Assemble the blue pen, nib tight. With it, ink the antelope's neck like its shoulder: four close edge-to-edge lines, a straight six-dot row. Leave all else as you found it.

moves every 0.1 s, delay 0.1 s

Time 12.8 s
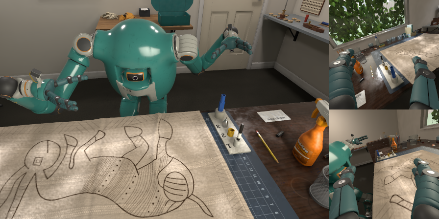C536 R426594407600507504502518402126t500425646i512574647m488574647e369644456 L571581465477507403408529524126t500575645i512426647m488426647e553638551

hold
R500497500e494495502 L500497500e502501496
R500489500e485484506 L500491501e507499491
R500481501499500500500e481474507 L500483501499500500500e510494488
R500475501e482469506 L500476501e514489488
R500475500e487470504 L500475500e514485490
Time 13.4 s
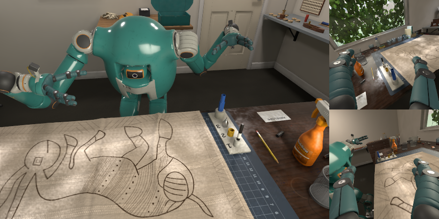C536 R426588407600507504503517401126t500425646i512574647m488574647e363638457 L571575465477506403408530524126t500575645i512426647m488426647e555637548

R499477500e491471504 L500477500e511485491
R499479500e493473506 L500480500e508485491
R500482500e494474507 L500482500e507487490
R500489499e496477509 L500487499e504490488
R500497499501500500500e496486508 L500494498501500500500e503496489
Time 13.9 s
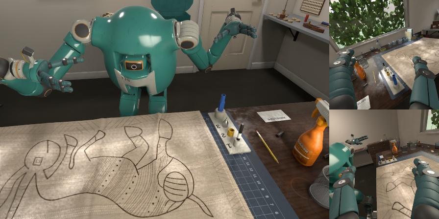C536 R426576407600507504503517401126t500425646i512574647m488574647e358622460 L571564465477506403408530524126t500575645i512426647m488426647e561629543

R500502499
hold
hold
hold
hold
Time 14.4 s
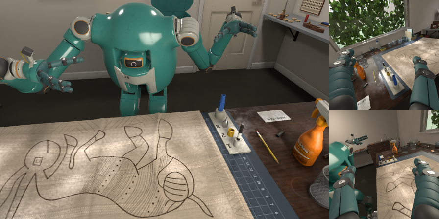C536 R426576407600507504503518402126t500425646i512574647m488574647e357619462 L571563465477507403408529524126t500575645i512426647m488426647e562628540

B499504505
B498511514
B497519524
B495525532
B494529537
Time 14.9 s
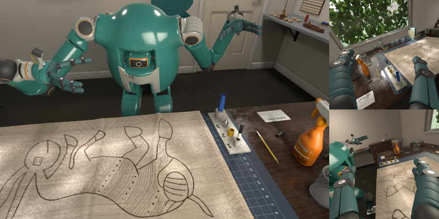C536 R437576405599507509508518402126t500425646i512574647m488574647e364619458 L579563471482507402406530519126t500575645i512426647m488426647e565628544

B494531540
B494532541
B494530539
B495526534
B496520526
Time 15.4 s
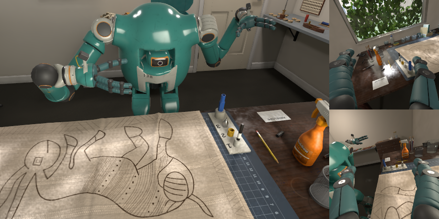C536 R471576405597507524522518404126t500425646i512574647m488574647e390619446 L602563490496507400405529505126t500575645i512426647m488426647e577628561

B497514518
B498506508
hold
hold
hold
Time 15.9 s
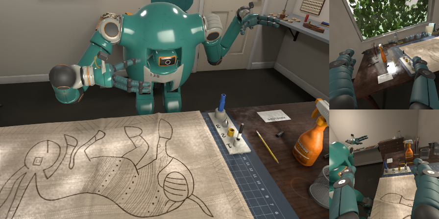C536 R480576406596507528526518405126t500425646i512574647m488574647e401619442 L607563497501507400404530501126t500575645i512426647m488426647e581628568

hold
hold
hold
hold
L498501493500504502500t500493500i500507500m500507500
L496503485500509505500t500488500i500512500m500512500
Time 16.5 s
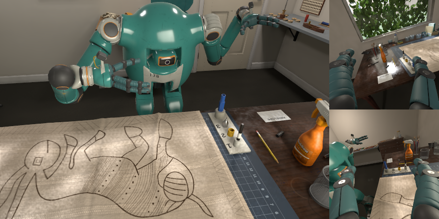C536 R480576405596507528526518405126t500425646i512574647m488574647e401619442 L607563497501507400404530501126t500575645i512426647m488426647e580628568

L493505473501516509500t500489500i500511500m500511500
L489507463502522512500t500491500i500511500m500511500
L484508456505525513500t500493500i500511500m500511500
L480507454507526512500t500494500i500511500m500511500
L477507454509526511500t500494500i500511500m500511500
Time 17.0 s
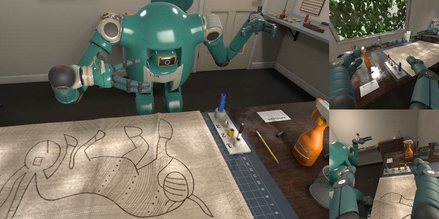C536 R480576406596507528526518405126t500425646i512574647m488574647e401619442 L601566481467508406407512534100t500560646i512443647m488443647e593627560

L475507454511525510500t500494500i500511500m500511500
L473508455514523508500t500493500i500511500m500511500
L471508456515522506500t500492500i500511500m500511500
L469509457517520503500t500491500i500512500m500512500e542466464
L469510458519517500500t500491500i500512500m500512500
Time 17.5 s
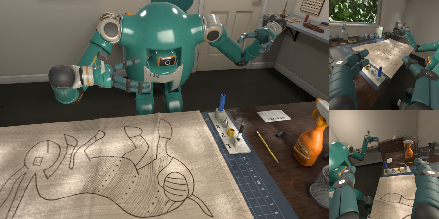C536 R480576406596507528526518405126t500425646i512574647m488574647e401619442 L586570457427517434432486572073t500550646i512460647m488460647e616617543

L469512458521514498500t500491500i500512500m500512500
L470513458522512495500t500491500i500512500m500512500
L474514461521508492500t500489500i500506500m500506500
L478514465520504491500t500488500i500505500m500505500
L483514470518501491500t500487500
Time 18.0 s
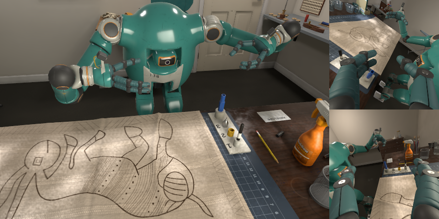C536 R480576405596507528526518405126t500425646i512574647m488574647e401619442 L569578436415541467450459576043t500536646i512476647m488476647e635591518

L489512474514498491500t500493498i500507498m500507498
L494510478511497491500t500497500i500501500m500501500
L495510479511496492500t500497500e497476472
L496511478512495491500e495498465
L498514474514493488500i500499500m500499500e491509455
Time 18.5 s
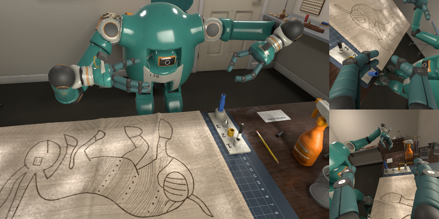C536 R480576406596507528526518405126t500425646i512574647m488574647e401619442 L564585422424562479441449562028t500525646i512480647m488480647e637568501

L500516469516490485500
L503517466516486483500
L507518466516483482500
L510518468515481481500
L510518469513480480500
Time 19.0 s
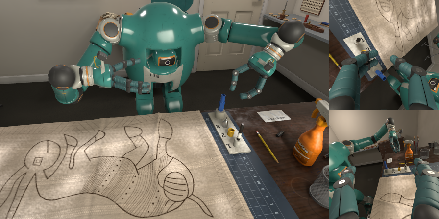C536 R480576405596507528526518405126t500425646i512574647m488574647e401619442 L566594406448585487417454532026t500522646i512479647m488479647e629570476

L506519472512480479500
L501520477511481478500
L497521484509484478500
L494519491507488480500
L494515496505492484500e481493481
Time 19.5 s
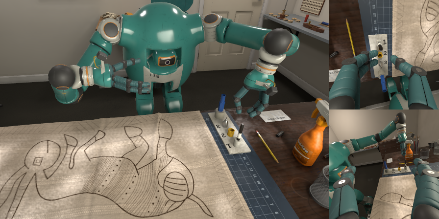C536 R480576405596507528526518405126t500425646i512574647m488574647e401619442 L569605393488599496401488492026t500522646i512479647m488479647e615568455

L496509499502496489500e489490490
L499504500501498495500e496494497
L499502501
L500501500500500500500
L500500500
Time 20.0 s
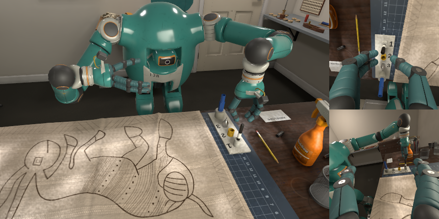C536 R480576406596507528526518405126t500425646i512574647m488574647e401619443 L568609392506600501402506484026t500522646i512479647m488479647e609565449

Lt500498500i500502500m500502500
L500504500t500494500i500505500m500505500
L501509499500501500500
L502514499t500494500i500505500m500505500
L501517499500501500500t500494500i500505500m500505500
L500515499t500494500i500505500m500505500
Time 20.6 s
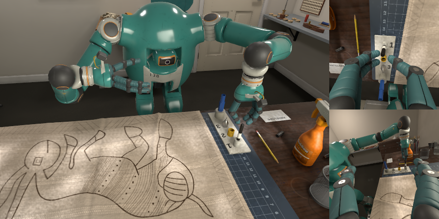C536 R480576406596507528526518405126t500425646i512574647m488574647e401619443 L568613391506600501401506485016t500516646i512484647m488484647e610567450

L500510500t500494500i500505500m500505500
L500504500t500494500i500505500m500505500
L500501500t500494500i500505500m500505500
Lt500500499i500506500m500506500
Li500506499m500506499
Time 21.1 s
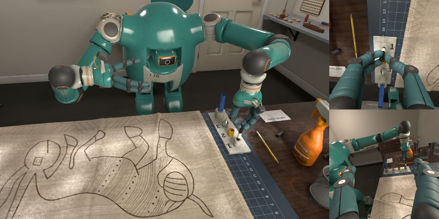C536 R480576406596507528526518405126t500425646i512574647m488574647e401619443 L568618391506600501401506485002t500509646i512490647m488490647e610569450

Lt500495498i500503498m500503498
Lt500490496i500504497m500504497
Lt500487496i500506497m500506497
Lt500489496
hold
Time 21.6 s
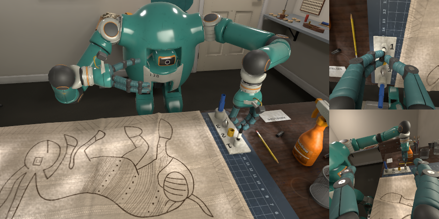C536 R480576405596507528526518405126t500425646i512574647m488574647e401619443 L568618391506600501401506485000t500507645i512491647m488492646e610569450

L500494500
L500486500
L500476500
L500469500e498482498
L499460502e499467501
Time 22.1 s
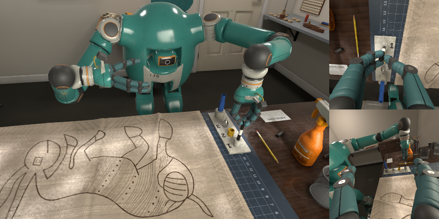C536 R480576405596507528526518405126t500425646i512574647m488574647e401619443 L568612391506600501401506485000t500507646i512491647m488492646e610566450

L499452506e500457505
L498451516e503457510
Re500500499 L496458529e508467515
L494470540e513473522
L493483548e517483525
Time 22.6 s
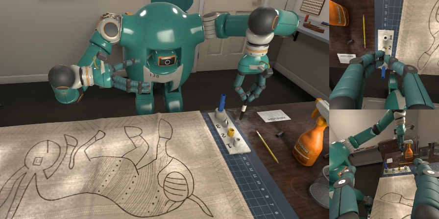C536 R480576405596507528526518405126t500425646i512574647m488574647e401619442 L567589398506600500401506485000t500507646i512491647m488492646e611547454

L492493552e517489525
L491498554
L492501550
L494504544
L495505532
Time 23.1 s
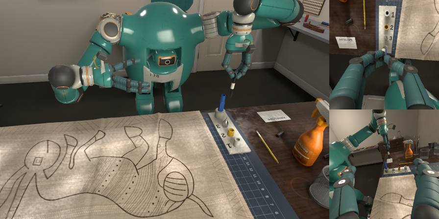C536 R480576406596507528526518405126t500425646i512574647m488574647e401619443 L563584426506600500401506485000t500507646i512491647m488492646e620541467

L497505521
L498503510
hold
hold
hold
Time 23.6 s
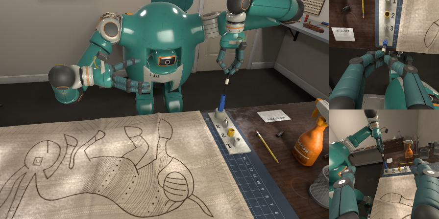C536 R480576406596507528526518405126t500425646i512574647m488574647e401619443 L562586436506600500401506485000t500507646i512491647m488492646e623541471

L498504500500500499500
L497507500500500497500
L498509500
L499510500
L500513500
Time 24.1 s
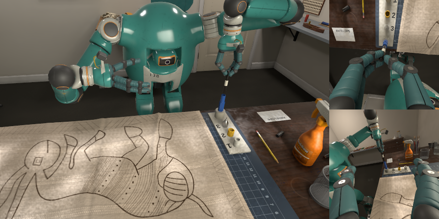C536 R480576405596507528526518405126t500425646i512574647m488574647e401619443 L561589436509600501401509485000t500507646i512491647m488492646e622541469

L500518500
L500525500
L500532501e502508500
L500532501e502510499
L500528500e502512498
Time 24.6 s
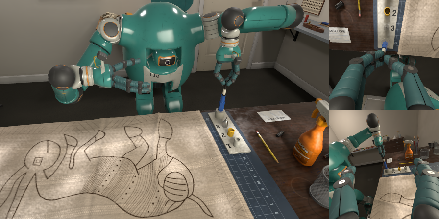C536 R480576405596507528526518405126t500425646i512574647m488574647e401619442 L561600436509600501401509485000t500507646i512491647m488492646e623545469

L500521500e502508499
L500514500i500507497
L500505500t500496497i500503498m500502498
Lt500506499i500496499m500495499
L500500500t500512500i500492500m500490500
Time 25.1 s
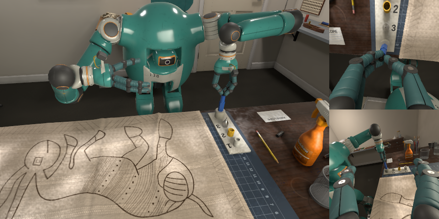C536 R480576406596507528526518405126t500425646i512574647m488574647e401619442 L561610436509600501401509485000t500507645i512490647m488492646e623549468

Lt500513501i500491500m500489501
Lt500508501i500492500m500490501
Li500494500m500493501
Li500499500m500499500
hold
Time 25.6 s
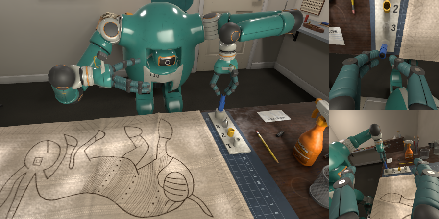C536 R480576406596507528526518405126t500425646i512574647m488574647e401619442 L561610436508600501401508485022t500520646i512480646m488480647e623549468

Lm500502500
Li500501500
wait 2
L501495497t500508500i500492500m500492500
L502491491t500509500
L504496477499500502500
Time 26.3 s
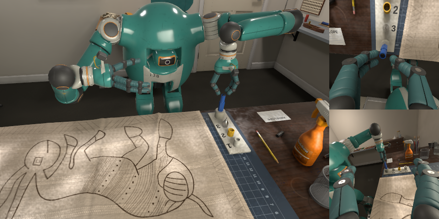C536 R480576406596507528526518405126t500425646i512574647m488574647e401619442 L561609435508600501401508485029t500523646i512478646m488478647e623549468

L507506464499500503500
L510511456500500504500
L510514454500500504500
L509521457499500503500
L507529465499500502500e493515487
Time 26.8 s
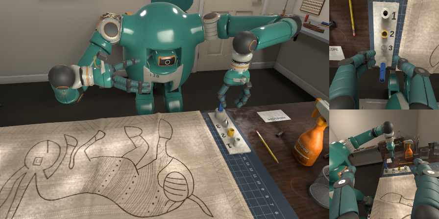C536 R480576405596507528526518405126t500425646i512574647m488574647e401619442 L565613414502600501401502485038t500529646i512473646m488473647e621553464

L505534477499500502500e495513491
L503532489
L501524496
L500515500
L500507500
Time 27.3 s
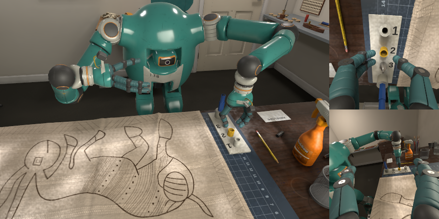C536 R480576406596507528526518405126t500425646i512574647m488574647e401619442 L567628405500600500401500485038t500529646i512473646m488473647e618561459

hold
hold
hold
L499505501
L499510501t500495500i500504500m500505500
L499515500t500494500i500505500
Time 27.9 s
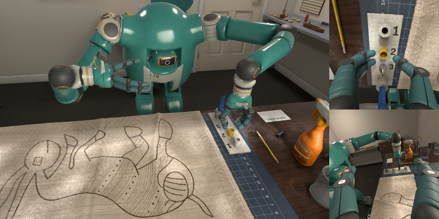C536 R480576406596507528526518405126t500425646i512574647m488574647e401619442 L567631406500600500401500485038t500528646i512473646m488473647e619562459

L500516500t500494500m500505500
L500514500t500494500i500505500m500505500
L500508500t500494500i500505500m500505500
L500503500t500494500m500505500
L500501500t500494500i500505500m500505500
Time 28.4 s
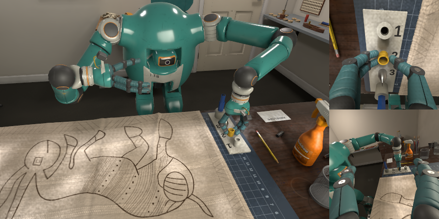C536 R480576406596507528526518405126t500425646i512574647m488574647e401619442 L567637405500600500401500485021t500519646i512481646m488481647e618565458

Lt500499500i500505500m500506500
Lt500498499i500501500m500502499
Lt500494497i500503499m500504498
Lt500489496i500505498m500506497
L500499500t500487495i500507497m500508497
L500493500t500489496m500509497
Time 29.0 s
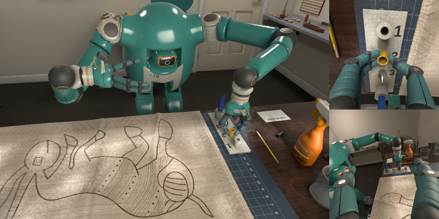C536 R480576405596507528526518405126t500425646i512574647m488574647e401619442 L567637405500600500401500485016t500516645i512483647m488483647e618565458

L500484500i500508497
L500472500
L500461500
L500453503
L498451508
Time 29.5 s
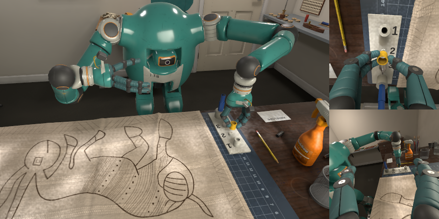C536 R480576405596507528526518405126t500425646i512574647m488574647e401619442 L567626406500600499401500485015t500515645i512483646m488483647e619560459

L496455519e505477511
L495463531e508479516
L494476541e511485521
L494488546e512489523
L494499544
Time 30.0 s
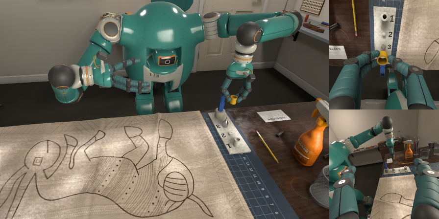C536 R480576406596507528526517405126t500425646i512574647m488574647e401619443 L565605418500600499401500485015t500515645i512483646m488483647e622550467

L494504537
L496508525
L498508514
L499505505
hold
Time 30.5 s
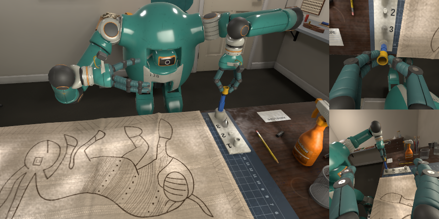C536 R480576406596507528526518405126t500425646i512574647m488574647e401619442 L562607435500600499401500485015t500515645i512483646m488483647e626548474

L500500500
hold
hold
L499503500
L498506500
hold
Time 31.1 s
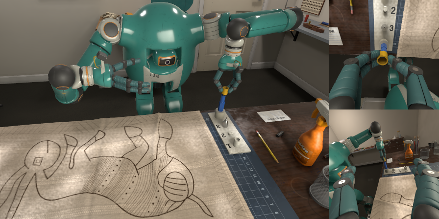C536 R480576406596507528526518405126t500425646i512574647m488574647e401619442 L562607436500600500401500485015t500515645i512483646m488483647e626549474

hold
hold
L500501500
L500502500
L500503501
L499503501
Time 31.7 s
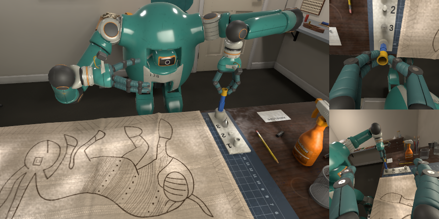C536 R480576406596507528526518405126t500425646i512574647m488574647e401619442 L562609436500600500401500485015t500515645i512483646m488483647e626549474

L500504500
L500505500
hold
hold
hold
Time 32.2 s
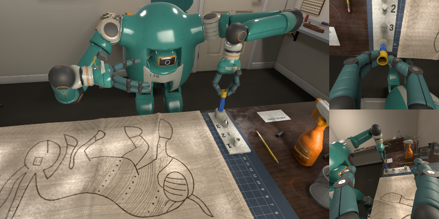C536 R480576405596507528526518405126t500425646i512574647m488574647e401619442 L562611436500600500401500485015t500515645i512483646m488483647e626550474

L500505500
L500510500
L500513500
L500512500
L500510500
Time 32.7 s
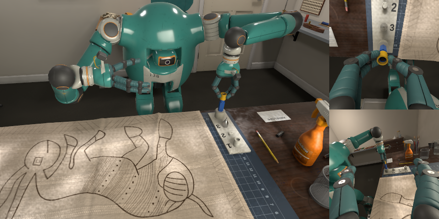C536 R480576405596507528526518405126t500425646i512574647m488574647e401619442 L562615436500600500401500485015t500515645i512483646m488483647e626552473

L500507500t500492497i500506498m500507498
Lt500497499i500502499m500502499
Lt500501500i500499500m500499500
Lt500502500i500498500m500498500
Lt500503500i500497500m500497500
Lt500504500i500496500m500496500
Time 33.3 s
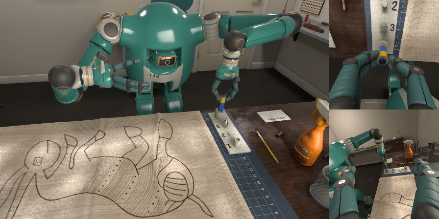C536 R480576406596507528526518405126t500425646i512574647m488574647e401619442 L562617436500600500401500485019t500517646i512481646m488481647e626553473

Lt500508500i500493500m500493500
Li500496500m500495500
hold
hold
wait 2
L500493500t500503500i500497500m500497500
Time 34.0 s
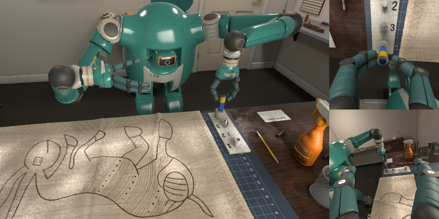C536 R480576406596507528526518405126t500425646i512574647m488574647e401619442 L562617436500600500401500485033t500526646i512476646m488475647e627553473

L500486499
L502478491i500497500e497490499
L503476481e495489495
L506487468
L507505461
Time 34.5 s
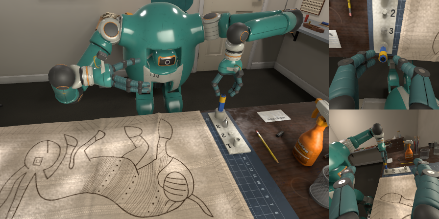C536 R480576406596507528526518405126t500425646i512574647m488574647e401619442 L562609432500600499401500485039t500529646i512473646m488472647e625549472

L506526470
L503541485500501500500
L501543496
L500536500
L500525501
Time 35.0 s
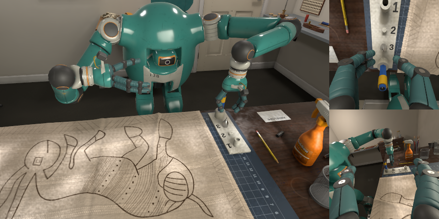C536 R480576405596507528526518405126t500425646i512574647m488574647e401619442 L565622420500600501401500486039t500529646i512472646m488472647e623557466

L500516501
hold
L500501500
hold
L500500500
L500501500
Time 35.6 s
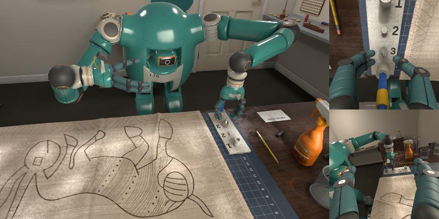C536 R480576406596507528526518405126t500425646i512574647m488574647e401619442 L565630420500600500401500486039t500529646i512472646m488472647e623561465

L500506500500499500500
L500511500t500496500i500504500m500505500e500502499
L500516500500499500500t500495500i500505500e498504497
L500518500t500495500m500505500
L500515500t500495500i500504500m500506500
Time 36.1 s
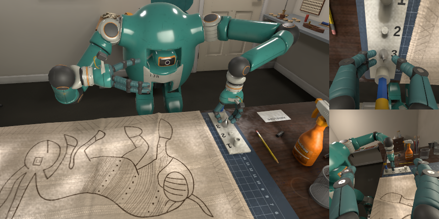C536 R480576406596507528526518405126t500425646i512574647m488574647e401619442 L565635420500600500401500485032t500525646i512476646m488476647e623562465

L500510500t500495500i500504500m500505500
Lt500495500i500504500m500506500
L500501500t500495500i500504500m500506500
Lt500495500i500504500m500506500
Lt500500499i500504501m500501500
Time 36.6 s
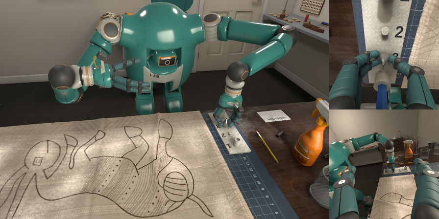C536 R480576406596507528526518405126t500425646i512574647m488574647e401619442 L565639420500600500401500485020t500518646i512481646m488483647e623564464

Lt500500499i500505500m500500499
Lt500495498i500501499m500505498
L500499500t500490497i500503498m500508497
L500492500500499500500t500489497i500503498m500508498
L500482500500495500500t500491497i500505498
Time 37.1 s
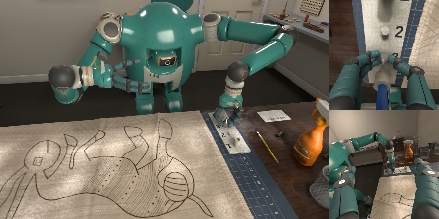C536 R480576405596507528526518405126t500425646i512574647m488574647e401619442 L565638420500600500401500484017t500517645i512483646m488483647e623564464

L500468500500481499500
L499456500500466500500i500506498m500509497
L499455499500455500500e500477504
L500460500501449500500t500490497i500507498m500510497
L500466500501446500500t500489496i500508497m500511496
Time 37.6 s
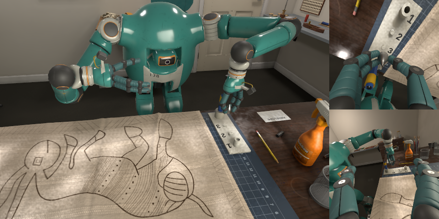C536 R480576406596507528526517405126t500425646i512574647m488574647e401619443 L564619420500600499424500435017t500517645i512483646m488483647e623556466

L500471502500444500500
L499476505500444499500
L499482509501443499500e499487504
L499488513501444500500e502488508
L498492517500443500500e505492511
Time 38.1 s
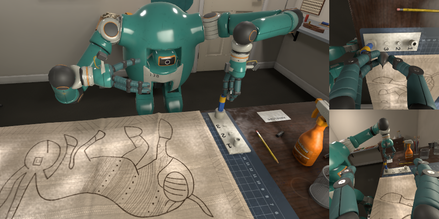C536 R480576405596507528526518405126t500425646i512574647m488574647e401619443 L564606423501600500518500402016t500517645i512483646m488484647e623548468

L498497520500443500500e504493511
L498503522500444500500
L498506520500449500500
L498509516501456500500
L499509511501469500500
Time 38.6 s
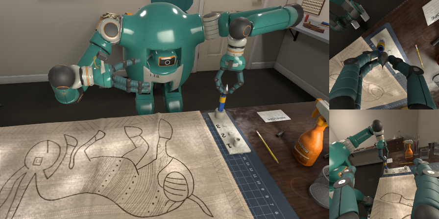C536 R480576406596507528526518405126t500425646i512574647m488574647e401619442 L563606433500600499592499461016t500517645i512483646m488484647e625545474

L500507507501481500500
L500503503500491500500
L500501500500497500500
hold
hold
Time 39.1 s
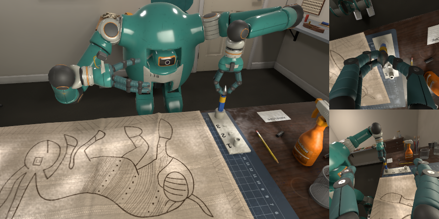C536 R480576406596507528526518405126t500425646i512574647m488574647e401619442 L563608436501600500599499486016t500517645i512483646m488484647e626546475

L500502500
L500504500
L500505500
L500505500
L500504500
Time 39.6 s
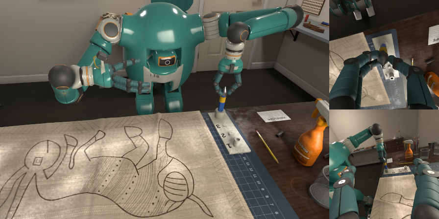C536 R480576406596507528526518405126t500425646i512574647m488574647e401619442 L563610436500600500599500486016t500517645i512483646m488484647e626547475

L500503500
L500502500
hold
hold
L500501500500515500500
L500501500500532500500e500499500
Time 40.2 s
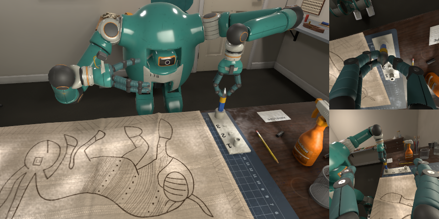C536 R480576406596507528526518405126t500425646i512574647m488574647e401619442 L563611436500600500599500486016t500517645i512483646m488484647e626547475

L500501500500545500500
L500501499500552500500
L500501499500556500500
L500501499499557500500e500501500
L499500499499557501500
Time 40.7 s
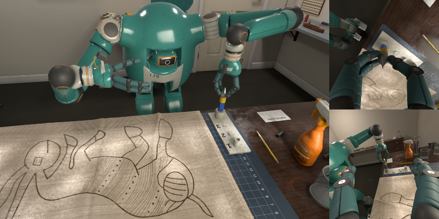C536 R480576406596507528526518405126t500425646i512574647m488574647e401619442 L563611435501600500557500418016t500517645i512483646m488484647e626548474

L499500500500556500500
L499501500500556500500e500501499
L499500500500557500500
L499500500500556500500
L499500500499556500500
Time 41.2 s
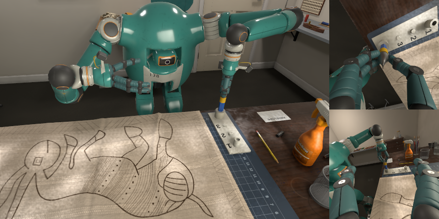C536 R480576406596507528526518405126t500425646i512574647m488574647e401619443 L562611435500600500457500410016t500517645i512483646m488484647e626549474

L499500501499556500500e500501500
L500500501500557500500
L500500501500557500500
L500500501500557501500
L500500501500557500500e501500501
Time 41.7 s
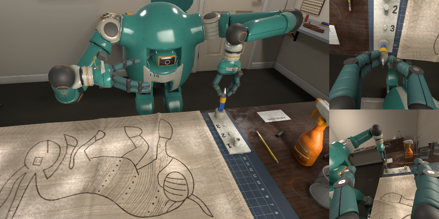C536 R480576406596507528526518405126t500425646i512574647m488574647e401619443 L562611436500600500400500492016t500517645i512483646m488484647e626550474

L500500501499556500500
L500500501499556500500
L501500501500556500500
L501500501500556500500e500499501
L501500500500557500500
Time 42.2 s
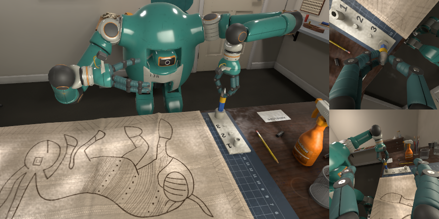C536 R480576406596507528526518405126t500425646i512574647m488574647e401619442 L562611436500600500444500583016t500517645i512483646m488484647e627552474

L501500500500556500500
L501501500500555501500m500509497
L501501500500548501500
L501500500500539500500t500492497i500506498m500507498e500498501
L501500500500524500500t500497499i500502499m500502499
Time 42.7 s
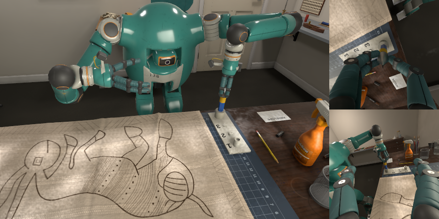C536 R480576406596507528526518405126t500425646i512574647m488574647e401619442 L563611436500600500540500592016t500517645i512483646m488484647e627553475

Lt500501500i500499500m500499500
L500500500500488500500t500502500i500498500m500498500
L499500500500469500500t500503500i500497500m500497500
L499500500500455500500t500504500i500496500m500496500
L499500500500447500500t500505500i500496500m500496500
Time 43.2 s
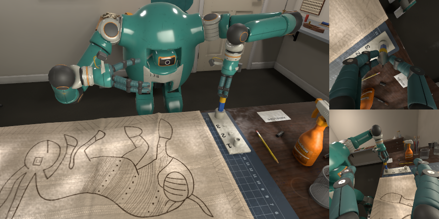C536 R480576406596507528526518405126t500425646i512574647m488574647e401619442 L563611436500600500539500592021t500519646i512481646m488481647e627552475

L499500500501443500500t500503500i500498500
L498500500501441500500e499496499
L498500500500441499500
L499500499500441499500
L499501499500441500500
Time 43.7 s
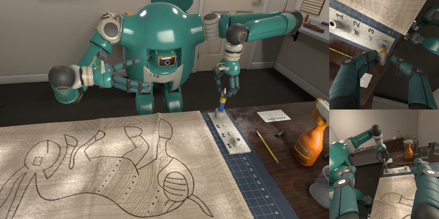C536 R480576406596507528526518405126t500425646i512574647m488574647e401619442 L562611436500600500440500580029t500523646i512477646m488477647e627551474

L500500499500442500500e499496500
L500500499501441500500
L500500498501442500500
L500500498500442500500
L501500499500442500500e499496501
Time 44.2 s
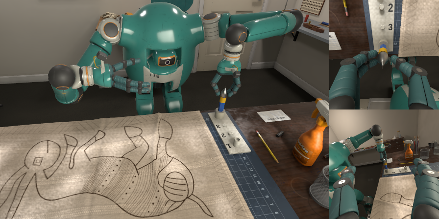C536 R480576406596507528526518405126t500425646i512574647m488574647e401619442 L562611436500600500401500483029t500523646i512477646m488477647e626550473

L501500499500441500500
L501500499500442500500
L501500499500442500500
L501500500501441500500e499495501
L501500500501441500500
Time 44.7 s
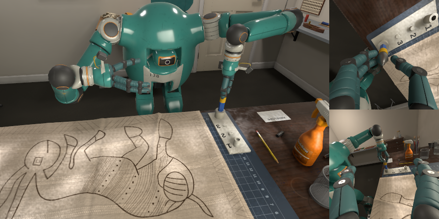C536 R480576405596507528526518405126t500425646i512574647m488574647e401619442 L562611435500600499469499405029t500523646i512477646m488477647e626549474

L502500500500441499500
L502500500500441499500
L501500501500441500500e501496503
L501500501500442500500
L501500501501443500500t500495500i500503501m500505500
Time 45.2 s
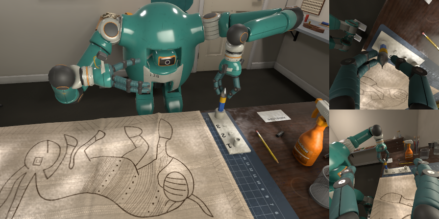C536 R480576405596507528526518405126t500425646i512574647m488574647e401619442 L563612435500600499571500429029t500523646i512477646m488477647e626547475

L500500501501450500500i500504501m500506500
L500500501500460500500t500495500i500505500m500506500
L500500501500477500500t500495500i500506500m500506500
Lt500495500i500506500m500506500
Lt500497499i500502499m500503499
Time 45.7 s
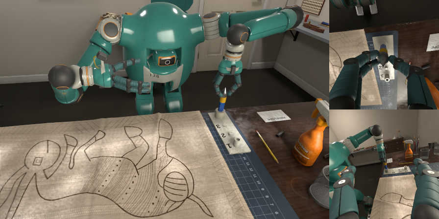C536 R480576406596507528526518405126t500425646i512574647m488574647e401619442 L563611436500600500600500501019t500518646i512482647m488483647e626547475

Lt500493497i500505498m500505498
L500500500500503500500t500489495i500508496m500508496
L500500499500516500500m500509496e500498500
L500500499500531500500t500488496i500509497m500510497
L499500499499545500500m500509497
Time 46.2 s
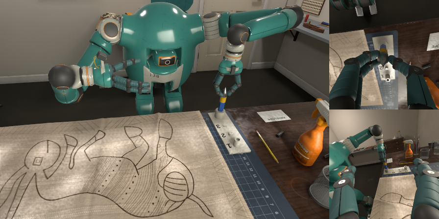C536 R480576406596507528526518405126t500425646i512574647m488574647e401619442 L563612436500600500600500492016t500517645i512483646m488484647e626547475

L499500499499553500500
L499500499500558500500e500500499
L499500499500558500500
L499500499500558500500
L499500500500557500500
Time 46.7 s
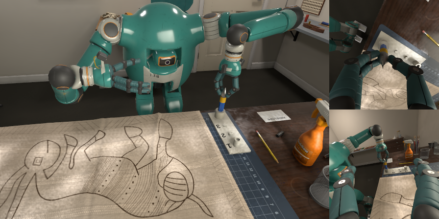C536 R480576405596507528526518405126t500425646i512574647m488574647e401619442 L563612435500600500550500413016t500516646i512483647m488484647e626548474

L499500500500558500500e499501498
L499500500500559500500
L499500500500559501500
L499500501500558501500
L499500501499558500500e501500501
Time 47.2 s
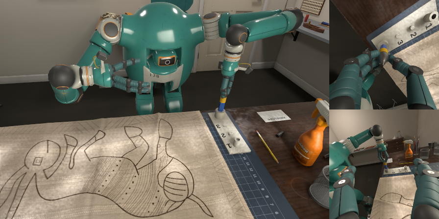C536 R480576406596507528526518405126t500425646i512574647m488574647e401619442 L562612435500600500447500415016t500516646i512483647m488484647e626549474

L499500501499559500500
L499500501500559500500
L500500502500558500500
L501500502500558500500e500499501
L501500501500558500500
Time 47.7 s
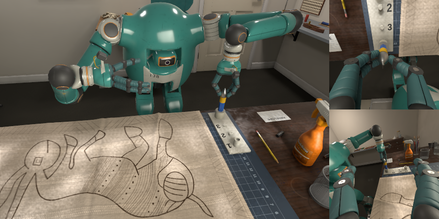C536 R480576405596507528526518405126t500425646i512574647m488574647e401619442 L562612436500600500400500507016t500516646i512483647m488484647e626551473

L500500501500558500500
L501500501500558501500
L501500501500558501500
L501500500499558500500e501499502
L501500500499558500500
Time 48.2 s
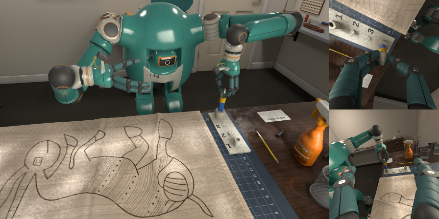C536 R480576405596507528526518405126t500425646i512574647m488574647e401619442 L562612436500600500460500592016t500516646i512483647m488484647e627552474

L501500500500557500500
L501500500500550500500
L501500500500540500500t500492497i500507498m500507498
L501500500500525500500t500497499i500502499m500502499
L500500500500508500500t500501500i500499500m500499500
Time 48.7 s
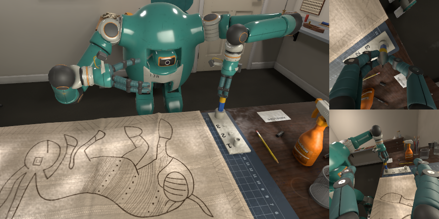C536 R480576405596507528526518405126t500425646i512574647m488574647e401619442 L563612436500600500551500586016t500516646i512482647m488484647e627553474

L500500500500487500500t500502500i500498500m500498500e499497500
L499500500500470500500t500503500i500497500m500497500
L499500500500455500500t500504500i500496500m500496500
L499500501500446500500t500505500i500496500m500495500
L499500500500443500500i500498500e499496500
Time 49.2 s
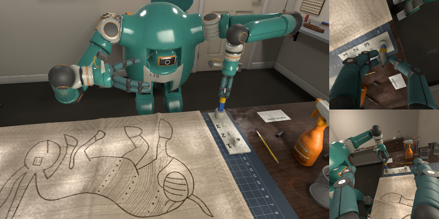C536 R480576406596507528526518405126t500425646i512574647m488574647e401619442 L563612436500600500521500598023t500520646i512479647m488481647e627553474

L499500500501442500500
L498500499500441500500
L498500499500442500500e499497499
L499500499500441500500m500501500
L500500499500442500500
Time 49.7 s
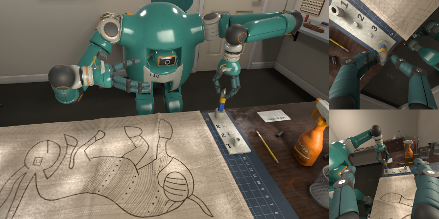C536 R480576405596507528526518405126t500425646i512574647m488574647e401619443 L562612436500600500424500565030t500524646i512477647m488477647e627551474

L500500499501441500500
L500500498501442500500e498495499
L500500498500441500500
L500499499500441499500
L501499499500442500500
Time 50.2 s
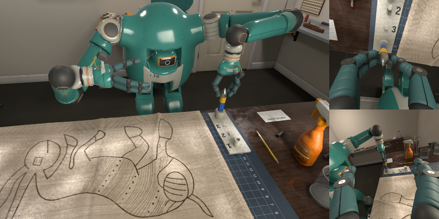C536 R480576405596507528526518405126t500425646i512574647m488574647e401619442 L562612435500600500407500462029t500524646i512477647m488478647e626550474

L501500499500441500500
L502500499500441500500e500496502
L501500499501442500500
L501500500501442500500
L502501501501441500500
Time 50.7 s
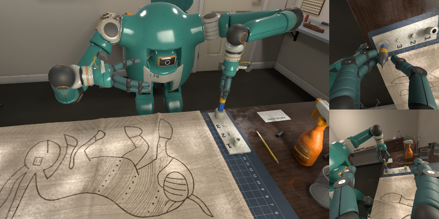C536 R480576406596507528526518405126t500425646i512574647m488574647e401619442 L562612435500600500490500400029t500524646i512477647m488478647e626549474

L502500501500442499500e500495502
L501500501500441499500
L500500500500441500500
L501501501500443500500t500495500i500505500m500506500
L501500501500450500500t500494500i500506500
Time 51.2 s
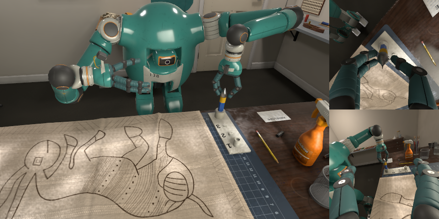C536 R480576406596507528526518405126t500425646i512574647m488574647e401619443 L563612435500600500584500446029t500524646i512477647m488478647e626547475

L500500501500460500500t500494500i500506500m500507500e500495502
L500500501501476500500t500494499i500506499m500507499
L500499500t500498499i500501499m500503499
Lt500495498i500504499m500505498
Lt500491497i500507498m500508497
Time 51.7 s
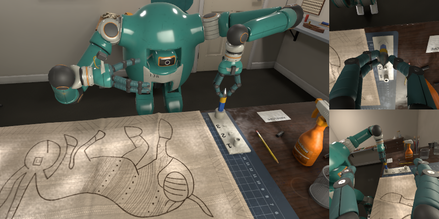C536 R480576405596507528526518405126t500425646i512574647m488574647e401619442 L563612436500600500600500502018t500518646i512483647m488483648e626546475

L500500500499503500500t500488495i500509497m500510496
L500500500499516500500
L500500499500531500500
L500500499500544500500t500489496
L499500499500553500500
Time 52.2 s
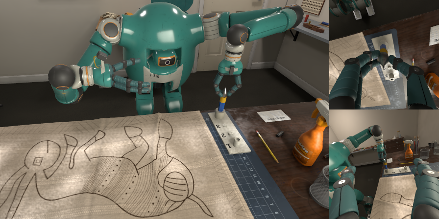C536 R480576406596507528526518405126t500425646i512574647m488574647e401619442 L563612436500600500598500478016t500517645i512484647m488484647e626547475

L499500499500558500500e499500498
L499500499500559500500
L499500499500558500500
L499500500500558500500
L499500500500559501500
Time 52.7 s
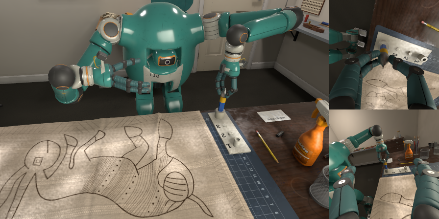C536 R480576406596507528526518405126t500425646i512574647m488574647e401619442 L563612435500600500531500405016t500517645i512484647m488484647e626548474

L499500500500559501500e500501500
L499500500499558500500
L499500501499558500500
L499500501500558500500e500501499
L499500501500558500500
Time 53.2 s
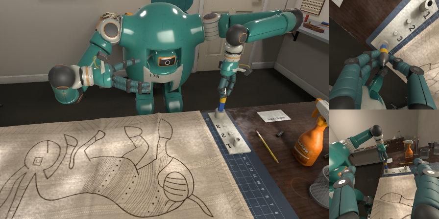C536 R480576406596507528526518405126t500425646i512574647m488574647e401619442 L562612435500600500430500429016t500517645i512484647m488484647e626550474

L499500501499558500500
L500500502500558500500
L500500502500559500500e502500502
L500500501500558501500
L501500501500558500500
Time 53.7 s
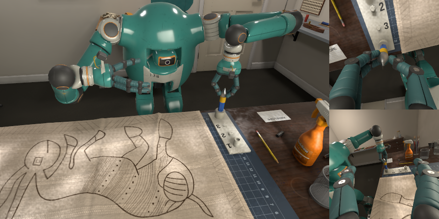C536 R480576406596507528526518405126t500425646i512574647m488574647e401619442 L562612436500600500404500528016t500517645i512484647m488484647e626551474

L501500501500558500500
L501500501500558500500e502501502
L501500500499559501500
L501500500499558501500
L501500500500557500500e501500501
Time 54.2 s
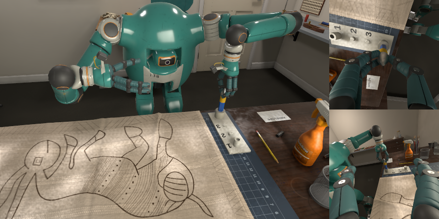C536 R480576405596507528526518405126t500425646i512574647m488574647e401619442 L562612436500600500481500598016t500517645i512484647m488484647e627552474

L501500500500550500500
L501499500500540500500t500492497i500507498m500507498
L501500500500525500500t500497499i500502499m500502499
L500500500500508500500t500501500i500499500m500499500
L500500500500487500500t500502500i500498500m500498500
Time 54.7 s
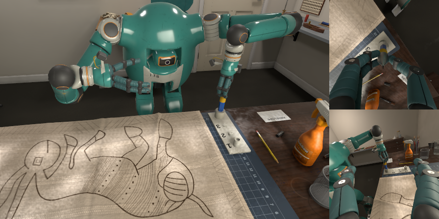C536 R480576405596507528526518405126t500425646i512574647m488574647e401619442 L563612436500600500558500582017t500517645i512483647m488484647e627553475

L499500500500469500500t500503500i500497500m500497500
L499500500500455500500t500504500i500496500m500496500e500496501
L499500500500446500500t500504500i500496500m500496500
L499499500500442500500
L498500500501442500500
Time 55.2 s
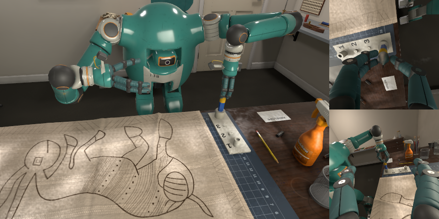C536 R480576406596507528526518405126t500425646i512574647m488574647e401619442 L563612436500600500500500600026t500522646i512479647m488479647e627552475

L498500500501441500500e498496498
L499500499500441500500
L499500499500441499500
L500501499501442500500
L500500498500442500500e499496500
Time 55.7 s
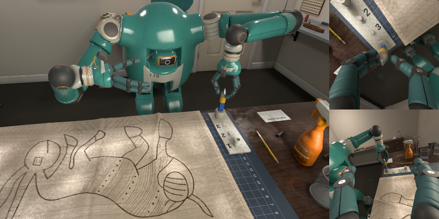C536 R480576406596507528526518405126t500425646i512574647m488574647e401619442 L562612436500600500411500546029t500524646i512477647m488478647e627551474

L500500499500441500500
L500500499500441500500
L501500499501441500500
L501500499501442500500e500496501
L501500499500442500500
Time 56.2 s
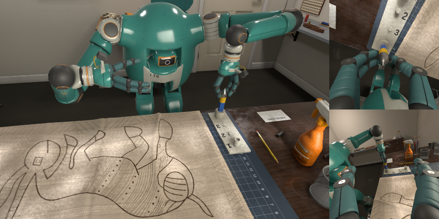C536 R480576406596507528526518405126t500425646i512574647m488574647e401619442 L562612435500600500419500442029t500524646i512477647m488478647e626550474

L501499499500440499500
L501500499501441499500
L501500499500441500500e499495501
L501500500500441500500
L502500501500442500500
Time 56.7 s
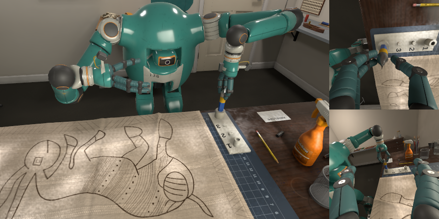C536 R480576405596507528526518405126t500425646i512574647m488574647e401619442 L563612435500600500514500401029t500524646i512477647m488478647e626548474

L502500501501442500500t500496500i500505500m500505500
L501500501501450500500t500495500i500506500m500506500
L500500501500460500500t500495500i500506500m500506500
L500500501500477500500t500495500i500506500m500506500
L500500500500492500500t500497500i500503499m500502499
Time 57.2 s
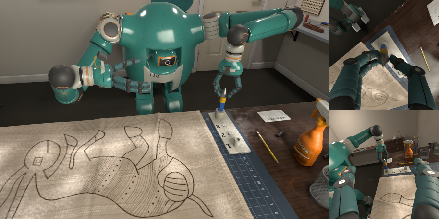C536 R480576405596507528526518405126t500425646i512574647m488574647e401619442 L563612436500600500589500455020t500519646i512482647m488482647e627548475

Lt500496498i500503498m500505498
Lt500492497i500506498m500507497
L500500500500503500500t500487494i500510496m500512495
L500500499500516500500t500478489i500518493m500519492e499496500
L500500499500531500500t500470484i500524489m500525489
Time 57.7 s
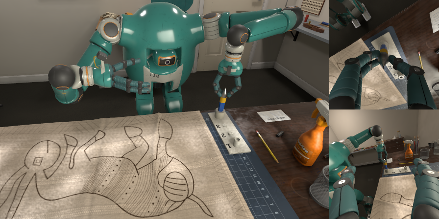C536 R480576405596507528526518405126t500425646i512574647m488574647e401619442 L563612436500600500592500460017t500517645i512484647m488484647e627548475

L499499499500544500500t500471484i500524489m500524489
L499499499500552500500t500471484m500524489
L499500499499556500500
L499500500499557500500
L499500500500558500500e500500499
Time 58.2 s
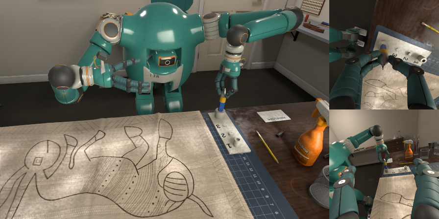C536 R480576405596507528526518405126t500425646i512574647m488574647e401619442 L563612435500600500534500406014t500516644i512485646m488485646e626549474

L499500500500557500500
L498500500500557500500
L498501501500558500500
L499500501500557501500e500501500
L499500501500556501500
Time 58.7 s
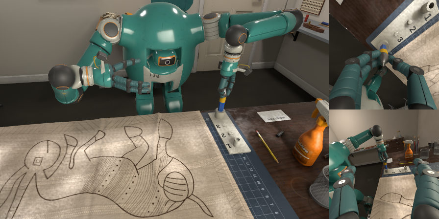C536 R480576406596507528526518405126t500425646i512574647m488574647e401619442 L562612435500600500433500426014t500516644i512485646m488485646e626550473

L499499501499557500500
L499500502499558500500e500502500
L500500502500558500500
L500500502500556500500
L500500502500549501500e502500503
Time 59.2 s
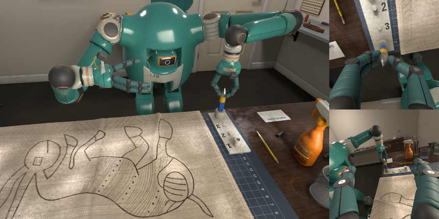C536 R480576405596507528526518405126t500425646i512574647m488574647e401619442 L562612436500600500402500522014t500516644i512485646m488485646e626551473

L500500501500541501500
L501500501500531500500
L501500501500524500500
L500500501500521500500
L500500501500521500500
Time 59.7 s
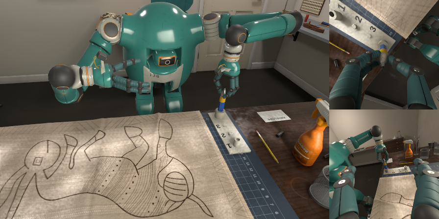C536 R480576405596507528526518405126t500425646i512574647m488574647e401619442 L562612436500600500440500580014t500516644i512485646m488485646e627552474

L500500501500521500500
L501500501500521500500
L501499501500521500500e500496502
L501499500500521500500
L501500500500521501500
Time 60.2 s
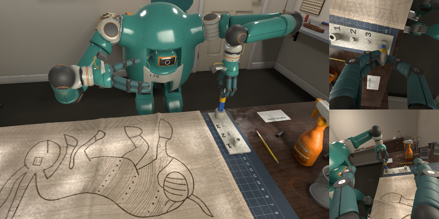C536 R480576405596507528526518405126t500425646i512574647m488574647e401619442 L562612437500600500475500597014t500516644i512485646m488485646e627552474

L501500501500520501500i500525488
L500499501500515500500
L500500501500510499500
L500500501500508500500
L500500500500500500500
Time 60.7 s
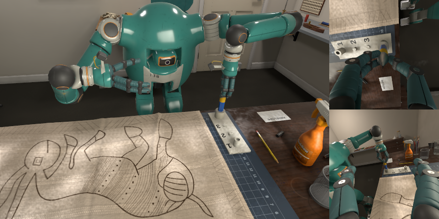C536 R480576405596507528526518405126t500425646i512574647m488574647e401619442 L563612436500600500505500600014t500516644i512485646m488485646e627552474

hold
hold
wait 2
R501500500t500501500i500499500m500499500 Lt500473486i500524489m500522490
R507498500497503501500t500509500i500491500m500491500 Lt500486494i500512495m500511496
R516496500493506502500t500512500i500488500m500488500 L500499501t500501500i500500501m500500501
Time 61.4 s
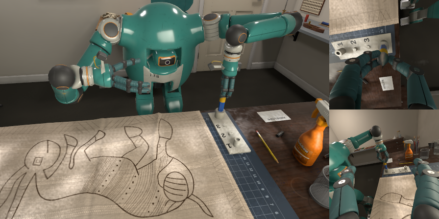C536 R480576405596507528526518405126t500425646i512573647m488573647e401619442 L563612436500600500504500600014t500516644i512485646m488485646e627552474

R529493500486510504500t500511500i500489500m500489500 L500497501t500502500i500499500m500499500
R540491500480514505500t500508499i500490499m500490499 L500493500t500502500i500498500m500498500
R543490501475515505500t500506500i500489500m500489500 L500481500t500503500i500497499m500497499
R541491503471513505500t500506500i500489500m500489500 L501468500500499501500t500508500i500490499m500490499
R537494505469510506500t500506500i500488500m500488500 L507460500499495506500t500518501i500483500m500482500
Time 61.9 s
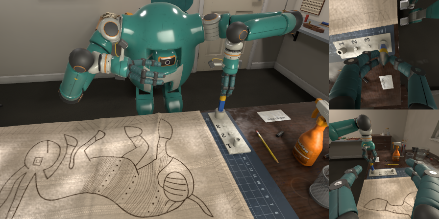C536 R497573405598519505507490401098t500441646i512556647m488556647e403616438 L563608437500600500505500600021t500520645i512481647m488482647e627551475

R534497506468507506500t500507500i500489500m500489500 L515458500497491512500t500524500i500477500m500476500
R531500508468504506500t500508500i500489500m500489500 L522466502496486518500t500527500i500474500m500474500
R528502509468501506500t500509500i500488500m500488500 L526477503495482522500t500526500i500473500m500473500
R526505510468499506500t500509500i500488500m500488500 L527483502495480524500t500528500i500473500m500476500
R523507510468498505500t500509500i500495500m500495500e513503497 L527485502495481524500t500521501i500476500m500476500
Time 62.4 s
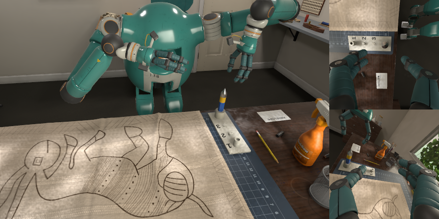C536 R515572408595524481501436423070t500451646i512539647m488539647e409611431 L570590437476597492484505599085t500552646i512450647m488450647e633543499

R522509509468496505500t500508500i500495500m500495500e511505499 L525486502495483522500i500485499
R521511510468495505500t500511500i500496500m500496500 L521488501495485518500t500507499e493495544
R519513510468494505500t500502499i500497499m500497499 L514492501497490513500e495499527
R518515510469493505500t500513497i500488497m500488497 L508496501498494508500t500502499i500499500
R517516510469493505500t500505500i500499500m500499500 L504498500
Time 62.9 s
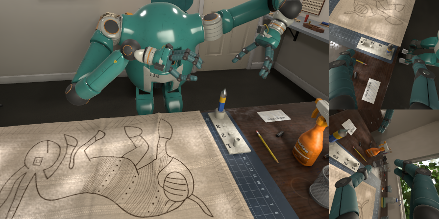C536 R527577414595519475512404474049t500464646i512530647m488530647e413613431 L581583438447580473455501589126t500575646i512427647m488426647e630539526

R517517511469492504500t500511498i500493499m500493499
R517518511469492504500t500499501i500504501m500504501 L500500500500500500500
R516520511469491503500t500498501i500504501m500504501
R515521511469491503500
R514522511469491502500
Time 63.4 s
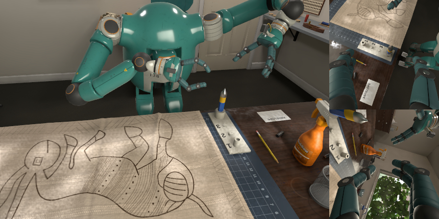C536 R536586420597512480518408534039t500471645i512527646m488527646e413613431 L582582438446579471452500588126t500576645i512426647m488426647e630538528

R514523512468490501500
R513525512469489501500
R512527512469489500500
R511528512469489499500
R510530513470489499500
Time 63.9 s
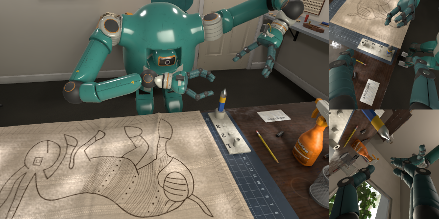C536 R544599426600505493508443582042t500470646i512529647m488529647e412609429 L582582438446579471453500588126t500576645i512426647m488426647e630538528

R509530512471489498500
R507528511474489497500
R505525509478490498500
R503517506485493498500
R502511504491496499500
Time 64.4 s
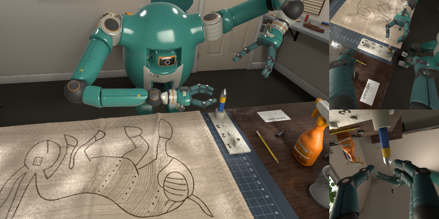C536 R548615433599502512489491599042t500470646i512529647m488529647e416606426 L582582438446579471453500588126t500576645i512426647m488426647e630538528

R501505502495498500500
hold
R500500500
hold
hold
R504500501
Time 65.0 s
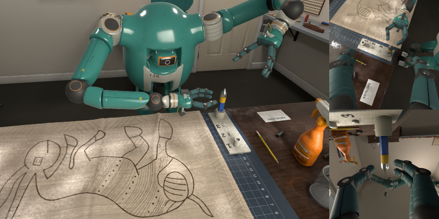C536 R549618434599502515485501599042t500470646i512529647m488529647e417606425 L582582438446579471453500588126t500576645i512426647m488426647e630538528

R509500503501500500500
R516501504
R520501504t500504500i500495500m500495500
R519501504t500505500
R516500503t500505500i500495500m500495500
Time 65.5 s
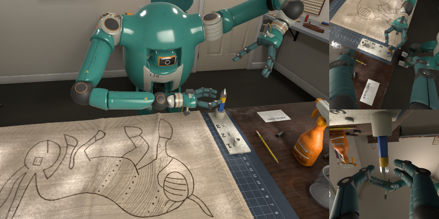C536 R555618435599502515485500599041t500470646i512528647m488528647e423608425 L582582438446579471453500588126t500576645i512426647m488426647e630538528

R511500502t500505500i500495500m500495500
R507500501t500505500i500495500m500495500
Rt500505500i500495500m500495500
Rt500505500i500495500m500495500
Rt500505500i500495500m500495500
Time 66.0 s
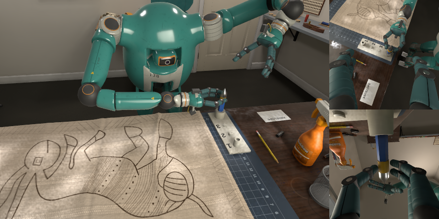C536 R560618436599502515485500599025t500479646i512520647m488520647e428609424 L582582438446579471453500588126t500576645i512426647m488426647e630538528

Rt500501500i500495500m500494500
Rt500507497i500495498m500495498
Rt500519491i500486494m500486494
Rt500530484i500479490m500479490
Rt500531483i500476489m500476489
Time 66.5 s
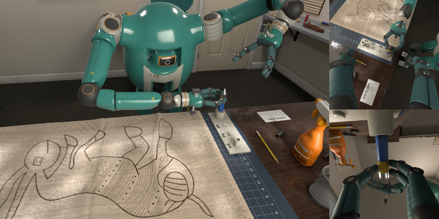C536 R560618436599502515485500599019t500481645i512517647m488517647e428609424 L582582438446579471453500588126t500576645i512426647m488426647e630538528

hold
hold
R500493500m500476489
R500485500
R500477500
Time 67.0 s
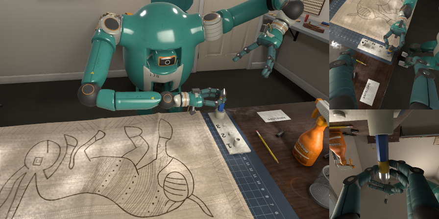C536 R560617436599502515485500599017t500483644i512517646m488517646e428609424 L582582438446579471453500588126t500576645i512426647m488426647e630538528

R500473500501501500500
R499474499507501501500
R497477498514502503500
R492481494522504505500
R487484489528506507500
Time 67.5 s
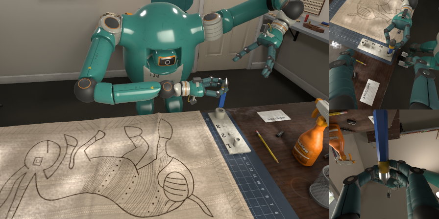C536 R559604436599503514487489598017t500483644i512517646m488517646e428601420 L582582438446579471453500588126t500576645i512426647m488426647e630538528

R481489484531509507500
R476492480531511507500 L499500499
R472495477530512506500 L494501496
R469495475530514505500 L487502491
R466498473530515504500 L477504482499500500500
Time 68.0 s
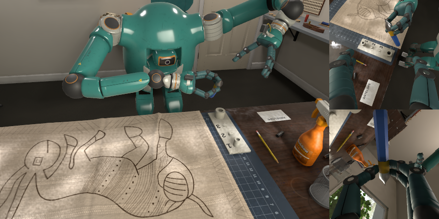C536 R548598427599511500507438578017t500483644i512517646m488517646e416598421 L581582437446579470453500588126t500576645i512426647m488426647e630538527

R464500472529516503500 L468506474498500500500
R462502471528517502500 L462508471498500500500
R461503470528518502500 L460508469
R459504470528519501500 L459509469498499501500
R458504471527520499500 L460511469498499501500
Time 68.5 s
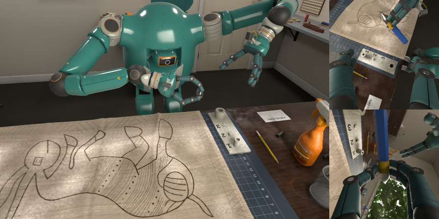C536 R528599411595523479529408528017t500483644i512517646m488517646e400601430 L564586424446578469453502588126t500576645i512426647m488426647e633542507

R457506472526520498500 L461512469498499501500
R457507472525520497500 L461512469498499501500e489512450
R457508473525522496500 L461513469498499501500
R456509474525522495500 L461513469
R456510475524523494500 L462515470499499501500
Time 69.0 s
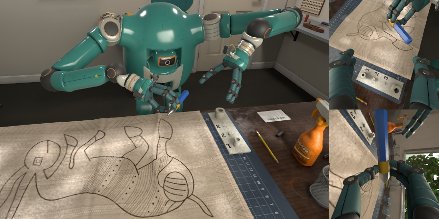C536 R505603395584535459524408471017t500483644i512517646m488517646e387602440 L543592406445576466451504587126t500576645i512426647m488426647e629550478

R457511476523523493500 L462516470499498501500
R458511478522524493500 L462517470498498501500e473510460
R458512480522524492500 L462517470
R459514482521524491500 L463518471499499501500
R460515483520525491500 L462519471
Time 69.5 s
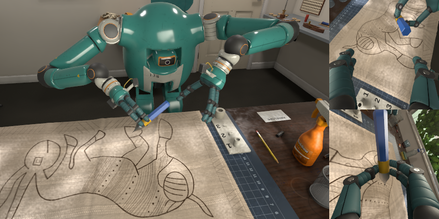C536 R481609382568547444491429430017t500483644i512517646m488517646e379603450 L522601390445575463450505586126t500576645i512426647m488426647e615557455

R462515485520526490500 L463520471499499501500
R464515486519526489500 L463521472
R467516489518526489500t500529485i500476488m500475488 L463522473499499500500
R469517491517526489500 L463523473499498500500
R472518493516526489500 L464525474e458513480
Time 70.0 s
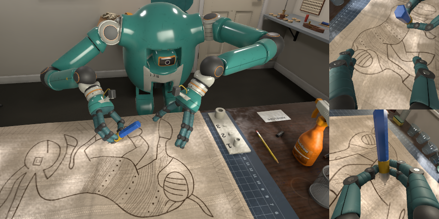C536 R460617374549558435445463425017t500483644i512517646m488517646e378609457 L501612374444574462449505586126t500576645i512426647m488426647e595566439

R475519494515526489500 L465526476500499500500
R480517496514524489500 L465528476500499499500
R486515499511520491500 L466530478501499498500
R491511500507515494500 L470528483501500498500
R495507500504509496500 L476525487501500498500
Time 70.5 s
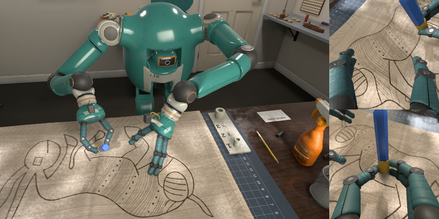C536 R448627371532568434412495452017t500482644i512516646m488516646e382617460 L481626361446575462447505585126t500576645i512426647m488426647e570574431

R498503500502504498500 L485518491
L490512495
L496505498
hold
L501500500500500499500
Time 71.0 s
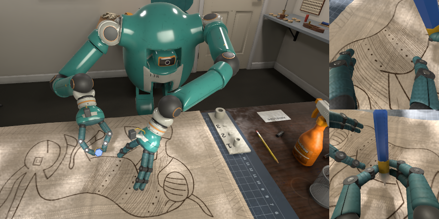C536 R446629371529569434408501460017t500482644i512516646m488516646e383619460 L473635357447576463448505585126t500576645i512426647m488426647e557580430

hold
hold
R500500500
R500502500 L500504499
R500505499 L499508497
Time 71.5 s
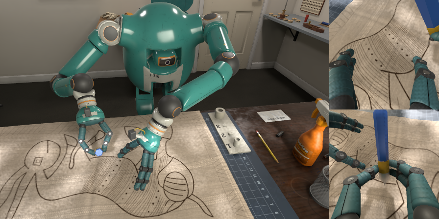C536 R446629371529569434408500460017t500482644i512516646m488516646e383619460 L473635357448577463448506585126t500576645i512426647m488426647e557579430

R500508498 L499512497500499501500
R500509498 L500513498
R500507499 L501511500
R500504499500500501500 L500507500
hold
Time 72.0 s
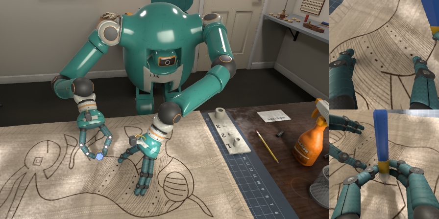C536 R446633370529569434408501460017t500482644i512516646m488516646e384620461 L473640356448576462447505585126t500576645i512426647m488426647e555583431

hold
R500507495 Lt500499500
R499512490
R499509488
R498503488
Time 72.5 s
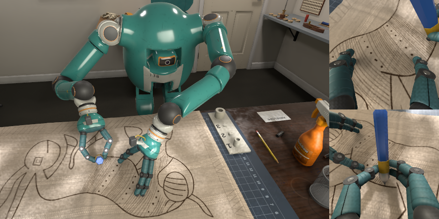C536 R446636368528570434408500460017t500482644i512516646m488516646e385621461 L473641356448576462447506585126t500576645i512426647m488426647e555583431

R497501487 Lt500499501
R497501486
R497501485
R496501486 Lm500500499
R497500486500499499500
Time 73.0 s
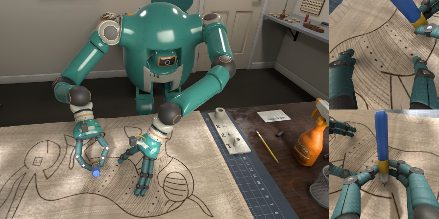C536 R445636361528570434408500460017t500482644i512516646m488516646e387620457 L473641356448576462447505585126t500575646i512426647m488426647e555583431

R497500486
R497500486e502495492
R497501486e502495492
R496501485 Lt500498500m500501501
R496500485
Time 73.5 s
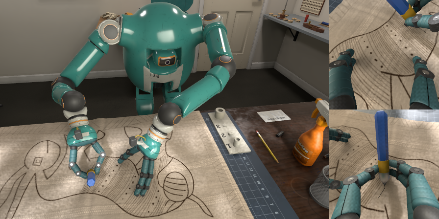C536 R443636354530570435409501459017t500482644i512516646m488516646e388618453 L473641355447576462447505585126t500575646i512426647m488426646e555583431

R497500486
R497501486
R497501486
R497500486 Lt500499501m500502501
R497501486
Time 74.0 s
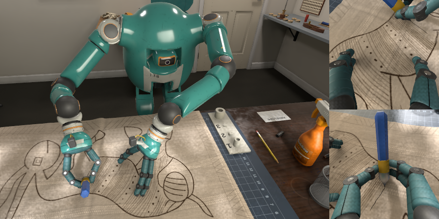C536 R441636346529570435409501459017t500482644i512516646m488516646e391616448 L473641356448576462447505585126t500575645i512426647m488425646e555583431

R497501486 Lt500499501
R497501486
R497500485
R497501486
R497500486
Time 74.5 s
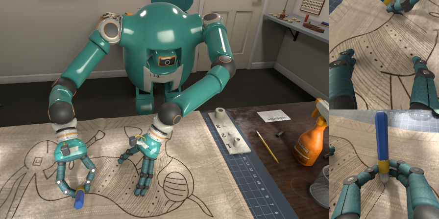C536 R439637338529570435409501459017t500482644i512516646m488516646e394614443 L473641355448576462447505585126t500575646i512426647m488426646e555583431

R497500487
R497499488
R497495491
R497490495 Lt500499500m500502501
R499491507
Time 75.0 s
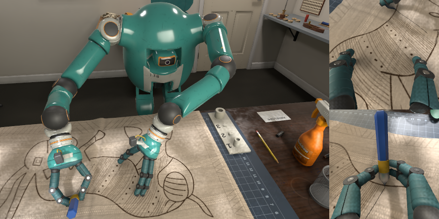C536 R438636332529570434409501459017t500482644i512516646m488516646e397612439 L473641355448576462447505585126t500575646i512426647m488426646e555583431

R503493520 Lt500499500
R506496534 Lt500499500
R508496543e479507526
R509498547 Lt500500501
R509499546
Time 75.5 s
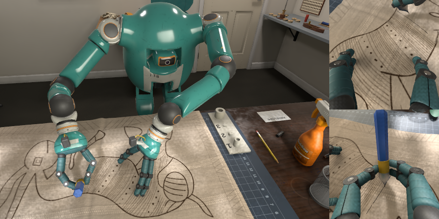C536 R440632345529569434409500460017t500482644i512516646m488516646e390614447 L473641355448576462447505584126t500575645i512426647m488426647e555583431

R509503545500500500500
R507504540 Lt500499500
R506504530
R504502519
R502501508
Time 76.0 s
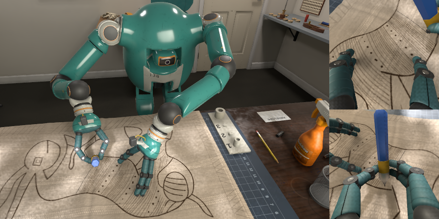C536 R444633367529569434409500460017t500482644i512516646m488516646e383619461 L473641355448576462447505585126t500575646i512426647m488426647e555583431

hold
R500501500
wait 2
Rt500529486i500475488m500476489
R500503497 Lt500499500
R500509492 Lm500501500
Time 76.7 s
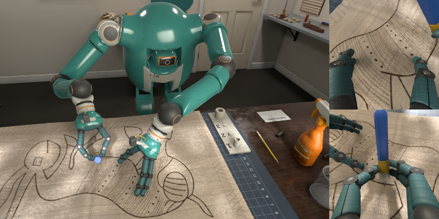C536 R445633370529569434409500459017t500482644i512516646m488516646e383619462 L473641355448576462447506584126t500575645i512426647m488426647e555583431

R500511489
R499506488
R498501487500501500500 Lt500498501
R497500486
R496501486
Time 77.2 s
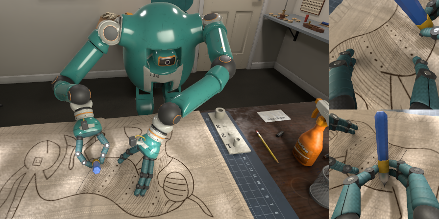C536 R444636364529569434408500460017t500482645i512516646m488516646e385620459 L473641355448576462447506584126t500575645i512426647m488426646e555583431

R496501486e501494491 Lm500502501
R497501486
R497500485 Lt500499501
R497501486
R497500486
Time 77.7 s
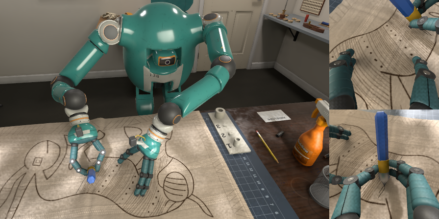C536 R442637357529570434408500460017t500482645i512516646m488516646e387618455 L473641355448576462447505585126t500575645i512426647m488426646e555583431

R497501486
R497501486
R497501486 Lt500499500
R497500486
R496500485
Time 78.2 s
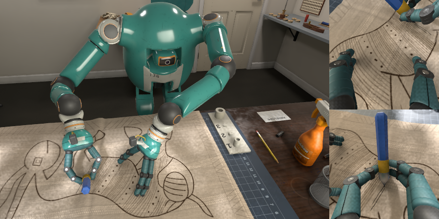C536 R441637349529570434408500460017t500482645i512516646m488516646e389617450 L473641355447576462447505585126t500575646i512426647m488426647e555583431

R496501485
R497501486
R497501486
R497501486
R497501486t500529485m500478490
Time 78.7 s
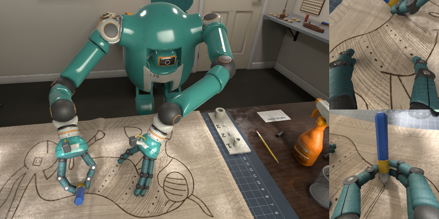C536 R439637341529569434408500460017t500482645i512516646m488516646e392615446 L473641355448576462447505584126t500575645i512426647m488426647e555583431

R497500486500499500500
R497500486
R497501486
R497501487
R497498490
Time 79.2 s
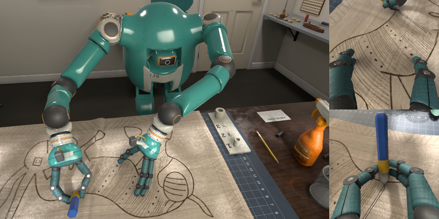C536 R437637334529570434409500460017t500482645i512516646m488516646e396612441 L473641355448576462447505584126t500575645i512426647m488426647e555583431

R497492492
R498491501
R501492514
R504495528 Lt500499500
R507496539
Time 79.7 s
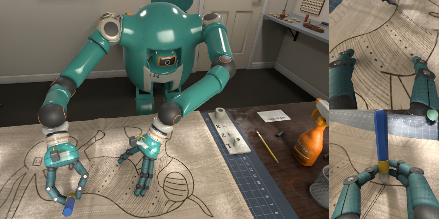C536 R436634333529570434408500460017t500482645i512516646m488516646e395611440 L473641355448576462447505585126t500575645i512426647m488426647e555583431

R509497545e479508527
R509499547e479507528
R509501546500500500500e483508528
R509503544e487508527
R507503536e490506523 Lt500499501
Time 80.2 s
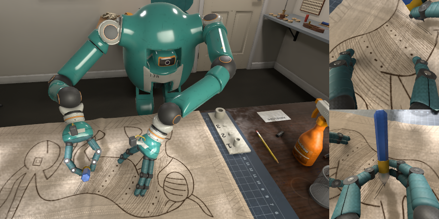C536 R441633357529570434408500460017t500482645i512516646m488516646e385616454 L473641355448576462447506584126t500575645i512426647m488426647e555583431

R505504525 Lm500502501
R503502513
hold
hold
Lm500502501
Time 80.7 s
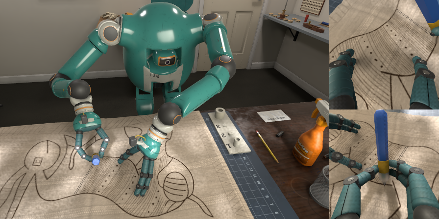C536 R443634369529569434408500460017t500482645i512516646m488516646e382618462 L473641355448576462447505584126t500575646i512426647m488426647e555583431

hold
R500504497
R500509493
R500509489
R499505488
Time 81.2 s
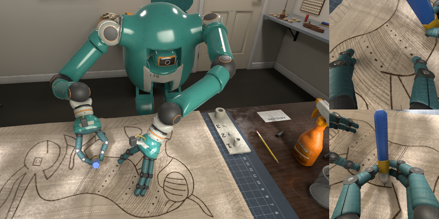C536 R443636367529570434409500460017t500482645i512516646m488516646e383619462 L473641355448576462447505584126t500575646i512426647m488426647e555583431

R498502488
R497501486 Lm500502500
R496501485
R497500486
R497501487
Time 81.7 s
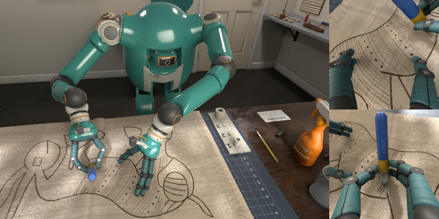C536 R442637360529570434409500460017t500482645i512516646m488516646e385618458 L473641355448576462447505585126t500575646i512426647m488426646e555583431

R497501486
R497501485
R497500485
R497501486
R497501486
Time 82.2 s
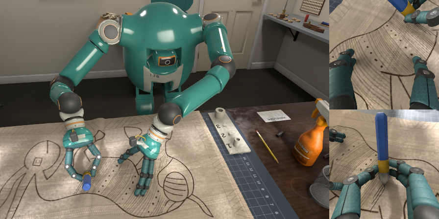C536 R440637352529570434408500460017t500482645i512516646m488516646e387617453 L473641355447576462447505585126t500575646i512426647m488426646e555583431

R496500486
R496500486
R497501486 Lm500502501
R497501485
R497500485
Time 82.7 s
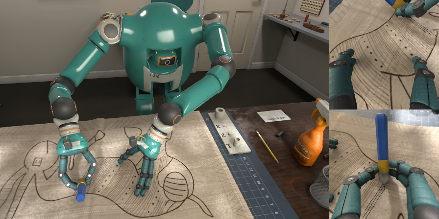C536 R438637344529570434408500460017t500482645i512516646m488516645e390615448 L473641355447576462447505585126t500575646i512426647m488426646e555583431

R497501486
R497501486 Lm500501501
R497501486
R497500486
R497500486 Lt500500499m500502501
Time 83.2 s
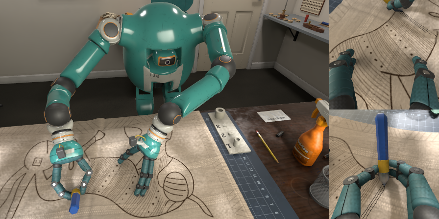C536 R437637337529570434408500460017t500482645i512516646m488516645e393614443 L473641355448576462447505585126t500575646i512426647m488426647e555583431

R497501486
R497501487
R497498489
R497492492 Lt500500501
R498491501e494494500
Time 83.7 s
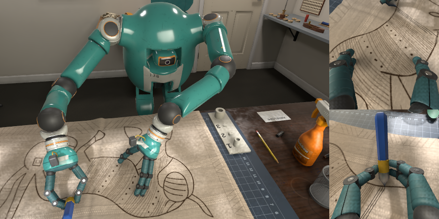C536 R435636330529570434408500460017t500482645i512516646m488516646e397611439 L473641355448576462447506584126t500575645i512426647m488426647e555583431

R501492514
R505495528
R507496539 Lt500499500
R508497545
R509499548
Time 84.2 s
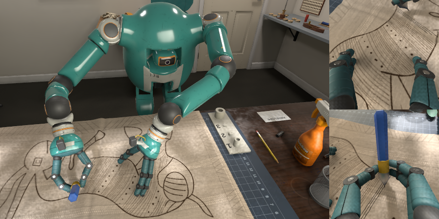C536 R437633343529569434408500460017t500482645i512516646m488516646e390612445 L473641355448576462447506585126t500575645i512426647m488426647e555583431

R509501546 Lm500501500
R509503544
R507504536 Lt500499501
R505503524500500500500
R503502512 Lt500498501
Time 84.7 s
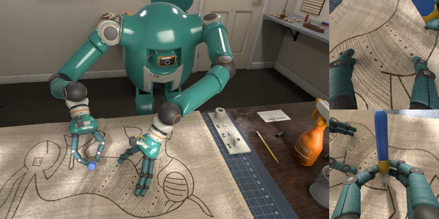C536 R441634366529569434408500460017t500482645i512516646m488516646e382617460 L473641355448576462447506585126t500575645i512426647m488426647e555583431

R501501504
hold
R500500500
Re498497499
Lt500499500m500502501
hold
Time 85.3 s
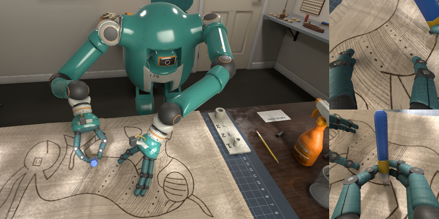C536 R442634368529569434408500460017t500482645i512516646m488516646e381618462 L473641355447576462447505585126t500575646i512426647m488426646e555583431

R500503497
R501508493
R500509490 Lt500499501
R499505489
R497501488i500474487m500479491 Lt500498501
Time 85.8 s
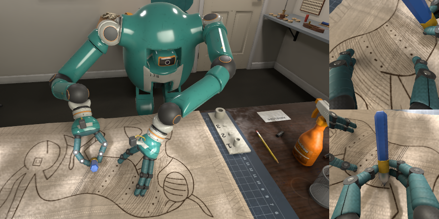C536 R442637366529569434408500460017t500482645i512516646m488516646e382618461 L473641355448576462447505585126t500575645i512426647m488426647e555583431

R497500486
R497501485
R497501485
R496501486 Lm500503501
R497500486
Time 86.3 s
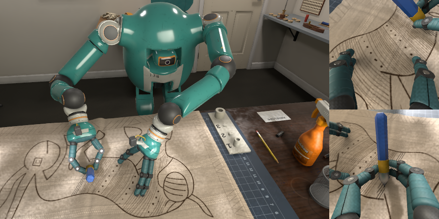C536 R441637358529570434408500460017t500482645i512516646m488516646e385617457 L473641355447576462447505585126t500574646i512426647m488426647e555583431

R497501486
R497501486
R497501486
R497500485
R497500485 Lt500499500
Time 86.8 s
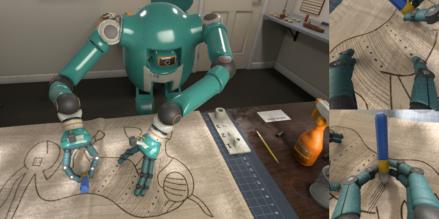C536 R439637351529570434408500460017t500482645i512516646m488516646e387616452 L473641355448576462447505585126t500574646i512426647m488426647e555583431

R497501486
R497501486
R497501486
R497501486 Lm500502500
R497501486 Lt500498501
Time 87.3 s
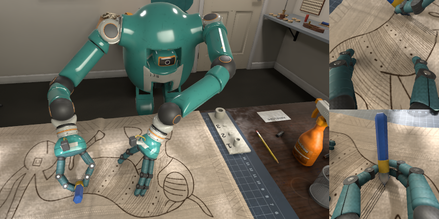C536 R437637343529570434408500460017t500482645i512516646m488516646e390615447 L473641355448576462447506584126t500574645i512426647m488426647e555583431

R496500485
R496500485
R497501486 Lt500498501
R497501486 Lm500501501
R497501486 Lt500498501
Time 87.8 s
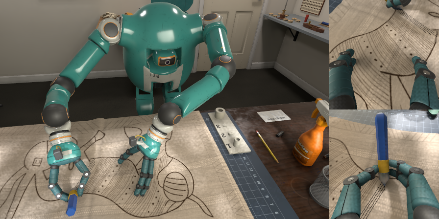C536 R435637335529569434408500460017t500482645i512516646m488516646e393613442 L473641355447576462447505585126t500574646i512426647m488426646e555583431

R497500487
R497498489 Lt500498501
R497493492 Lm500502501
R497492499
R496494508e490496505
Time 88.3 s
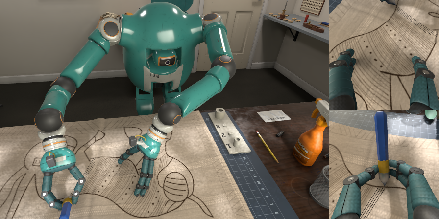C536 R434636329529569434408500460017t500482645i512516646m488516646e396610438 L473641356447576462447505585126t500574646i512426647m488426647e555583431

R497498513e488499509
R497499511
R498501508 Lt500499500m500501501
hold
L500503500
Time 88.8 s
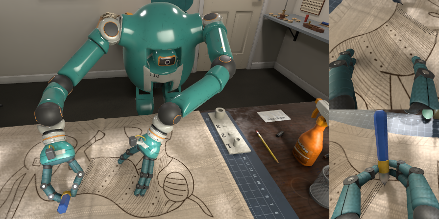C536 R432634334529569434408500460017t500482645i512516646m488516646e392610442 L473641356447576462447505585126t500574646i512426647m488426647e555583431

hold
hold
R501506499501499499500
R502511499 Lm500502500
R502508500
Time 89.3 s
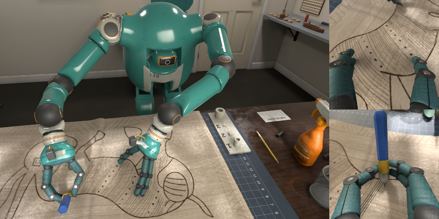C536 R432636334530570435409501459017t500482645i512516646m488516646e392610442 L473641355448576462447506584126t500574646i512426647m488426647e555583431

hold
R499498500
R499494502 Lt500498501
R501495510
R503499517
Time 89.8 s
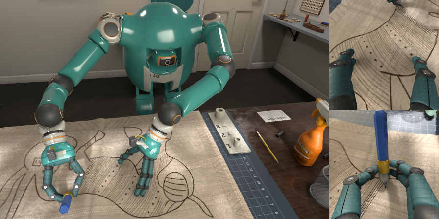C536 R433635335530570435409501459017t500482645i512516646m488516646e392611442 L473641355447576462447505585126t500574646i512426647m488426646e555583431

R503504513
R502506505
R502505500
Lm500502501
R499497500
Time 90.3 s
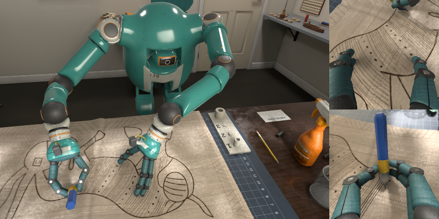C536 R434637340530570435409501459017t500482645i512516646m488516646e390613446 L473641355447576462447505585126t500574646i512426647m488426646e555583431

R499494502
R501495510
R504499517
R503504513
R502506504
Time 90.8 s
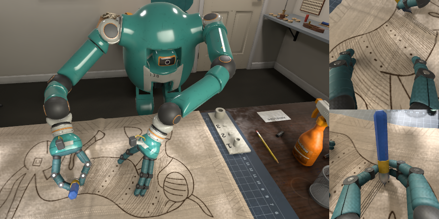C536 R435636345530570435409501459017t500482645i512516646m488516646e388613448 L473641356447576462447505585126t500574646i512426647m488426646e555583431

hold
hold
R499497500
R499494502
R501495510
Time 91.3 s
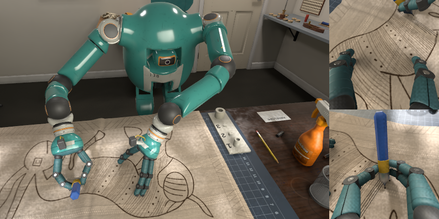C536 R435636345530570435409501459017t500482645i512516646m488516646e388614449 L473641355447576462447505585126t500574646i512426647m488426646e555583431

R504499518
R504504514
R502506504
R501505499
hold
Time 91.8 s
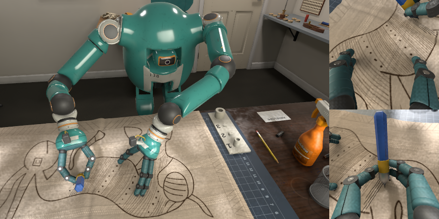C536 R436637350530570435409501459017t500482645i512516646m488516646e386615453 L473641355447576462447505585126t500574646i512426647m488426646e555583431

R499497500
R499494502 Lm500503502
R501495510
R504499518 Lm500503501
R504504513
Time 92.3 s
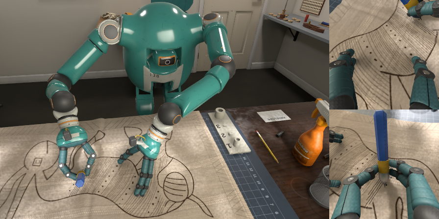C536 R437635353530570435409501459017t500482645i512516646m488516646e385615454 L473641355447576462447505585126t500574646i512426647m488426647e555583431

R502507504e498502504
R501505500e499500501
Re499499500 Lt500499500
R499497500
R499494502
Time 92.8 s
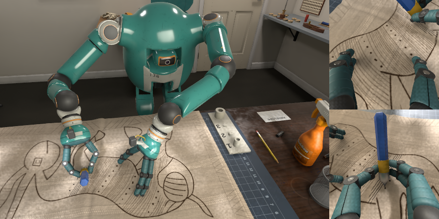C536 R437637356530570435409501459017t500482645i512516646m488516646e384615456 L473641355447576462447505585126t500574646i512426647m488426647e555583431

R501495510
R504499517 Lt500498501
R504503513 Lm500502501
R502506505
R501505500 Lt500498501
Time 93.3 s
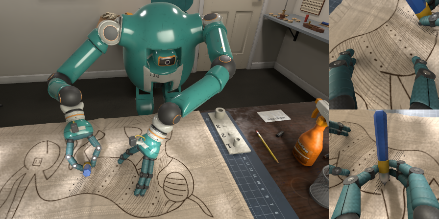C536 R439636361530570435409501459017t500482645i512516646m488516646e382616459 L473641355448576462447505585126t500574646i512426647m488426647e555583431

R500501499
R499494500
R498487500
R499489500
Lt500498501
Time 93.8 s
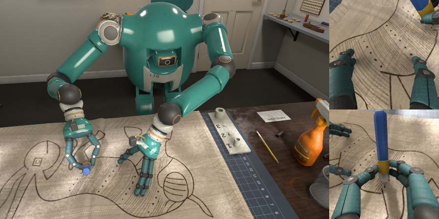C536 R438633361530570435409501459017t500482645i512516646m488516646e381615459 L473641355448576462447505585126t500574646i512426647m488426647e555583431

hold
hold
L502492502
R500499499499500500500 L505481504
R504494500497497502500 L511466507t500501500m500501500
R509488502494493504500 L519460513500501500500t500502499m500499499
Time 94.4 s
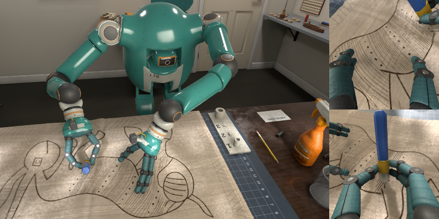C536 R438633361530569435409501459017t500482645i512516646m488516646e381615459 L474637356448576462447505585126t500572647i512426647m488428647e558581430

R518480504488487507500 L528465521t500503499m500498499
R526475506484481510500 L535475526501501500500
R533473509482478512500 L539480529
R537474511481477513500 L539483530501501500500
R539477513480476514500e497489493 L540484530
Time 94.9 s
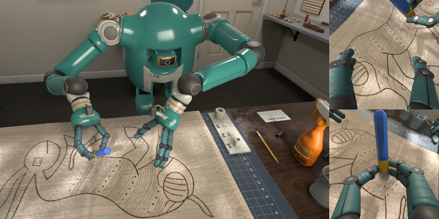C536 R450622364539559429424476439017t500482645i512516646m488516646e379612458 L490620368447576463448505585126t500575646i512426647m488426647e581569433

R541479514480477514500e498489491 L540484530502501500500
R543480516480477513500 L540483530
R543482518480477513500 L540483530501501500500e540484528
R544484520479478513500 L541484530501501500500
R544485521478478513500 L540483530501502500500
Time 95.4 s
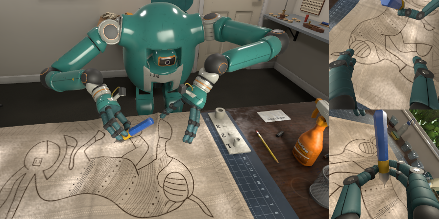C536 R472610372556544430465436432017t500482645i512516646m488516646e380607452 L511611384447577464448504585126t500576646i512426647m488426647e605562446

R545487522478479513500 L540484530
R545488523477479512500 L540484530502501499500
R544489524477480511500 L540484529
R544490526476480511500 L540483530501501500500
R544491527476480511500 L540484530501501500500
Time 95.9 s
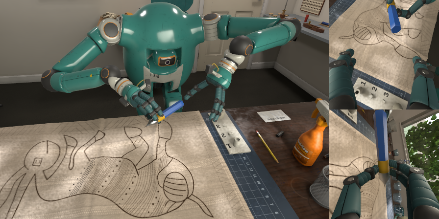C536 R497603385573531440506408460017t500482645i512516646m488516646e386605443 L533602401447578466450503586126t500576646i512426647m488426647e623555466

R544492527476480510500 L540483530501501500500e518482550
R543493528475481509500 L540483529501501500500
R542494529474481508500 L539483529501501500500
R541495530473481507500 L540484530
R540496530473482507500e524490480 L540484530501501500500
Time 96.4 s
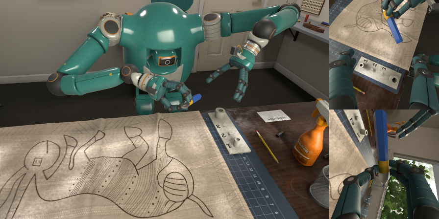C536 R521599400588521457529405513017t500482645i512516646m488516646e397604433 L555593417446578468451502587126t500575646i512426647m488426647e633547495

R539497531473483506500e526489480 L540484530
R538498531473483505500 L538484528501501499500
R536500530472482504500 L533486524502501499500
R535502530471482503500 L527489520
R533504529472483502500 L520492515e496499521
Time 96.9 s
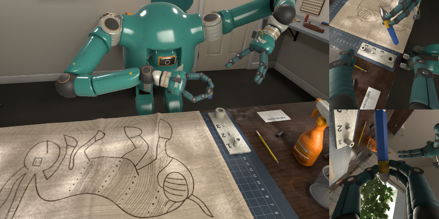C536 R542597417597513479524430567017t500482645i512516646m488516646e412599423 L576585432447579470452501588126t500575646i512426647m488426647e631539521

R531505528472484501500 L515494511
R527507526471484501500 L508497506
R524510523472484501500
R518512517475485501500
R512513511479488500500
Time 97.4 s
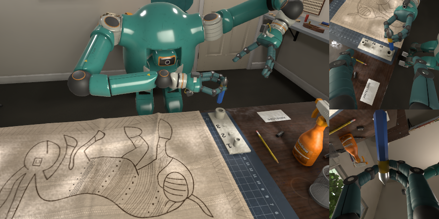C536 R558601432599510503499476597017t500482645i512516646m488516646e427592417 L582582438446579470452500588126t500575646i512426647m488426647e630538528

R506511506485492500500 L500500500
R502508502491495501500
R500504500
R500502500499499501500
hold
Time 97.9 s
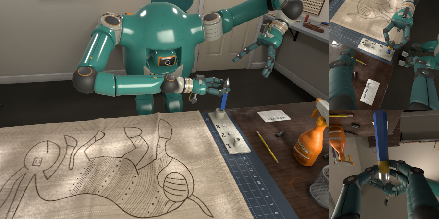C536 R561606436598513514485500599017t500482645i512516646m488516646e431589415 L582582438446579471452500588126t500575646i512426647m488426647e630538528

hold
R500500500500501500500
R498503500502503498500
R495506501503505497500
R496508501503504498500
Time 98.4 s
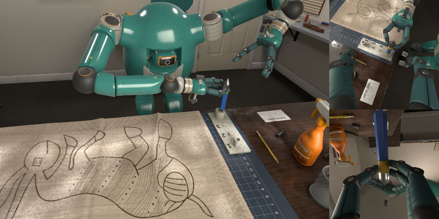C536 R561607436598513513487500599017t500482645i512516646m488516646e431590415 L582582438446579470452500588126t500575646i512426647m488426647e630538528

R499506501
R500506500
R500506500
hold
hold
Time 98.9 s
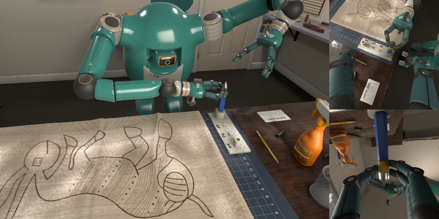C536 R560610436599511510490497600017t500482645i512516646m488516646e429597418 L582582438446579470452500588126t500575646i512426647m488426647e630538528

R500500500
hold
R500501500
R500505500
R500510500
R500513500
R500513500
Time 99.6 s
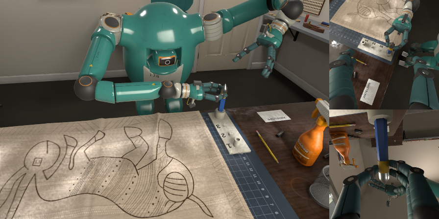C536 R560613436599510510490497599017t500482645i512516646m488516646e429599419 L582582438446579470452500588126t500575646i512426647m488426647e630538528

R500510500
R500507500t500523489i500480491m500484494
Rt500508497i500493497m500494498
R500501500t500499500i500501500m500501500
Rt500498500i500502500m500502500
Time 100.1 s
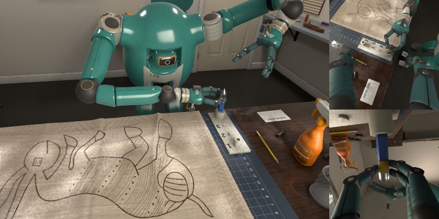C536 R560618436599510510490497599018t500482645i512517646m488516646e429603421 L582582438446579470452500588126t500575646i512426647m488426647e630538528

Rt500497500i500503500m500503500
Rt500496500i500503500m500504500
Rt500488500i500512500m500512500
Rt500484500i500517500m500517500
Ri500515500m500515500
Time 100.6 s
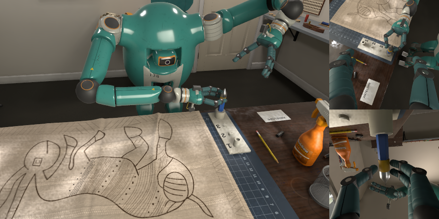C536 R560618436599510510490497600031t500475645i512522646m488523646e429603421 L582582438446579470452500588126t500575646i512426647m488426647e630538528

hold
Rt500497500
hold
hold
hold
R493492499t500491500i500509500m500508500
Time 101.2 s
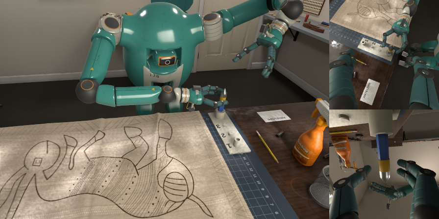C536 R560618436599510510490497600058t500462645i512537646m488537646e429603421 L582582438446579471452500588126t500575646i512426647m488426647e630538528

R485482497500501501500t500483500i500517500m500517500
R479468492500502501500
R478460488500504501500
R484459486500506502500i500504500
R490463486500506502500
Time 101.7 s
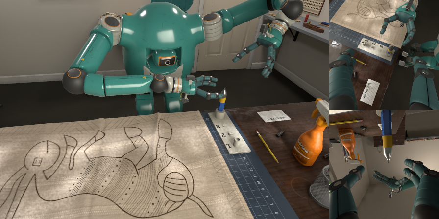C536 R551603432599512505495497600091t500446645i512553646m488553647e421591417 L582582437446579470452500588126t500575646i512426647m488426647e630538528

R494474490500504501500
R496484493500503501500
R498492497
hold
hold
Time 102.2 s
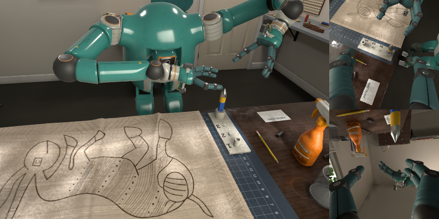C536 R549593428599515499501497600092t500445645i512554646m488554647e418577415 L582582438446579470452500588126t500575646i512426647m488426647e630538528

hold
hold
hold
hold
hold
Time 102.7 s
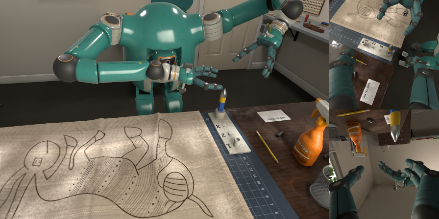C536 R549593428599515499501497600092t500445645i512554646m488554647e418578415 L582582438446579471452500588126t500575646i512426647m488426647e630538528

hold
hold
hold
hold
hold
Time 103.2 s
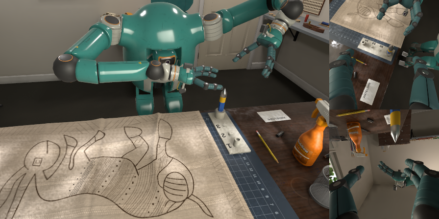C536 R549593428599515499501497600092t500445645i512554646m488554647e418578415 L582582438446579470452500588126t500575646i512426647m488426647e630538528

done
